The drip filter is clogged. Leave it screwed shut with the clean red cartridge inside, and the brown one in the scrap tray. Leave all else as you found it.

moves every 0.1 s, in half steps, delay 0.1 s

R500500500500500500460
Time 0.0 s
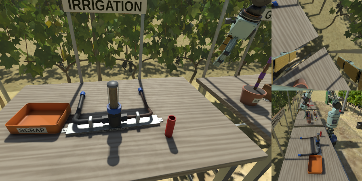C532 R629567451489592537551473582176e661390359

R485496490499498498460
R461490476496498497460
R439482461495496498460
R426478454494494497460
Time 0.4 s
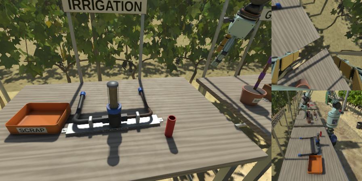C532 R622565446490593535549474583144e657389356

R416476448494492497460
R412478446491492496460
R415478447491494496461
R414478445492494498500
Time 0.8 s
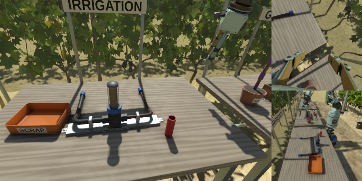C532 R604560435492595530544477587095e647386347

R414478445493492499500
R415476447493492499500
R413478448492492498500
R412476446492494498500
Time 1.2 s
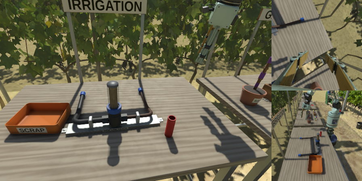C532 R585555423493597525539479590084e638385339

R414478445493494499500
R415476447493492499500
R415476447493492499500
R413478448491494500500
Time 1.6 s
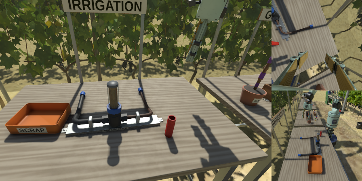C532 R566550411494598521534482592084e630385332

R415478447494494501500
R416480448494494501500
R415480447493494499500
R413484448493494499500
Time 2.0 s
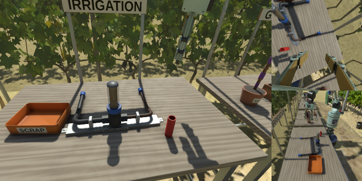C532 R548545399495599517530486594084e621387326

R412488446493496499500
R412490446493496499500
R413494448493494499500
R414496445493494499500
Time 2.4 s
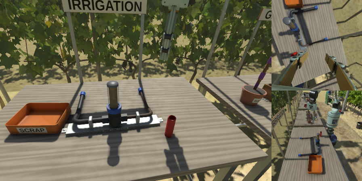C532 R528542387497599512526489596084e611391322

R412498446493496499500
R412500446493496499500
R412502446493496499500
R414502445493496499500
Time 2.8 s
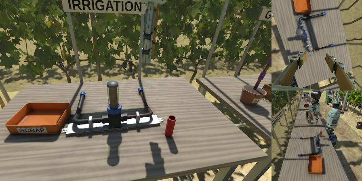C532 R509542375500600507523493597084e599399318

R414502445494496501500
R413502448492496502500
R413502448492496502500
R417502450494496501500
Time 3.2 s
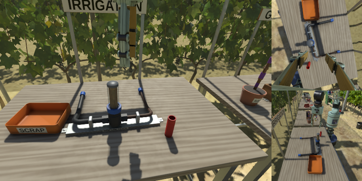C532 R490542363501600503520497598084e587408315

R429502455497496502500
R446502466497498502500
R470502483
R488500495
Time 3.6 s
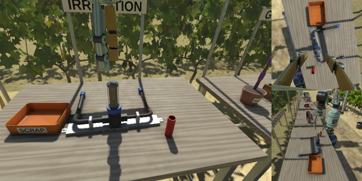C532 R478542356502600501519499598084e579416312

R500500500
hold
hold
hold
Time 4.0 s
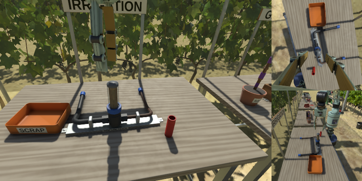C532 R478542356501600500519500598084e579415312

R504526503499500503496
R509556504
R513580507
R512590505
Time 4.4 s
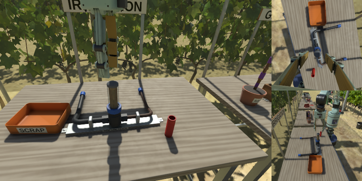C532 R480553356500600500519500598080e578418314

R507594505
R504598503
R500598500
R500594500
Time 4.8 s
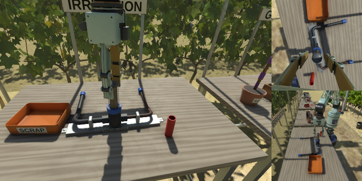C532 R481574357500600499519501598080e572427317

R500580500
R500566500
R500548500
R500538500501500502465
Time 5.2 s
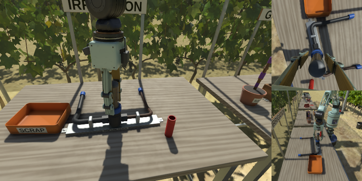C532 R480589357500600500519500598080e567435319

R502518499
R500506500
hold
hold
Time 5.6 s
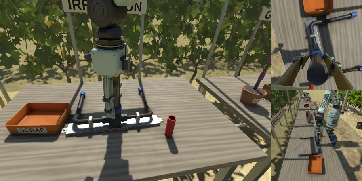C532 R481592357499600500519500598058e567436319

hold
hold
hold
R499500498500466500500
R499500498500432500500
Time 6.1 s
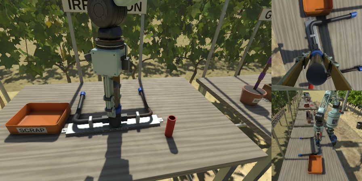C532 R481592357499600500516500599057e567436319

R499500498500420500500
R499500498500420500500
R499500498500418500500
R499500498500418500500
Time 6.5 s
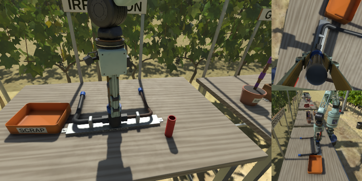C532 R481592357499600500457500590057e567436319

R499500498500418500500
R499500498500418500500
R499500498500418500500
R500500500500418500500
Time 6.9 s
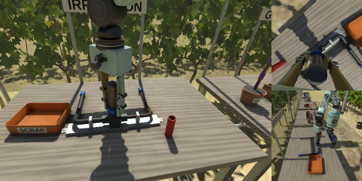C532 R481592357500600500413500548057e567436319

R500500500500418500500
R499500498500418500500
R499500498500420500500
R497500499501420502500
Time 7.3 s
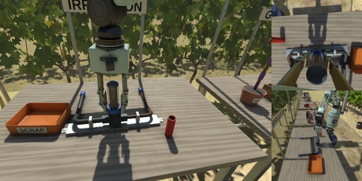C532 R481592357500600499401500488057e567436320

R497500499501420502500
R497500499501420502500
R497500499500420500500
R497500499500420500500
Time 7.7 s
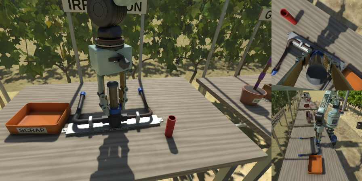C532 R481592357500600500426500433057e567436319

R497500499501420502500
R497500499501420502500
R497500499500418500500
R497498499500418500500
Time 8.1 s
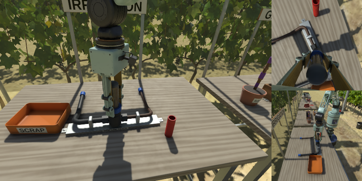C532 R481592357500600500478500402057e567436319

R497500499500420500500
R497500499501420502500
R496500497499420503500
R496500497500420500500
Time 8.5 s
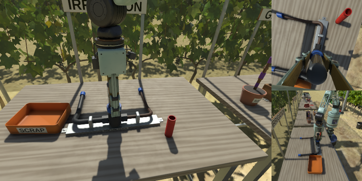C532 R481592357500600500540500408057e567435319

R496498497500420500500
R496498497500420500500
R499498498498420501500
R498498497498420501500
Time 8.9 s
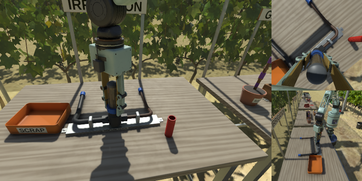C532 R481591357500600500585500448057e567436319

R498498497498420501500
R498498497500418500500
R498498497500418500500
R498500497498420501500
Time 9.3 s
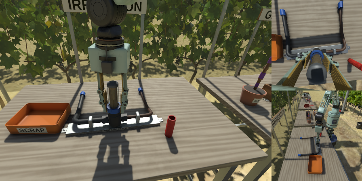C532 R481591357500600500600500508057e567435319

R499500498498420501500
R499498498500420500500
R498498497500420500500
R500500496500430500500
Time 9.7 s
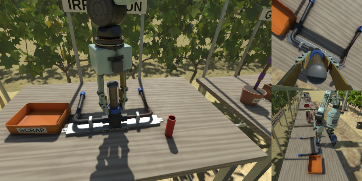C532 R481591357500600500577500564057e567435319

R501500497500460500500
hold
hold
R500500500500500500500
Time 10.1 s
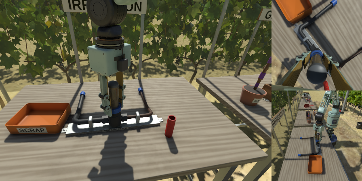C532 R481591357500600500558500581057e567435319

hold
hold
hold
hold
R500500500500500500511
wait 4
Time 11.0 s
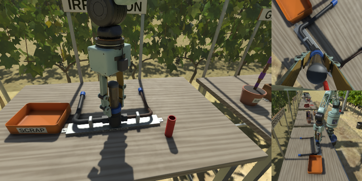C532 R481591357500600500558500581068e567435319

hold
R500500500500520500500
R499500498500554500500
R499500498500574500500
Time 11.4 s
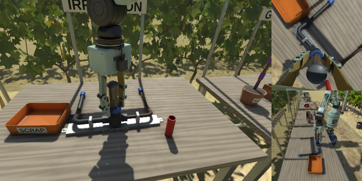C532 R481591357500600500572500569068e567435319

R499500498500580500500
R500500500498580501500
R500500500498580501500
R501500502500580500500
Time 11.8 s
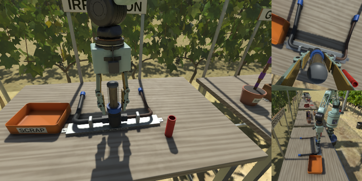C532 R481591357499600500599501514068e567435319

R500500500500580500500
R500500500500580500500
R500498500499580498500
R500500500499580498500
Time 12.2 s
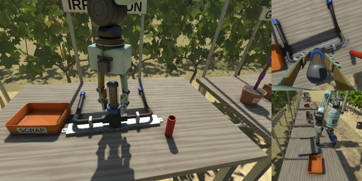C532 R481591357500600500589500454068e567435319

R500500500500580500500
R502500499500580500500
R502500499500580500500
R500500500500580500500
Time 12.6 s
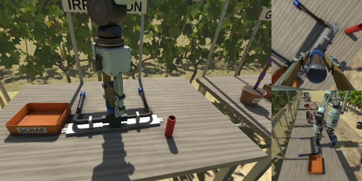C532 R481591357500600500546500411068e567435319

R498500501500580500500
R498500501500580500500
R500500500500580500500
R502500499500580500500
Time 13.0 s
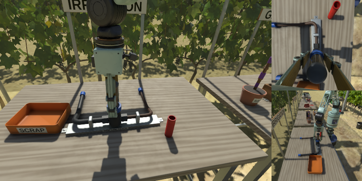C532 R481591357500600500486500401068e567435319

R500500500500580500500
R500500500500580500500
R500500500500580500500
R500500500500580500500
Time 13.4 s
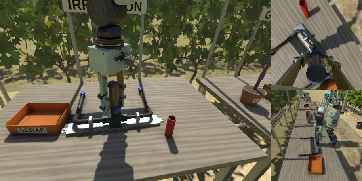C532 R481591357500600500431500428068e567435319

R500500500500580500500
R500500500500580500500
R500500500498580501500
R500500500498580501500
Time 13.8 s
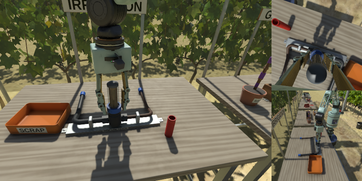C532 R481591357500600500402500482068e567435319

R500500500500580500500
R499500498500580500500
R500500500500580500500
R500498500500580500500
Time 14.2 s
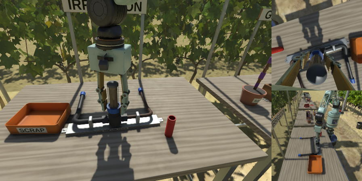C532 R481591357500600500409500542068e567435319

R500500500500580500500
R500502500500580500500
R500500500500580500500
R500500500500580500500
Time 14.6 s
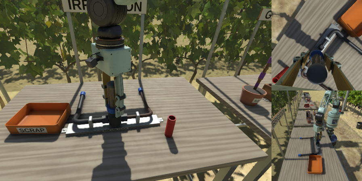C532 R481591357500600500451500587068e567435319

R500500500500580500500
R500500500500580500500
R500500500500578500500
R500500500500554500500
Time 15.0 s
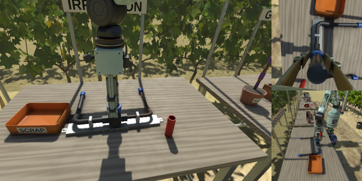C532 R481591357500600500510500600068e567435319

R500500500500522500500
hold
R500500500500500500478
hold
hold
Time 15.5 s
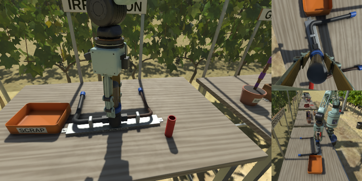C532 R481591357500600500520500598068e567435319

hold
hold
hold
R499500498498498501500
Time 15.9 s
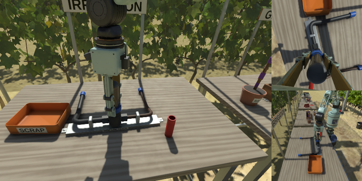C532 R481591357500600500520500598057e567435319

R499500498498474501500
R500500500500442500500
R500500500500424500500
R499500498500420500500
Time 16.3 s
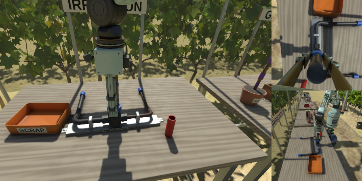C532 R481591357500600500483500599057e567435319

R499500498500420500500
R499500498500420500500
R500500500500420500500
R499500498500418500500
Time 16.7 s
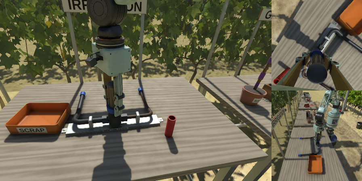C532 R481591357500600500429500571057e567435319

R499500498500418500500
R499500498500420500500
R499500498500420500500
R499500498500420500500
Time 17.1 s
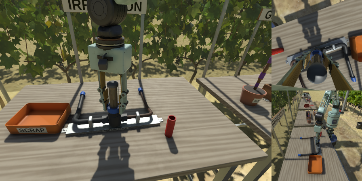C532 R481591357500600500401500516057e567435319

R499500498500420500500
R499500498500420500500
R499500498500420500500
R499500498500420500500
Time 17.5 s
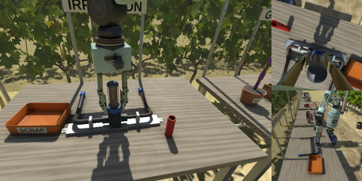C532 R481591357500600500410500456057e567435319

R499500498500420500500
R499500498500420500500
R499500498500420500500
R499500498500420500500
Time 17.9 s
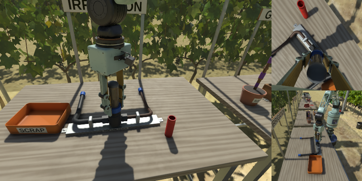C532 R481591357500600500453500412057e567435319

R499500498500420500500
R499500498500420500500
R499500498501420502500
R499500498501420502500
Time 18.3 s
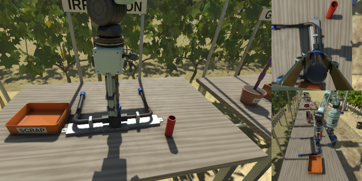C532 R481591357500600500512500401057e567435319

R499500498500418500500
R499500498500418500500
R499500498500420500500
R499500498500420500500
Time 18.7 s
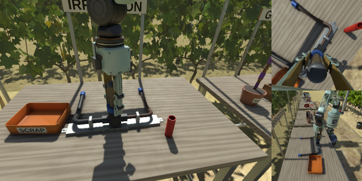C532 R481591357500600500568500427057e567435319

R499500498501420502500
R499500498501420502500
R499500498500420500500
R499500498500420500500
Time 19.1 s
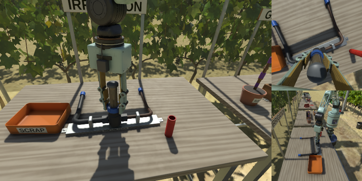C532 R481591357500600500598500479057e567435319

R499500498501420502500
R499500498501420502500
R499500498500420500500
R499500498498420501500
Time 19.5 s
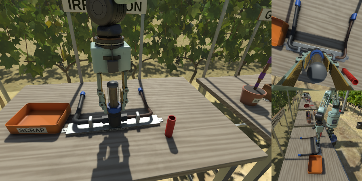C532 R481591357500600500592500540057e567435319

R499500498498420501500
R499500498500422500500
R499500498500450500500
hold
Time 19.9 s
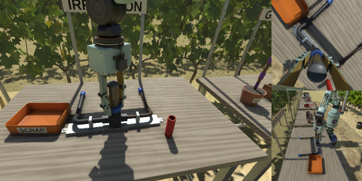C532 R481591357500600500559500580057e567435319

R499500498498498501500
hold
hold
R500500500500500500500
hold
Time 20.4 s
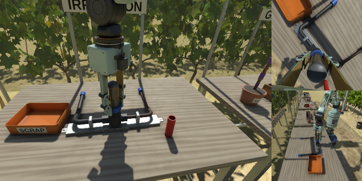C532 R481591357500600500558500581057e567435319

hold
hold
R500500500500500500500
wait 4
R500500500500500500511
hold
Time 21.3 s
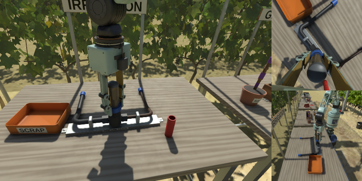C532 R481591357500600500558500582057e567435319

hold
hold
R500500500500520500500
R500500500498550501500
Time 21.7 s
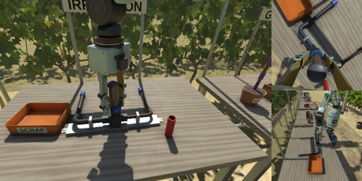C532 R481591357500600500563500578068e567435319

R499500498498570501500
R500500500500576500500
R500500500502578499500
R500500500500580500500
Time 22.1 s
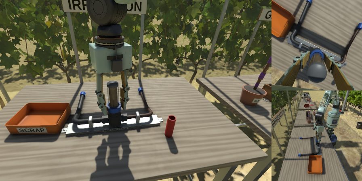C532 R481591357500600500595500532068e567435319

R499500498500580500500
R500500500500580500500
R500500500500580500500
R501500502500580500500
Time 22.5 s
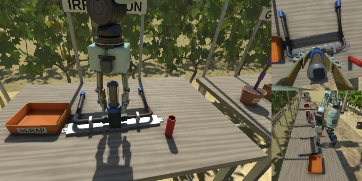C532 R481591357500600500596500471068e567435319

R498500501500580500500
R498500501500580500500
R500500500500580500500
R502500499500580500500
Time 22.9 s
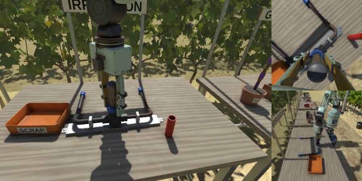C532 R481591357500600500561500421068e567435319

R500500500500580500500
R500498500500580500500
R500500500500580500500
R499500498500580500500
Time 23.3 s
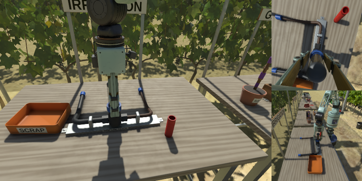C532 R481590357500600500504500400068e567435319

R500500500500580500500
R500500500500580500500
R500500500498580501500
R500500500498580501500
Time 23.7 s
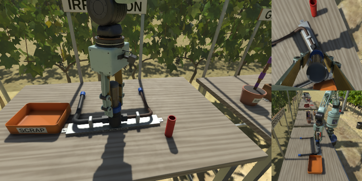C532 R481591357500600500445500416068e567435319

R500500500500580500500
R500500500499580498500
R500500500499580498500
R500500500500580500500
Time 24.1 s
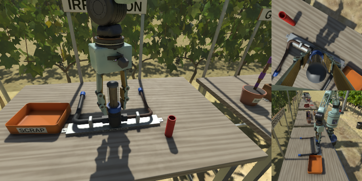C532 R481591357500600500407500464068e567435319

R500500500500580500500
R500500500500580500500
R500500500500580500500
R500500500500580500500
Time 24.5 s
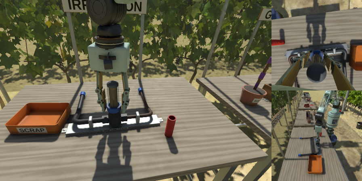C532 R481590357500600500403500525068e567435319

R500500500500580500500
R500500500500580500500
R500500500500580500500
R500500500500580500500
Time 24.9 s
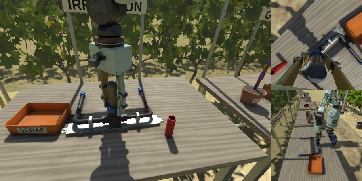C532 R481591357500600500435500576068e567435319

R500500500500580500500
R500500500500578500500
R500500500500578500500
R500500500500580500500
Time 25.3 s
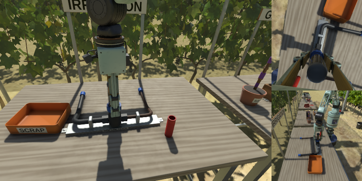C532 R481591357500600500491500600068e567435319

R500500500500562500500
R500500500500528500500
R500500500500506500500
hold
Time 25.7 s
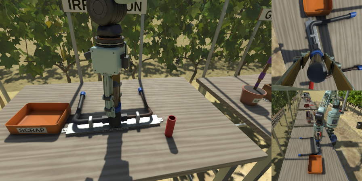C532 R481591357500600500520500598068e567435319

R500500500500500500478
hold
hold
hold
hold
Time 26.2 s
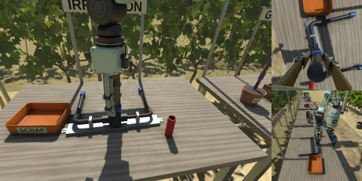C532 R481591357500600500520500598057e567435319

hold
R499500498500480500500
R499500498500448500500
R499500498500426500500
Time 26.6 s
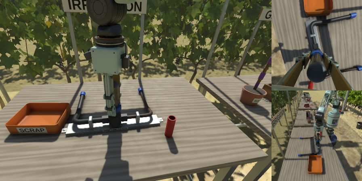C532 R481591357500600500508500600057e567435319

R500500500500420500500
R500500500500418500500
R499500498500418500500
R499500498500420500500
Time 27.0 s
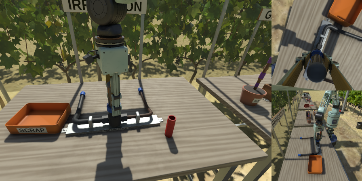C532 R481590357500600500449500586057e567435319

R499500498500420500500
R499500498500420500500
R499500498500420500500
R499500498500420500500
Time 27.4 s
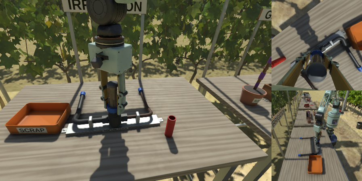C532 R481590357500600500409500541057e567435319

R499500498500420500500
R499500498500420500500
R499500498500420500500
R499500498500420500500
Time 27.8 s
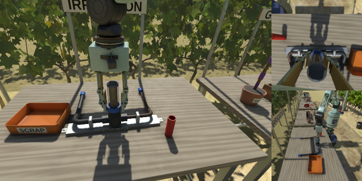C532 R481590357500600500402500481057e567435319

R499500498500420500500
R499500498500420500500
R499500498500420500500
R499500498500420500500
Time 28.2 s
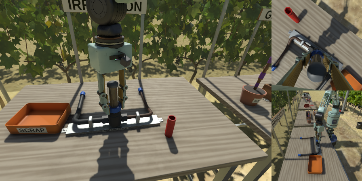C532 R481590357500600500431500427057e567435319

R499500498500420500500
R499500498500418500500
R499500498500418500500
R499500498500420500500
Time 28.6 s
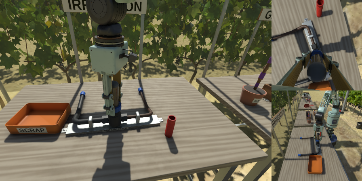C532 R481590357500600500487500401057e567435319

R499500498500420500500
R499500498500420500500
R499500498500420500500
R499500498500420500500
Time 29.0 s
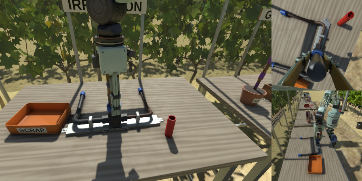C532 R481590357500600500546500411057e567435319

R499500498500420500500
R499500498500420500500
R499500498500420500500
R499500498500420500500
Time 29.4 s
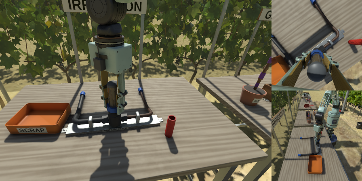C532 R481590357500600500589500455057e567435319

R499500498500420500500
R499500498500420500500
R499500498500420500500
R499500498500420500500
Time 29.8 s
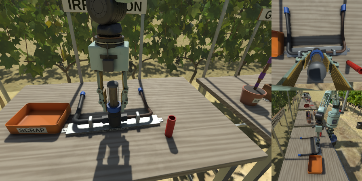C532 R481590357500600500599500515057e567435319

R499500498500418500500
R499500498500418500500
R499500498500422500500
R499500498500446500500
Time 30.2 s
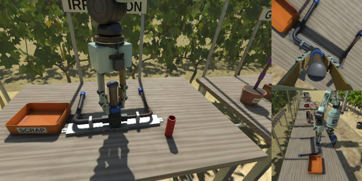C532 R481590357500600500572500570057e568434319

R499500498500478500500
R499500498500496500500
hold
R499500498500500500511
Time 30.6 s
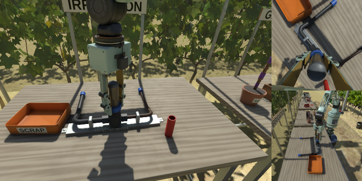C532 R481590357500600500559500581057e568434319

hold
hold
hold
R501500502500502500500
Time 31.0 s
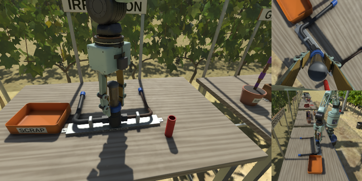C532 R481590357500600500558500581068e567434319

R501500502500526500500
R500500500500558500500
R500500500500576500500
R500500500500580500500
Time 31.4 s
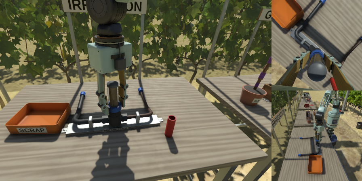C532 R481590357500600500584500555068e567434319

R500500500500580500500
R500500500500580500500
R500500500500580500500
R500500500500580500500
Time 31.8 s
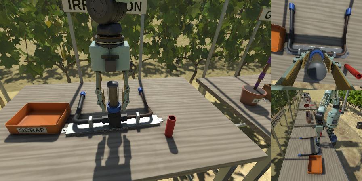C532 R481590357500600500600500496068e567434319

R500500500500580500500
R500500500500580500500
R500500500500580500500
R500500500500580500500
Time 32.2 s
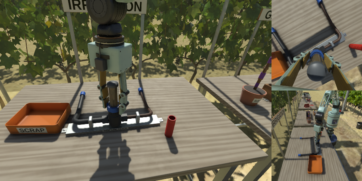C532 R481590357500600500579500439068e568434319

R500500500500578500500
R500500500500578500500
R500500500500580500500
R498500501500580500500
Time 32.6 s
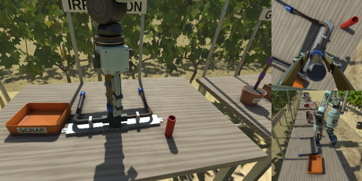C532 R481590357500600500529500404068e568434319

R498500501500580500500
R500500500500580500500
R502500499500580500500
R500500500498578501500
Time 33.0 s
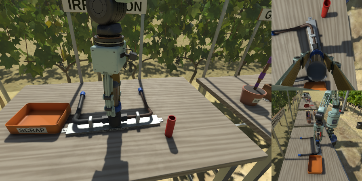C532 R481590357500600500469500405068e567434319

R500500500498578501500
R500500500500580500500
R500500500500580500500
R500500500500580500500
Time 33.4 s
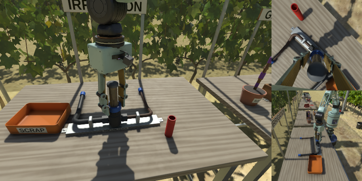C532 R481590357500600500420500440068e568434319

R500500500500580500500
R499498498500580500500
R500500500500580500500
R500500500500580500500
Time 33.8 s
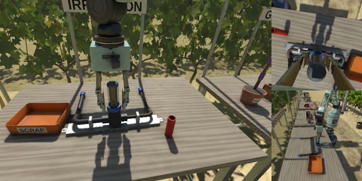C532 R481590357500600500400500498068e568434319

R500500500500578500500
R500500500500574500500
R500500500500546500500
hold
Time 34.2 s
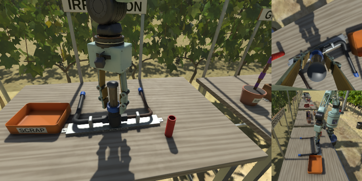C532 R481590357500600500412500547068e567434319

hold
R500500500498498501478
hold
R500500500500500500500
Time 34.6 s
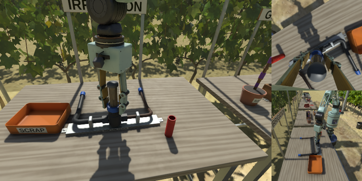C532 R481590357500600500412500547063e568434319

R500500500
hold
hold
R500500500500494500500
R500500500500466500500
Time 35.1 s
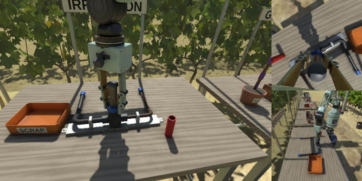C532 R481590357500600500411500545056e568434319

R500498500500436500500
R500498500500422500500
R500498500500422500500
R498496501500422500500
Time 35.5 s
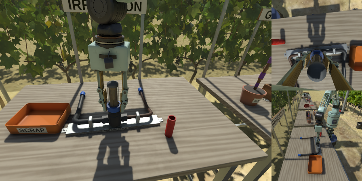C532 R481590357500600500400500493056e568434319

R498496501500420500500
R498496501500420500500
R498496501501422502500
R498494501501422502500
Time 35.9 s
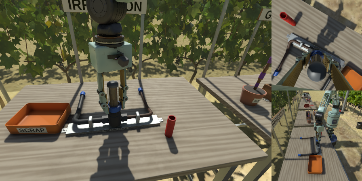C532 R481590357500600500422500437056e568434319

R498494501500420500500
R498494501500430500500
R500498500500462500500
hold
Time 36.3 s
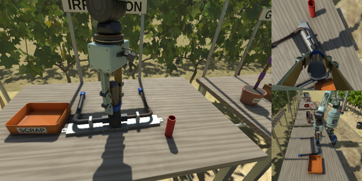C532 R481589357500600500460500408056e568434319

hold
R500502500500500500500
hold
hold
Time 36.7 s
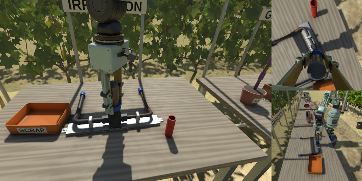C532 R481589357500600500460500408056e568434319

R500502500
R500504500500500500514
hold
hold
hold
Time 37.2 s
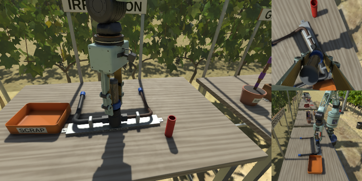C532 R481590357500600500460500408070e567435319

R500494500502500503500
R500474500504500511500
R500458500509500520500
R500458500513500527500
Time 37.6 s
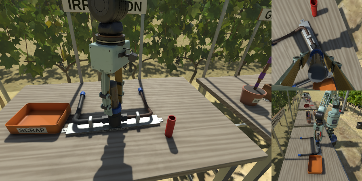C532 R480586357494600502460500408070e572427317

R497468499513500532500
R500474500513500532500
R501478502512500530500
R500486500511500524500
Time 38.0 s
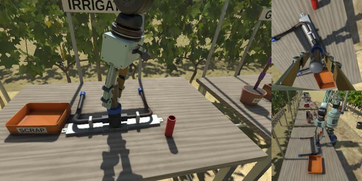C532 R480579357472595512460500408070e581414313

R500490500506500515500
R498494501504500507500
R499500503
hold
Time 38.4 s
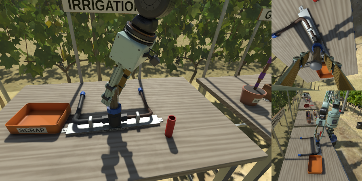C532 R480577357462591517460500408070e583411312

R502502499499500498460
hold
R500500500
hold
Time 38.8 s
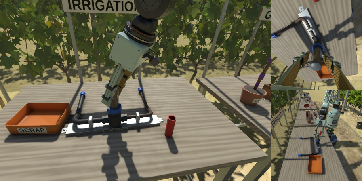C532 R480578357463591516460500408056e583411312

hold
hold
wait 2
R500492500
R500486500
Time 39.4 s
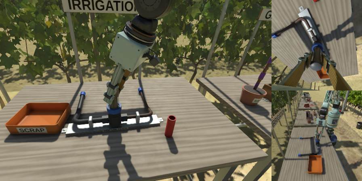C532 R480577357463591516460500408042e583411312

R500484500
R500486500
R500486500
R500480500
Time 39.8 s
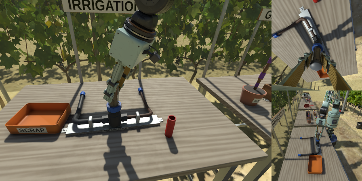C532 R480575357463592516460500408042e584410312

hold
hold
R500500500
hold
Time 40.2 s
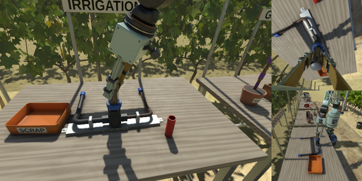C532 R480572357463591516460500408042e585408312

hold
hold
R500472500
R500440500
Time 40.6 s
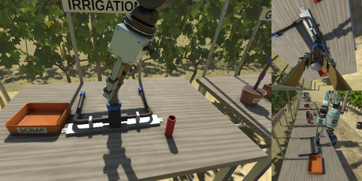C532 R480572357463591516460500408042e586407311

R502418499
R500416500
R500414500
R500414504
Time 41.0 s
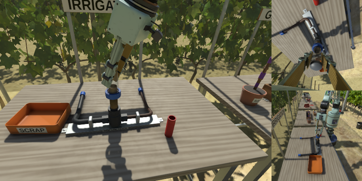C532 R480555357463591516460500408042e594398308

R496430530500504500500
R489452559500506500500
R483486585498508501500
R482518595498510501500
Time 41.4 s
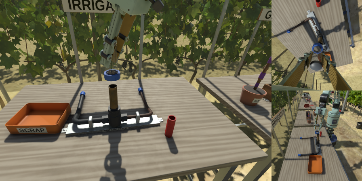C532 R479541366464592517458500409042e597397311

R482548595502510503500
R485566584504508503500
R487578576505508504500
R488588569504506503500
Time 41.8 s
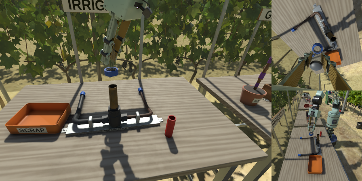C532 R475552385465592518452499412042e589410324

R489594559504506503500
R492598548
R495604532504504503500
R497606520
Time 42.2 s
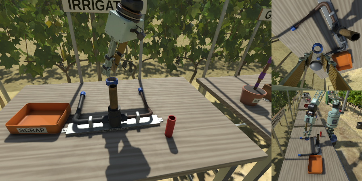C532 R473572397466592519449499414042e582425333

R498604508
R500596500
R501576497
R501554497
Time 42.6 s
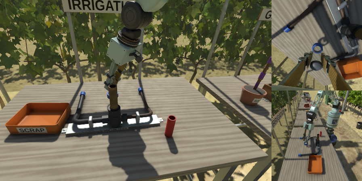C532 R473594399465592520448499415042e575437337

R501540497
R501534497500500500530
R501520497
R500506500
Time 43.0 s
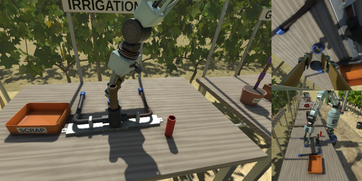C532 R473602399465591521448500415042e573441338

R500500500
hold
hold
hold
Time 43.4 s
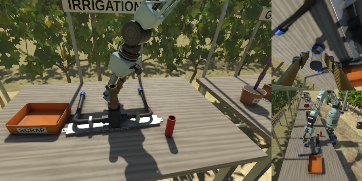C532 R473603399465591521448500415072e573441338

hold
R509476495
R519448489
R529422482
R532414480
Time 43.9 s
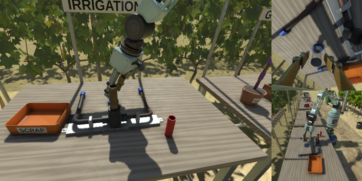C532 R477593397464591521448500415072e578432335

R535410476
R533408473499500498492
R525414463499498498500
R518418451499496498500
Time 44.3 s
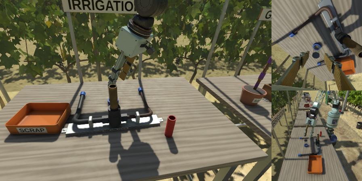C532 R483573391463591522448500414066e587415328

R512422440500494500500
R510428432500494500500
R510442419500492500500
R509460410500490500500
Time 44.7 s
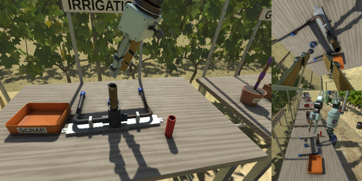C532 R486558376461590521453500412064e595401317

R508484404500490500500
R507506407500490500500
R491536431498492501500
R479562462498494501492
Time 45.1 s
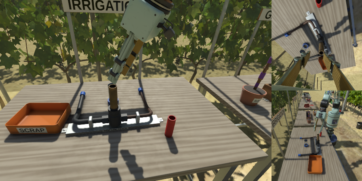C532 R487558357458589520459501409064e595397308

R474570490
R476554502
R481538506
R483534507
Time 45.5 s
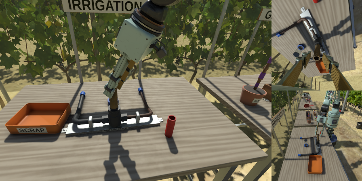C532 R481571357459589518460500408056e587406310

R491518505
hold
hold
R500500500500500500466
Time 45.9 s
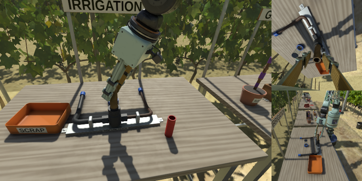C532 R480573357458589518460500408056e586408311

R500502500
hold
hold
hold
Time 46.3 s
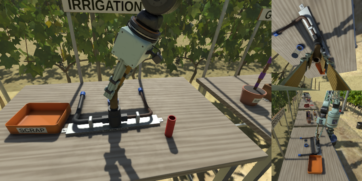C532 R480573357458589518460500408031e585408311

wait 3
R500474500
R496448500
R478438498
R456450499499498498500
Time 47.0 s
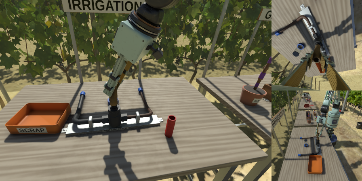C532 R480566357458589518460500408031e589404309

R427476500499496498500
R406496500501494502500
R394512499
R394512499503496505500
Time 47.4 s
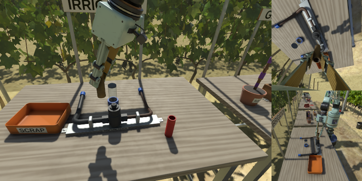C532 R463562357460590516463500407031e580413309

R397510500501496506500
R397514500501496506500
R396518499501496506500
R397526500501496506500
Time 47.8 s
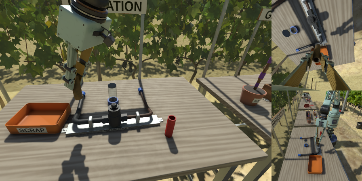C532 R441564357460590515465500406031e567429310

R400536501501496506500
R404544501502496508500
R410550500502496508500
R418552500
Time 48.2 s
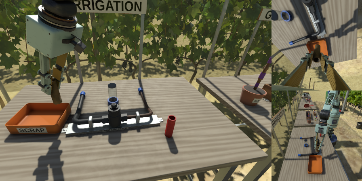C532 R420572357460590514467500405031e555452311

R434544500501498506500
R452534500
R475516500501498506500
hold
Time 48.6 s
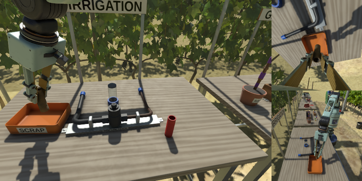C532 R407580357459590514468500405031e549467311

hold
hold
R500534500
R500562500
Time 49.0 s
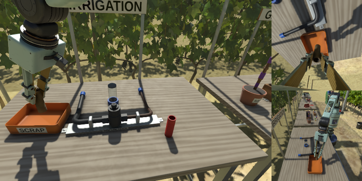C532 R407581357457589514469500405031e549468311

R497574502
R500558500
R500546500
R502538499500500500530
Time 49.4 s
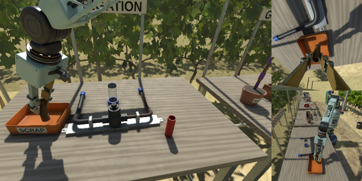C532 R407595357457589514469500405031e547475312

R500522500
hold
hold
hold
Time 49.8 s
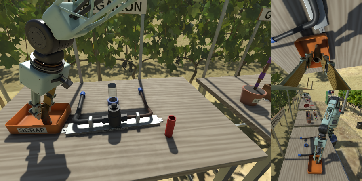C532 R407599357457589514469500405048e546477312

hold
hold
hold
hold
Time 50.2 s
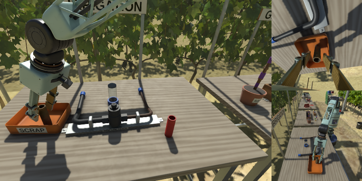C532 R407599357457589514469500405061e546477312

hold
R514474497
R527444492
R539416487
R547416485501500497507
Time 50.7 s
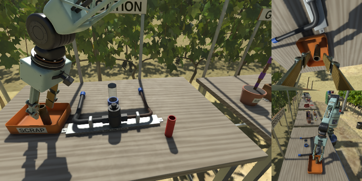C532 R410590356456588514469500405061e550462311

R560420485
R574428484
R588454485497502495500
R600476486
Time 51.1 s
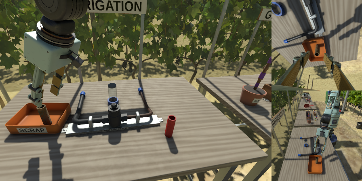C532 R424574353455588515469500405068e561438308

R603490488499502494500
R606500489499504494500
R605504487
R605502487498502492500
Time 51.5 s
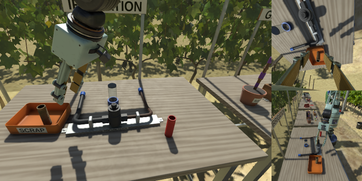C532 R447572350456588516467500406068e572421306

R605502487498502492500
R606504489498504492500
R606504489
R606502489496504493500
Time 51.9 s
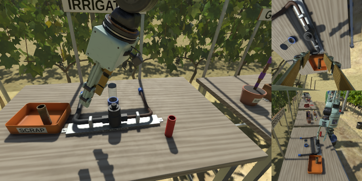C532 R470572347457589517465500406068e582408306

R606502489
R605504487498502492500
R605504487498504492500
R606502489
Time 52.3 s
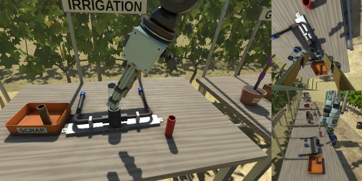C532 R493572345458589517463500407068e592399305

R607502491497504495500
R606504489497504495500
R604504490497504495500
R605504492499506494500
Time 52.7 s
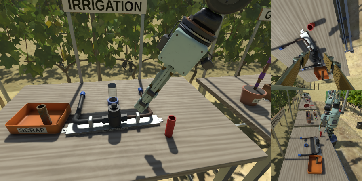C532 R516572342459590518460500408068e602391305

R605502492499506494500
R604506490498506492500
R593526498497506495500
R570548502497504495500
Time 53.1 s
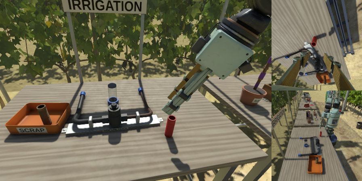C532 R539573339461590519456500410068e609386306

R532556507499504494500
R502548508
R494528506
hold
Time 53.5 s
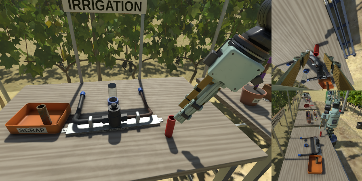C532 R544583340463591519454500411068e603392311

hold
R500500500500500500500
hold
hold
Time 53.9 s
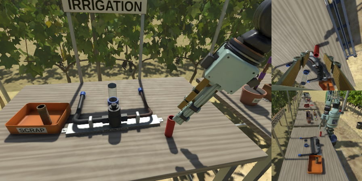C532 R544583341464591519454500411068e603392311

R493520504
R484542509
R480558513
R480558513500500500487
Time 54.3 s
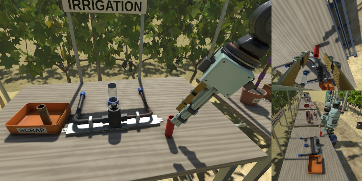C532 R542589342464591519454500411068e596399314

R481552511
R484542509
R488530507
R490526506
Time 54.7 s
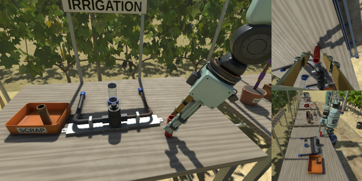C532 R538600344464592518454500411055e589407318

R495516503
hold
R502498499
R500500500500500500468
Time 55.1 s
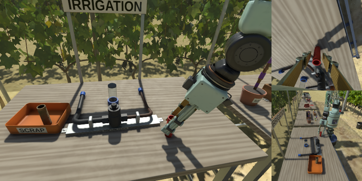C532 R537603345464591519454500411055e587409319

hold
R500500500
hold
hold
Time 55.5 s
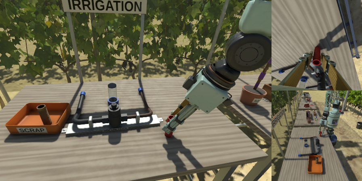C532 R537603345464591519454500411031e587409319

hold
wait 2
R496472500
R489444501
R486418503
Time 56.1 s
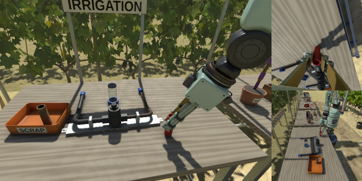C532 R536597345464591519454500411031e591405317

R478410505500498500500
R465406508
R451412511
R434428514500498500500
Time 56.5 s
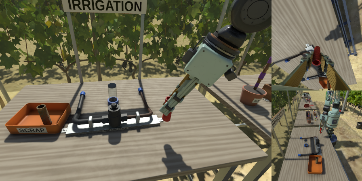C532 R529577347464592518455500411031e603392310

R424440515500496500500
R414458518
R409474517502498503500
R403484520503496505500
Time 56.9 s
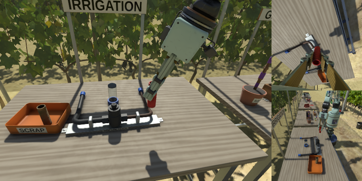C532 R511567350465592517457500410031e601392307

R403488522
R405494519
R411502518502498503500
R428510515503496505500
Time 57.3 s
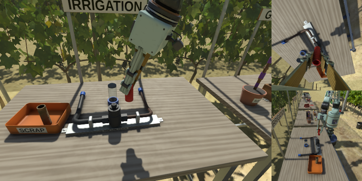C532 R491565355465592516458501409031e593400309

R445520512
R461526508
R470528508500500504500
R484520504
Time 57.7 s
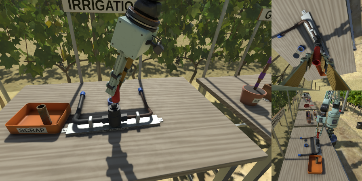C532 R481570357463592516460500409031e586407311

hold
hold
R500500500
hold
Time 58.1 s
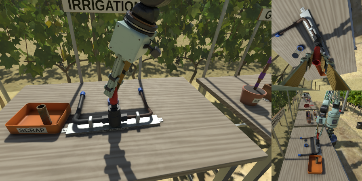C532 R480571357462591517460500409031e586407311

hold
R500502500
R500504500
R500506500
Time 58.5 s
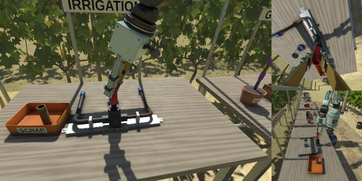C532 R480572357463591517460500409031e585408311

R500508500
R500510500
R500512500
R500512500
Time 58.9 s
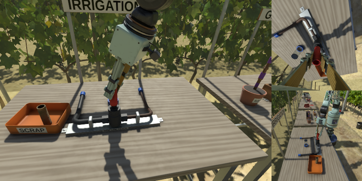C532 R480574357463591516460500409031e584409312

R500512500
R500510500
R500508500
R500508500
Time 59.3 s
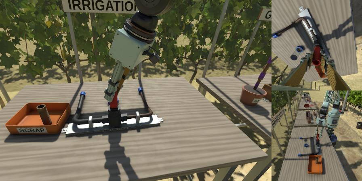C532 R480576357463591516460500409031e583410312

hold
hold
R500500500
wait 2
R500500500500500500490
R500500500500500500528
hold
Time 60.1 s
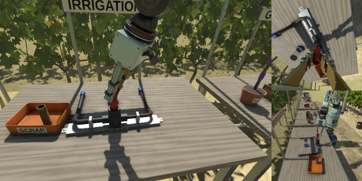C532 R480576357463591517460500409031e583410312

hold
hold
hold
hold
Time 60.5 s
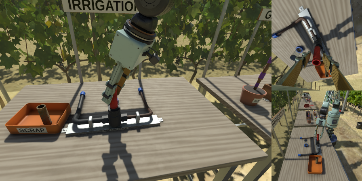C532 R480576357463591517460500409059e583410312

R502494499
R510474494
R522450490
R533424489
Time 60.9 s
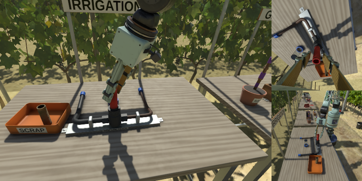C532 R482571356462591517460500409059e587406310

R535418501499500498520
R526436538499504498500
R509466577499510498500
R496498596499512498500
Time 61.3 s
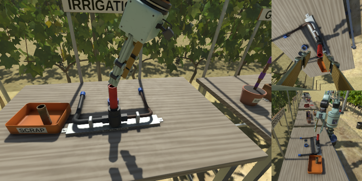C532 R488557364463591518456500410073e596398311

R493516598499510498500
R492536596500510500500
R492552589503510501500
R488564573
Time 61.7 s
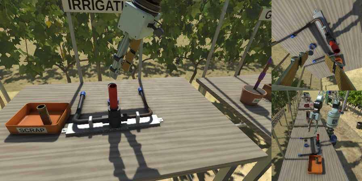C532 R486564384466592519450499413079e592408324

R484568557504504503500
R485562538504504503500
R486544519
R492524507
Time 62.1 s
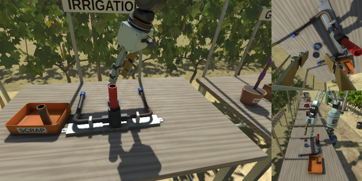C532 R483576393466592520448500414079e586418331

R497508502
hold
hold
R490526506
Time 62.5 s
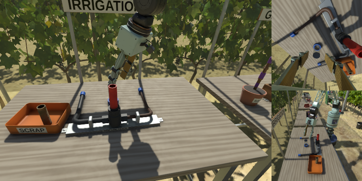C532 R482577393465591521448500414079e585419331

R479552512
R470576517
R469578518500500500483
R470568517
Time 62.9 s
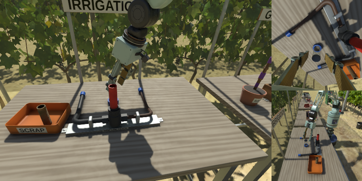C532 R477591396466592521448500414079e578431335

R478558514
R484542509
R486534508
R491518505
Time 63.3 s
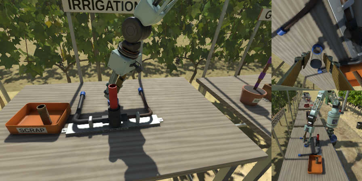C532 R473602399466592521448500415062e573441338

hold
hold
R500502500500500500472
hold
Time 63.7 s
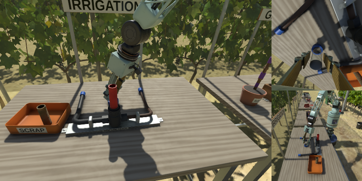C532 R473602399466592521448500415062e573442338

hold
hold
hold
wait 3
R500472500
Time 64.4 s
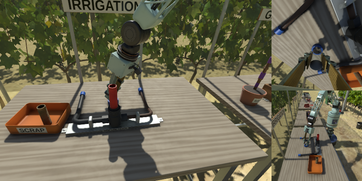C532 R472603399466592521448500415042e573442338

R500442500
R502414499
R500404500
R500398500
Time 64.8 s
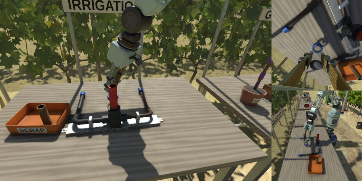C532 R473586399465591521448500415042e578431335

R500396500
R498400501
R498400501
R501400497
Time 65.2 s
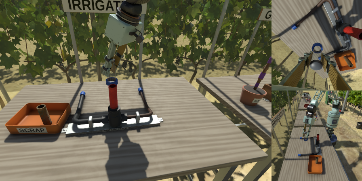C532 R473564399465591521448500415042e585419331

R501402490
R504410470500498500500
R510428444500496500500
R513452421500494500500
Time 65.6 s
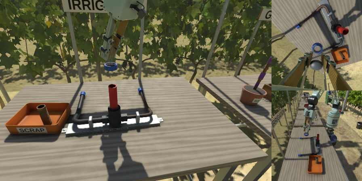C532 R474545393465591521449500414042e592408324

R516474406500492500500
R516488402499490498500
R518492401498490497500
R518498405496490497500
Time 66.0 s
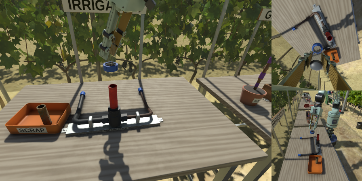C532 R478540372463591520455501411042e597397312

R514506414496490497500
R511520441
R507534467496496497500
R502542487
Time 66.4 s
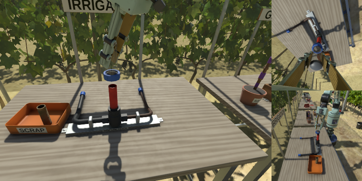C532 R480544358463591517459501409042e597395306

R500538496
R500522500
hold
hold
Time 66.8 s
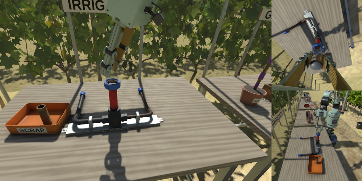C532 R480550357463591516460500408042e595397307

hold
hold
R500510500
R500522500
R498530501
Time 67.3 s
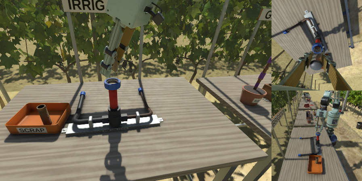C532 R480551357463591516460500408042e594398308

R498530501
R500542500
R502560499
R500570500
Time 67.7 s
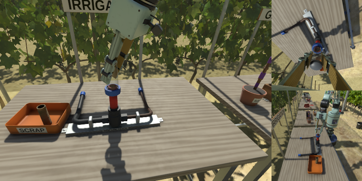C532 R480560357463591516460500408042e590403309

R502566499
R502554499
R500538500
R500530500
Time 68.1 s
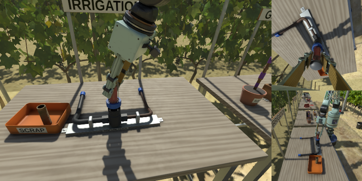C532 R480573357463591516460500408042e584409312

R500528500
R500516500
R502504499
hold
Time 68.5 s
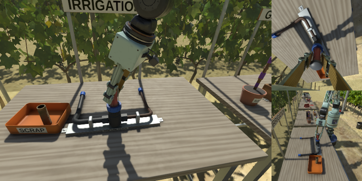C532 R480578357463591516460500408042e583411312

hold
R500500500500500500534
hold
hold
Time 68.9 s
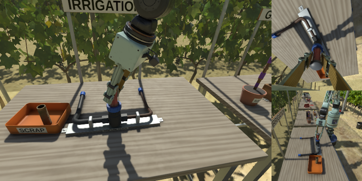C532 R480578357463591516460500408050e583411312

hold
hold
hold
R500502500499500498500
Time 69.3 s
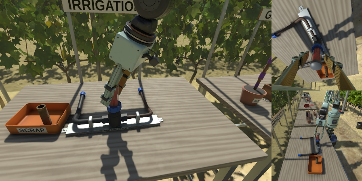C532 R480578357463591516460500408076e583411312

R500506500498500492500
R500510500494500485500
R500514500490500478500
R501516502487500473500
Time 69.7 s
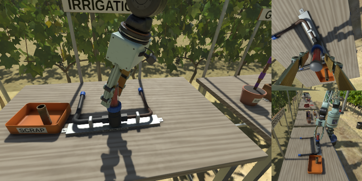C532 R480580357472595512460500408076e580415314

R500518500488500470500
R502520499489498472500
R502522499493488479500
R500524500495478487500
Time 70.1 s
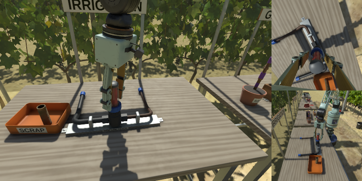C532 R481584357492600504463501407076e572426317

R500524500497474490500
R500524500497476490500
R500518500498480492500
R500512500499486494500
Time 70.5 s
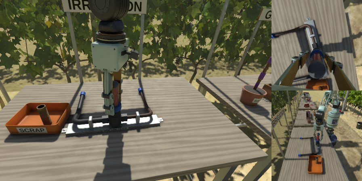C532 R481588357499600500481500402076e568433319

R502506499499494498500
hold
hold
R500500500500500500469
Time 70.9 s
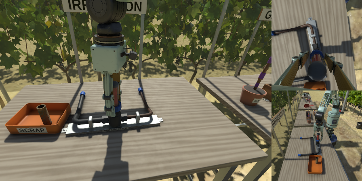C532 R481589357500600500483500401076e568434319

hold
hold
hold
hold
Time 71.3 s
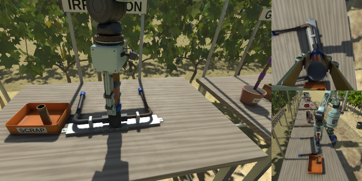C532 R481589357500600500484500401057e568434319

hold
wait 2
R500500500500534500500
R500500500500568500500
R500500500500578500500
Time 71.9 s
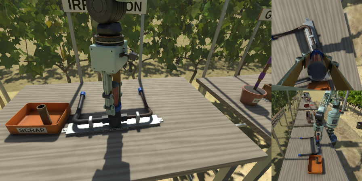C532 R481589357500600500459500409056e568434319

R500500500500578500500
R500500500500580500500
R500500500500580500500
R500502500500580500500
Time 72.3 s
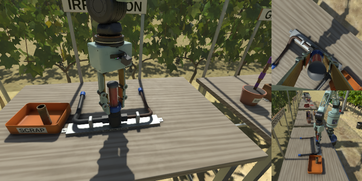C532 R481589357500600500414500449056e568434319

R500502500500578500500
R500502500500578500500
R500502500500580500500
R500502500500580500500
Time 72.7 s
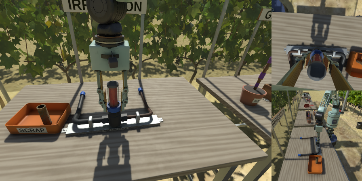C532 R481590357500600500400500507056e568434319

R500502500500578500500
R500502500500578500500
R500502500500580500500
R500502500500580500500
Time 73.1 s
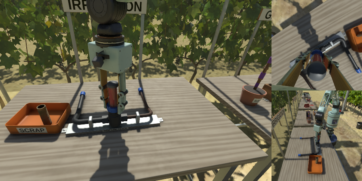C532 R481590357500600500422500563056e568434319

R500504500500578500500
R500504500500578500500
R500504500500580500500
R500504500500580500500
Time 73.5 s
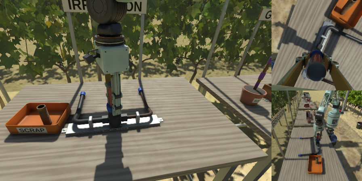C532 R481590357500600500472500596056e568434319

R500504500500580500500
R500504500500568500500
R500504500500538500500
hold
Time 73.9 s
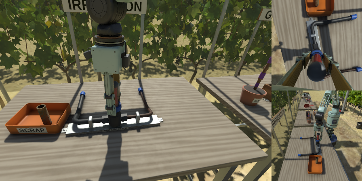C532 R481590357500600500519500598056e568434319

hold
R500500500500500500500
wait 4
R500500500500500500512
hold
hold
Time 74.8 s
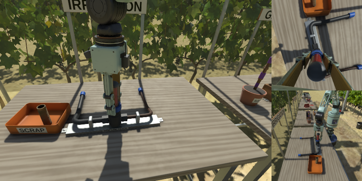C532 R481590357500600500520500598057e568434319

hold
hold
hold
R500500500500482500500
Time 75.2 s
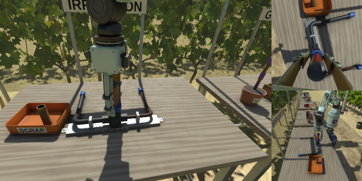C532 R481590357500600500520500598069e568434319

R500502500500452500500
R500502500500430500500
R500502500500424500500
R500500500500422500500
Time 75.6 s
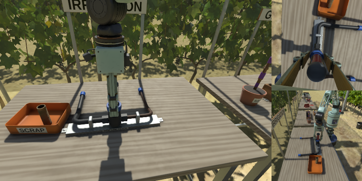C532 R481590357500600500474500597069e567434319

R500500500500420500500
R500500500500420500500
R500500500500420500500
R500500500500420500500
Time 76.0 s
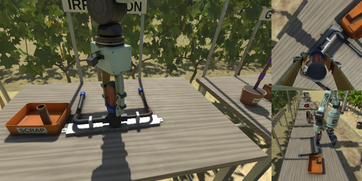C532 R481590357500600500423500564069e568434319

R500500500500420500500
R500500500500420500500
R498500501500420500500
R500500500500420500500
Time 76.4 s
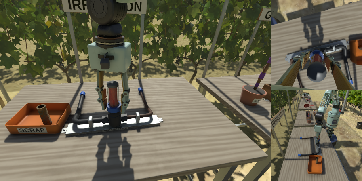C532 R481590357500600500400500507069e568435319

R500500500500420500500
R500500500502420499500
R500500500502420499500
R500500500500420500500
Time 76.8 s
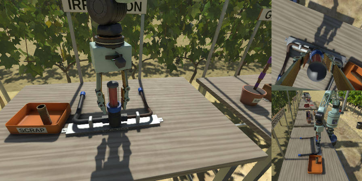C532 R481590357500600500415500448069e567435319

R500498500500420500500
R500500500500420500500
R500500500500420500500
R500500500500420500500
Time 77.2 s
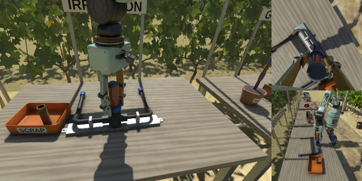C532 R481590357500600500461500408069e567434319

R500500500500420500500
R500500500500420500500
R500500500500420500500
R500498500500420500500
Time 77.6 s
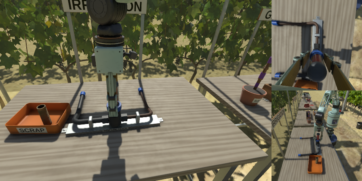C532 R481590357500600500522500402069e568435319

R500498500500420500500
R500500500500420500500
R500500500500420500500
R500500500502420499500
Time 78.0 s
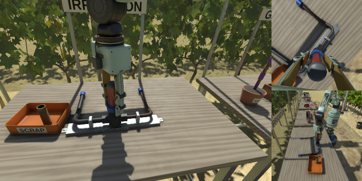C532 R481590357500600500574500433069e568435319

R500500500502420499500
R500500500500420500500
R500500500500420500500
R500500500500420500500
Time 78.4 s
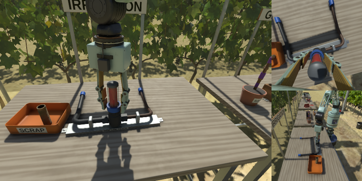C532 R481590357500600500599500489069e567435319

R500500500500420500500
R501500502500420500500
R500500500500420500500
R500500500500420500500
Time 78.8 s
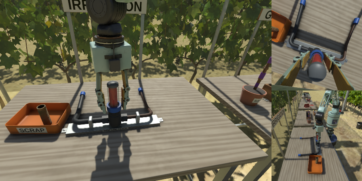C532 R481590357500600500587500548069e567434319

R500500500500420500500
R500500500500440500500
R500500500500472500500
hold
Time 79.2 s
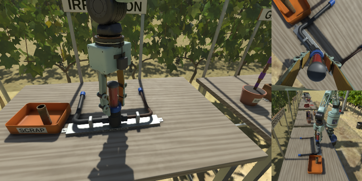C532 R481590357500600500559500581069e567434319

hold
R500500500500502500477
hold
hold
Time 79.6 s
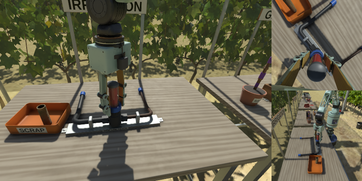C532 R481590357500600500559500581060e567434319

hold
hold
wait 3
R500500500500534500500
R500500500500568500500
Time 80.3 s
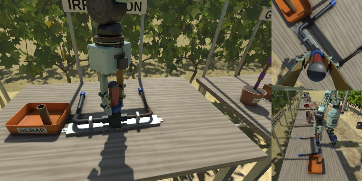C532 R481590357500600500562500579056e567434319

R500500500500580500500
R500500500500580500500
R500500500500580500500
R500500500500580500500
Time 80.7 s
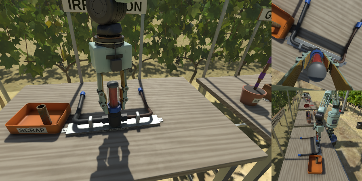C532 R481590357500600500596500529056e567435319

R500500500500580500500
R500500500500580500500
R500500500500580500500
R500500500500580500500
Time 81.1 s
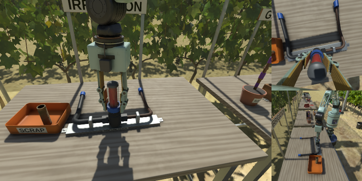C532 R481590357500600500595500468056e567435319

R500500500500580500500
R500500500500580500500
R500500500500580500500
R500500500500580500500
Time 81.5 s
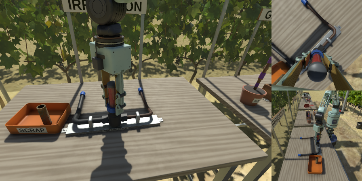C532 R481590357500600500559500419056e567435319

R500500500500580500500
R500500500500580500500
R500500500500580500500
R500500500500582500500
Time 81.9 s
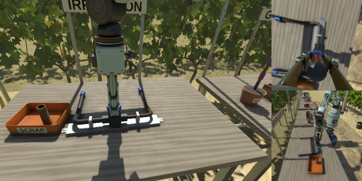C532 R481590357500600500501500400056e567435319

R500500500500582500500
R500500500500580500500
R500500500500580500500
R500500500500580500500
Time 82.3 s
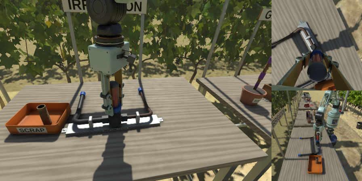C532 R481590357500600500443500418056e567435319

R500500500500580500500
R500500500500580500500
R500500500500580500500
R500500500500580500500
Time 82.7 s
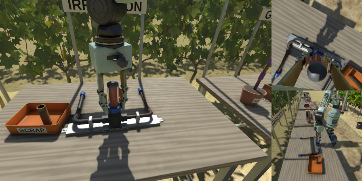C532 R481590357500600500406500467056e567435319

R500500500500580500500
R500500500500580500500
R500500500500580500500
R500500500500580500500
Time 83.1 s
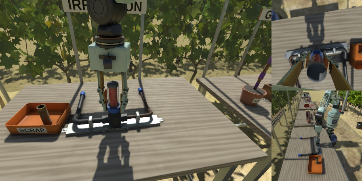C532 R481590357500600500404500527056e567435319

R500500500500580500500
R500500500500580500500
R500500500500580500500
R500500500500580500500
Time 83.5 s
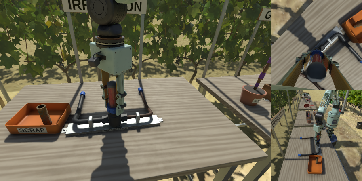C532 R481590357500600500437500578056e567435319

R500500500500580500500
R500500500500580500500
R500500500500580500500
R500500500500570500500
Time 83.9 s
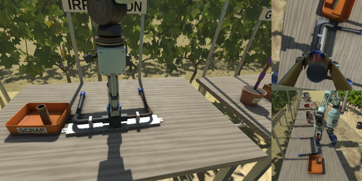C532 R481591357500600500494500600056e567435319

R500500500500540500500
hold
hold
R500500500500500500512
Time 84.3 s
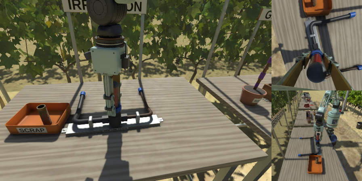C532 R481591357500600500520500598056e567435319

hold
hold
hold
hold
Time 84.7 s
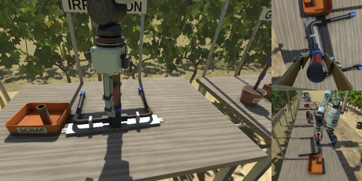C532 R481591357500600500520500598069e567435319

R500500500500476500500
R500500500500442500500
R500500500500424500500
R500500500500420500500
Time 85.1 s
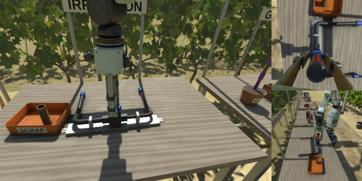C532 R481591357500600500484500599069e567435319

R500500500500418500500
R500500500500420500500
R500498500500420500500
R500498500500420500500
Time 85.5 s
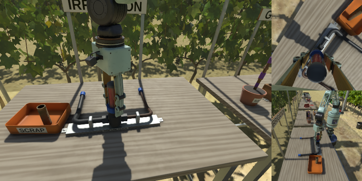C532 R481590357500600500429500571069e567435319

R500500500500420500500
R498502501500420500500
R500500500500420500500
R500500500500420500500
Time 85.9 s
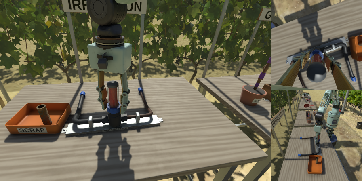C532 R481591357500600500401500516069e567435319

R500500500502420499500
R500500500502420499500
R500500500500420500500
R500500500500420500500
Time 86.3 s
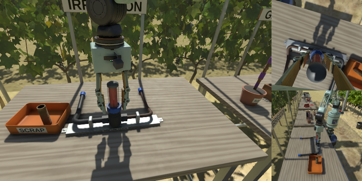C532 R481590357500600500410500456069e567435319

R500500500500420500500
R500500500500420500500
R500500500500420500500
R500500500500420500500
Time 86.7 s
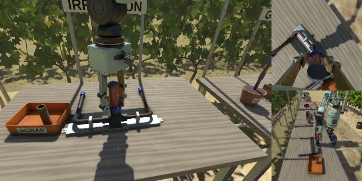C532 R481591357500600500453500412069e567435319

R500500500500420500500
R500500500500420500500
R500500500500420500500
R500500500500420500500
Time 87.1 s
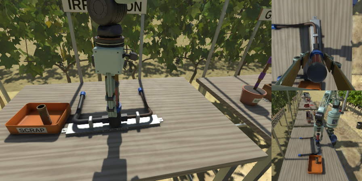C532 R481591357500600500513500401069e567435319

R500500500500420500500
R500500500502420499500
R500500500502420499500
R500500500500420500500
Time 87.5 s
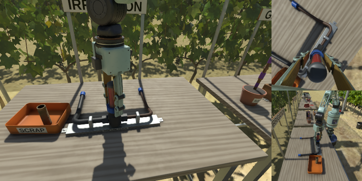C532 R481590357500600500568500427069e567435319

R500500500500420500500
R500500500500420500500
R500500500500420500500
R500500500500422500500
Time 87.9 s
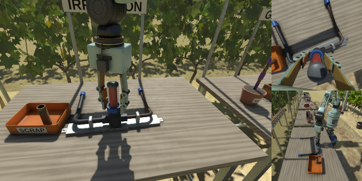C532 R481591357500600500598500480069e567435319

R500498500500420500500
R500500500500420500500
R500500500500420500500
R500500500500420500500
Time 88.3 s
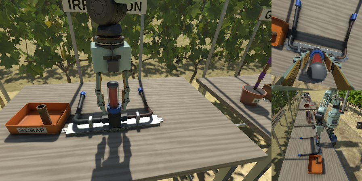C532 R481590357500600500592500540069e567435319

R500500500500420500500
R500500500500424500500
R500500500500452500500
R500500500500484500500
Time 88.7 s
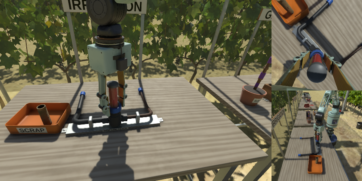C532 R481590357500600500560500580069e567435319

R500500500500498500500
R500500500500500500477
hold
hold
hold
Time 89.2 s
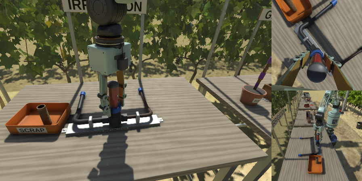C532 R481590357500600500559500581064e567435319

hold
hold
hold
hold
R500500500500534500500
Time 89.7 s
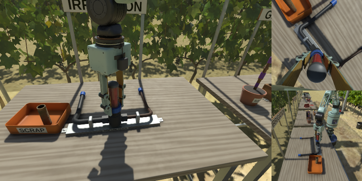C532 R481590357500600500559500581057e567435319

R500500500500570500500
R500500500500582500500
R500500500500580500500
R500500500500580500500
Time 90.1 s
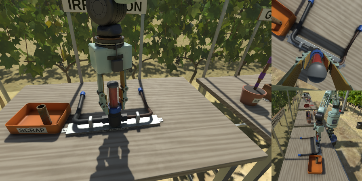C532 R481591357500600500593500536057e567435319

R500500500500580500500
R500500500500580500500
R500500500500580500500
R500500500500580500500
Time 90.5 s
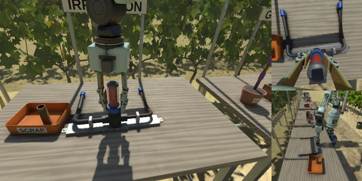C532 R481591357500600500597500475057e567435319

R500500500500580500500
R500500500500580500500
R500500500500580500500
R500500500500580500500
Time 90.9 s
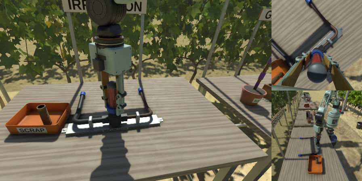C532 R481591357500600500565500424057e567435319

R500500500500580500500
R500500500500580500500
R500500500500580500500
R500500500500580500500
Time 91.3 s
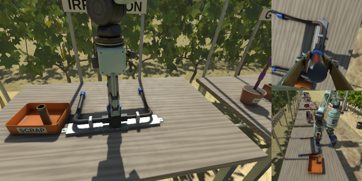C532 R481591357500600500509500400057e567435319

R500500500500580500500
R500500500500582500500
R500500500500580500500
R500500500500580500500
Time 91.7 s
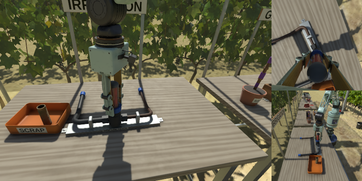C532 R481591357500600500449500414057e567435319

R500500500500580500500
R500500500500580500500
R500500500500580500500
R500500500500580500500
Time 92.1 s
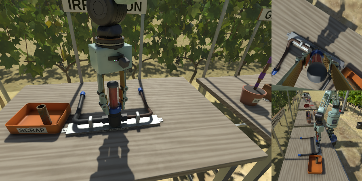C532 R481591357500600500409500459057e567435319

R500500500500580500500
R500500500500580500500
R500500500500580500500
R500500500500580500500
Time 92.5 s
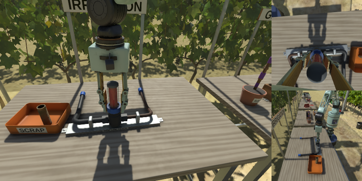C532 R481591357500600500402500520057e567435319

R500500500500580500500
R500500500500580500500
R500500500500580500500
R500500500500580500500
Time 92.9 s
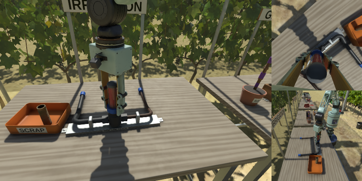C532 R481591357500600500432500573057e567435319

R500500500500580500500
R500500500500582500500
R500500500500582500500
R500500500500580500500
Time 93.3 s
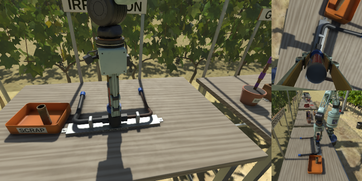C532 R481591357500600500487500599057e567435319

R500500500500568500500
R500500500500538500500
R500500500500512500500
hold
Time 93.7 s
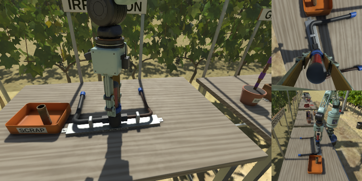C532 R481591357500600500520500598057e567435319

hold
R500500500500500500511
hold
hold
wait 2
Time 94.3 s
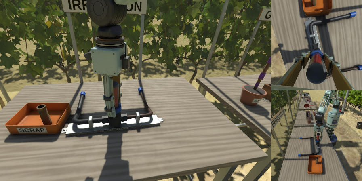C532 R481591357500600500520500598068e567435319

hold
R500500500500490500500
R500500500500458500500
R500500500500430500500
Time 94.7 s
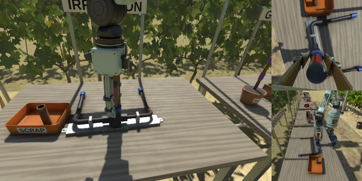C532 R481591357500600500506500600068e567435319

R500500500500420500500
R500500500500420500500
R500500500500420500500
R500500500500420500500
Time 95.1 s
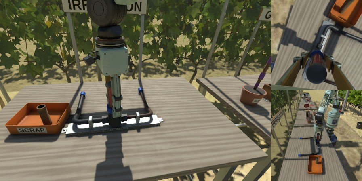C532 R481591357500600500447500585068e567435319

R500500500500420500500
R500500500500420500500
R500500500500420500500
R500500500500422500500
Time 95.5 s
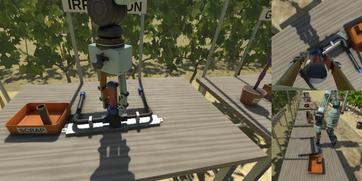C532 R481591357500600500408500538068e567435319

R500500500500422500500
R500500500500420500500
R498500501500420500500
R498500501502420499500
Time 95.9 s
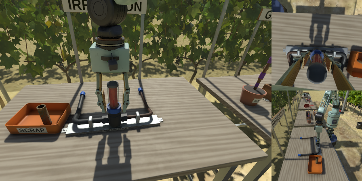C532 R481591357500600500402500478068e567435319

R500500500502420499500
R502500499500420500500
R500500500500420500500
R500500500500420500500
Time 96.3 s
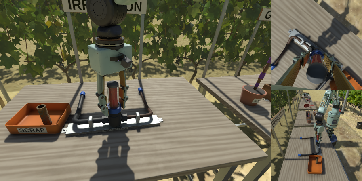C532 R481591357500600500433500426068e567435319

R500500500500420500500
R500500500500420500500
R500500500500420500500
R500500500500420500500
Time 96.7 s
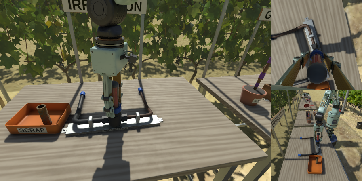C532 R481591357500600500489500401068e567435319

R500500500500420500500
R500500500500420500500
R500500500500420500500
R500500500500420500500
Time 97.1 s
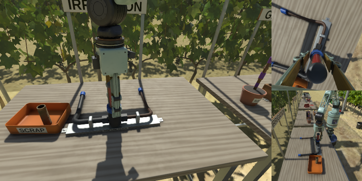C532 R481591357500600500549500413068e567435319

R500500500500422500500
R500500500500422500500
R500500500500420500500
R500500500500430500500
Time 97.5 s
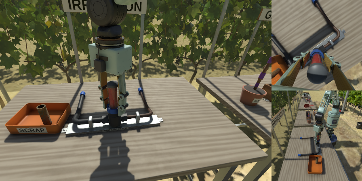C532 R481591357500600500590500457068e567435319

R500500500500462500500
R500500500500488500500
hold
R500500500500502500477
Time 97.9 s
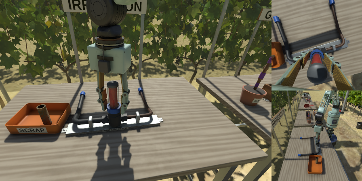C532 R481591357500600500596500474068e567435319

hold
hold
hold
hold
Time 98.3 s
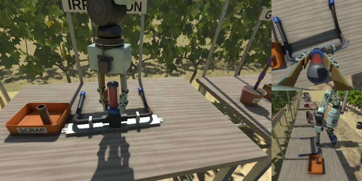C532 R481591357500600500596500473057e567435319

hold
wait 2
R500500500500534500500
R500500500500568500500
R500500500500580500500
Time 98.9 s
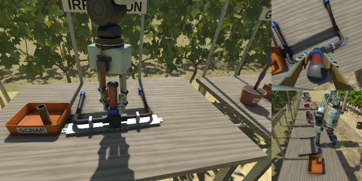C532 R481591357500600500586500449057e567435319

R500500500500580500500
R500500500500580500500
R500500500502580499500
R500500500502580499500
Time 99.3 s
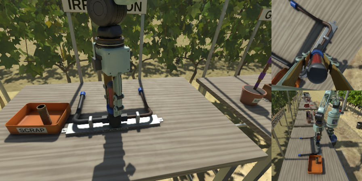C532 R481591357500600500541500409057e567435319

R500500500500580500500
R500500500501580502500
R500500500501580502500
R500500500500580500500
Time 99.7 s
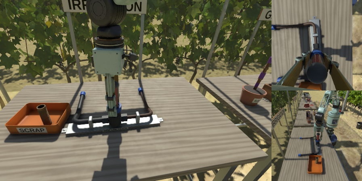C532 R481591357500600500481500402057e567435319

R500500500500580500500
R500500500500580500500
R500500500500580500500
R500500500500582500500
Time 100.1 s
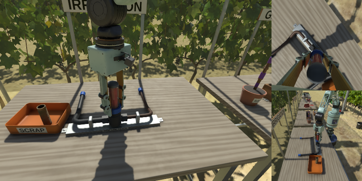C532 R481591357500600500427500431057e567435319

R500500500500582500500
R500500500500580500500
R499500498500580500500
R499500498500580500500
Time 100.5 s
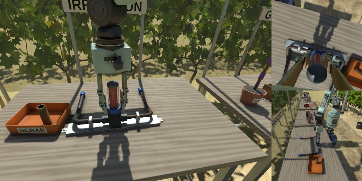C532 R481591357500600500401500487057e567435319

R499500498500580500500
R500500500500580500500
R500500500500580500500
R499500498500580500500
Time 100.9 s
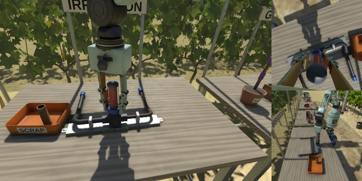C532 R481592357500600500412500547057e567435319

R499500498500580500500
R499500498500576500500
R499500498500554500500
R497500499500532500500
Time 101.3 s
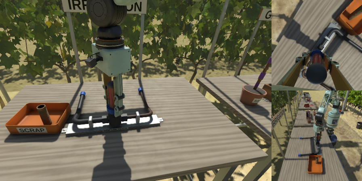C532 R481592357500600500448500585057e567435319

R497500499500522500500
R497500499500520500500
R499500498500520500500
R497500499500520500500
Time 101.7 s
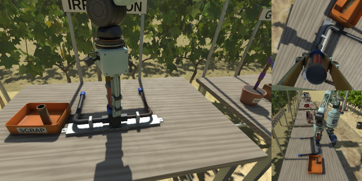C532 R481592357500600500462500593057e567436319

R500500500498522501500
R500500500498520501500
R503500501501514502500
hold
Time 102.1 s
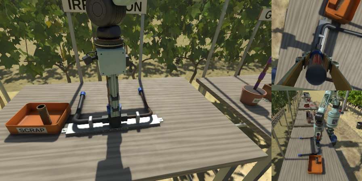C532 R480592357500600500474500597056e567436319

R502500499500502500500
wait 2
R503502501500510500500
R503502501500518500500
R503502501500522500500
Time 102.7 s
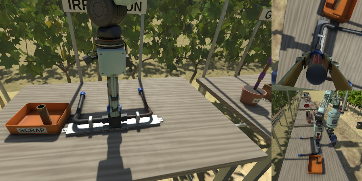C532 R481592357500600500480500598056e567435319

R500502500500522500500
R500500500500498500500
hold
hold
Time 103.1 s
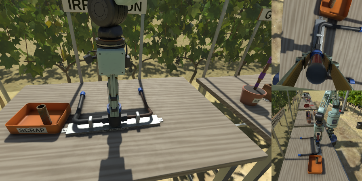C532 R481592357499600500483500599056e567435319

hold
hold
R500500500500498500520
hold
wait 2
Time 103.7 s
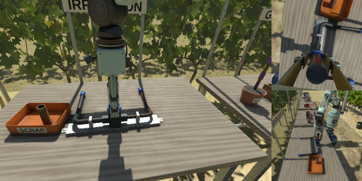C532 R481592357499600500482500598076e567435319

R500498500500498500540
R500476500500500500540
R500448500500500500535
R500420500
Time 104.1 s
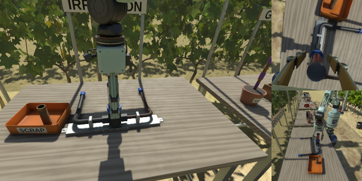C532 R481586357499600500482500598114e569432319

R498408501499500498500
R498400501
R502400499
R510402497
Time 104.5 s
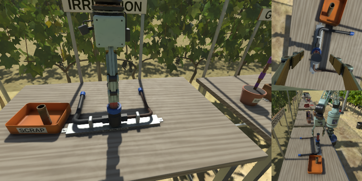C532 R481565357499600500482500598120e575421316

R517408493
R525430488505500509500
R530458488510500522500
R540474482512500530500
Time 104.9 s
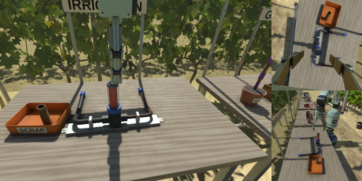C532 R486549355491600504482494598120e587406311

R545480482513500532500
R548482480512500530500
R548484480510500526500
R540490485509500520500
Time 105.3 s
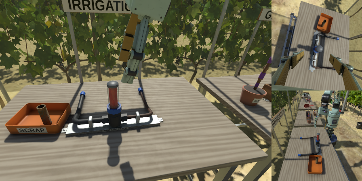C532 R496546351468594514485481597120e604389303

R528492489506500515500
R512496493
R503498498500500500500
hold
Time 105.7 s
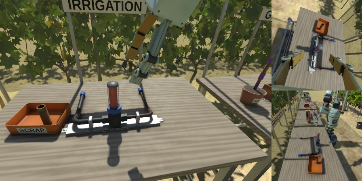C532 R500544349461590517487477596120e609384301

hold
hold
hold
hold
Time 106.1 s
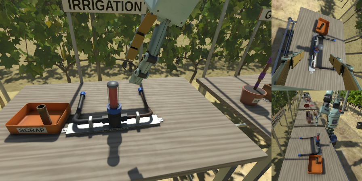C532 R500545349461591516487477596120e609385301

hold
hold
hold
hold
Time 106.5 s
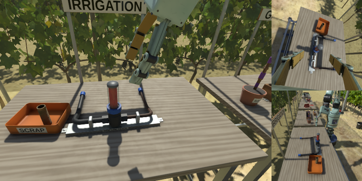C532 R500545349461591516487477596120e609385301

hold
hold
hold
hold
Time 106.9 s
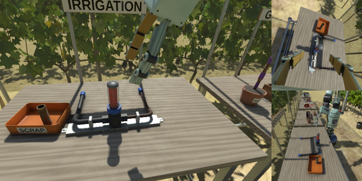C532 R500545349461591516487477596120e609385301

done
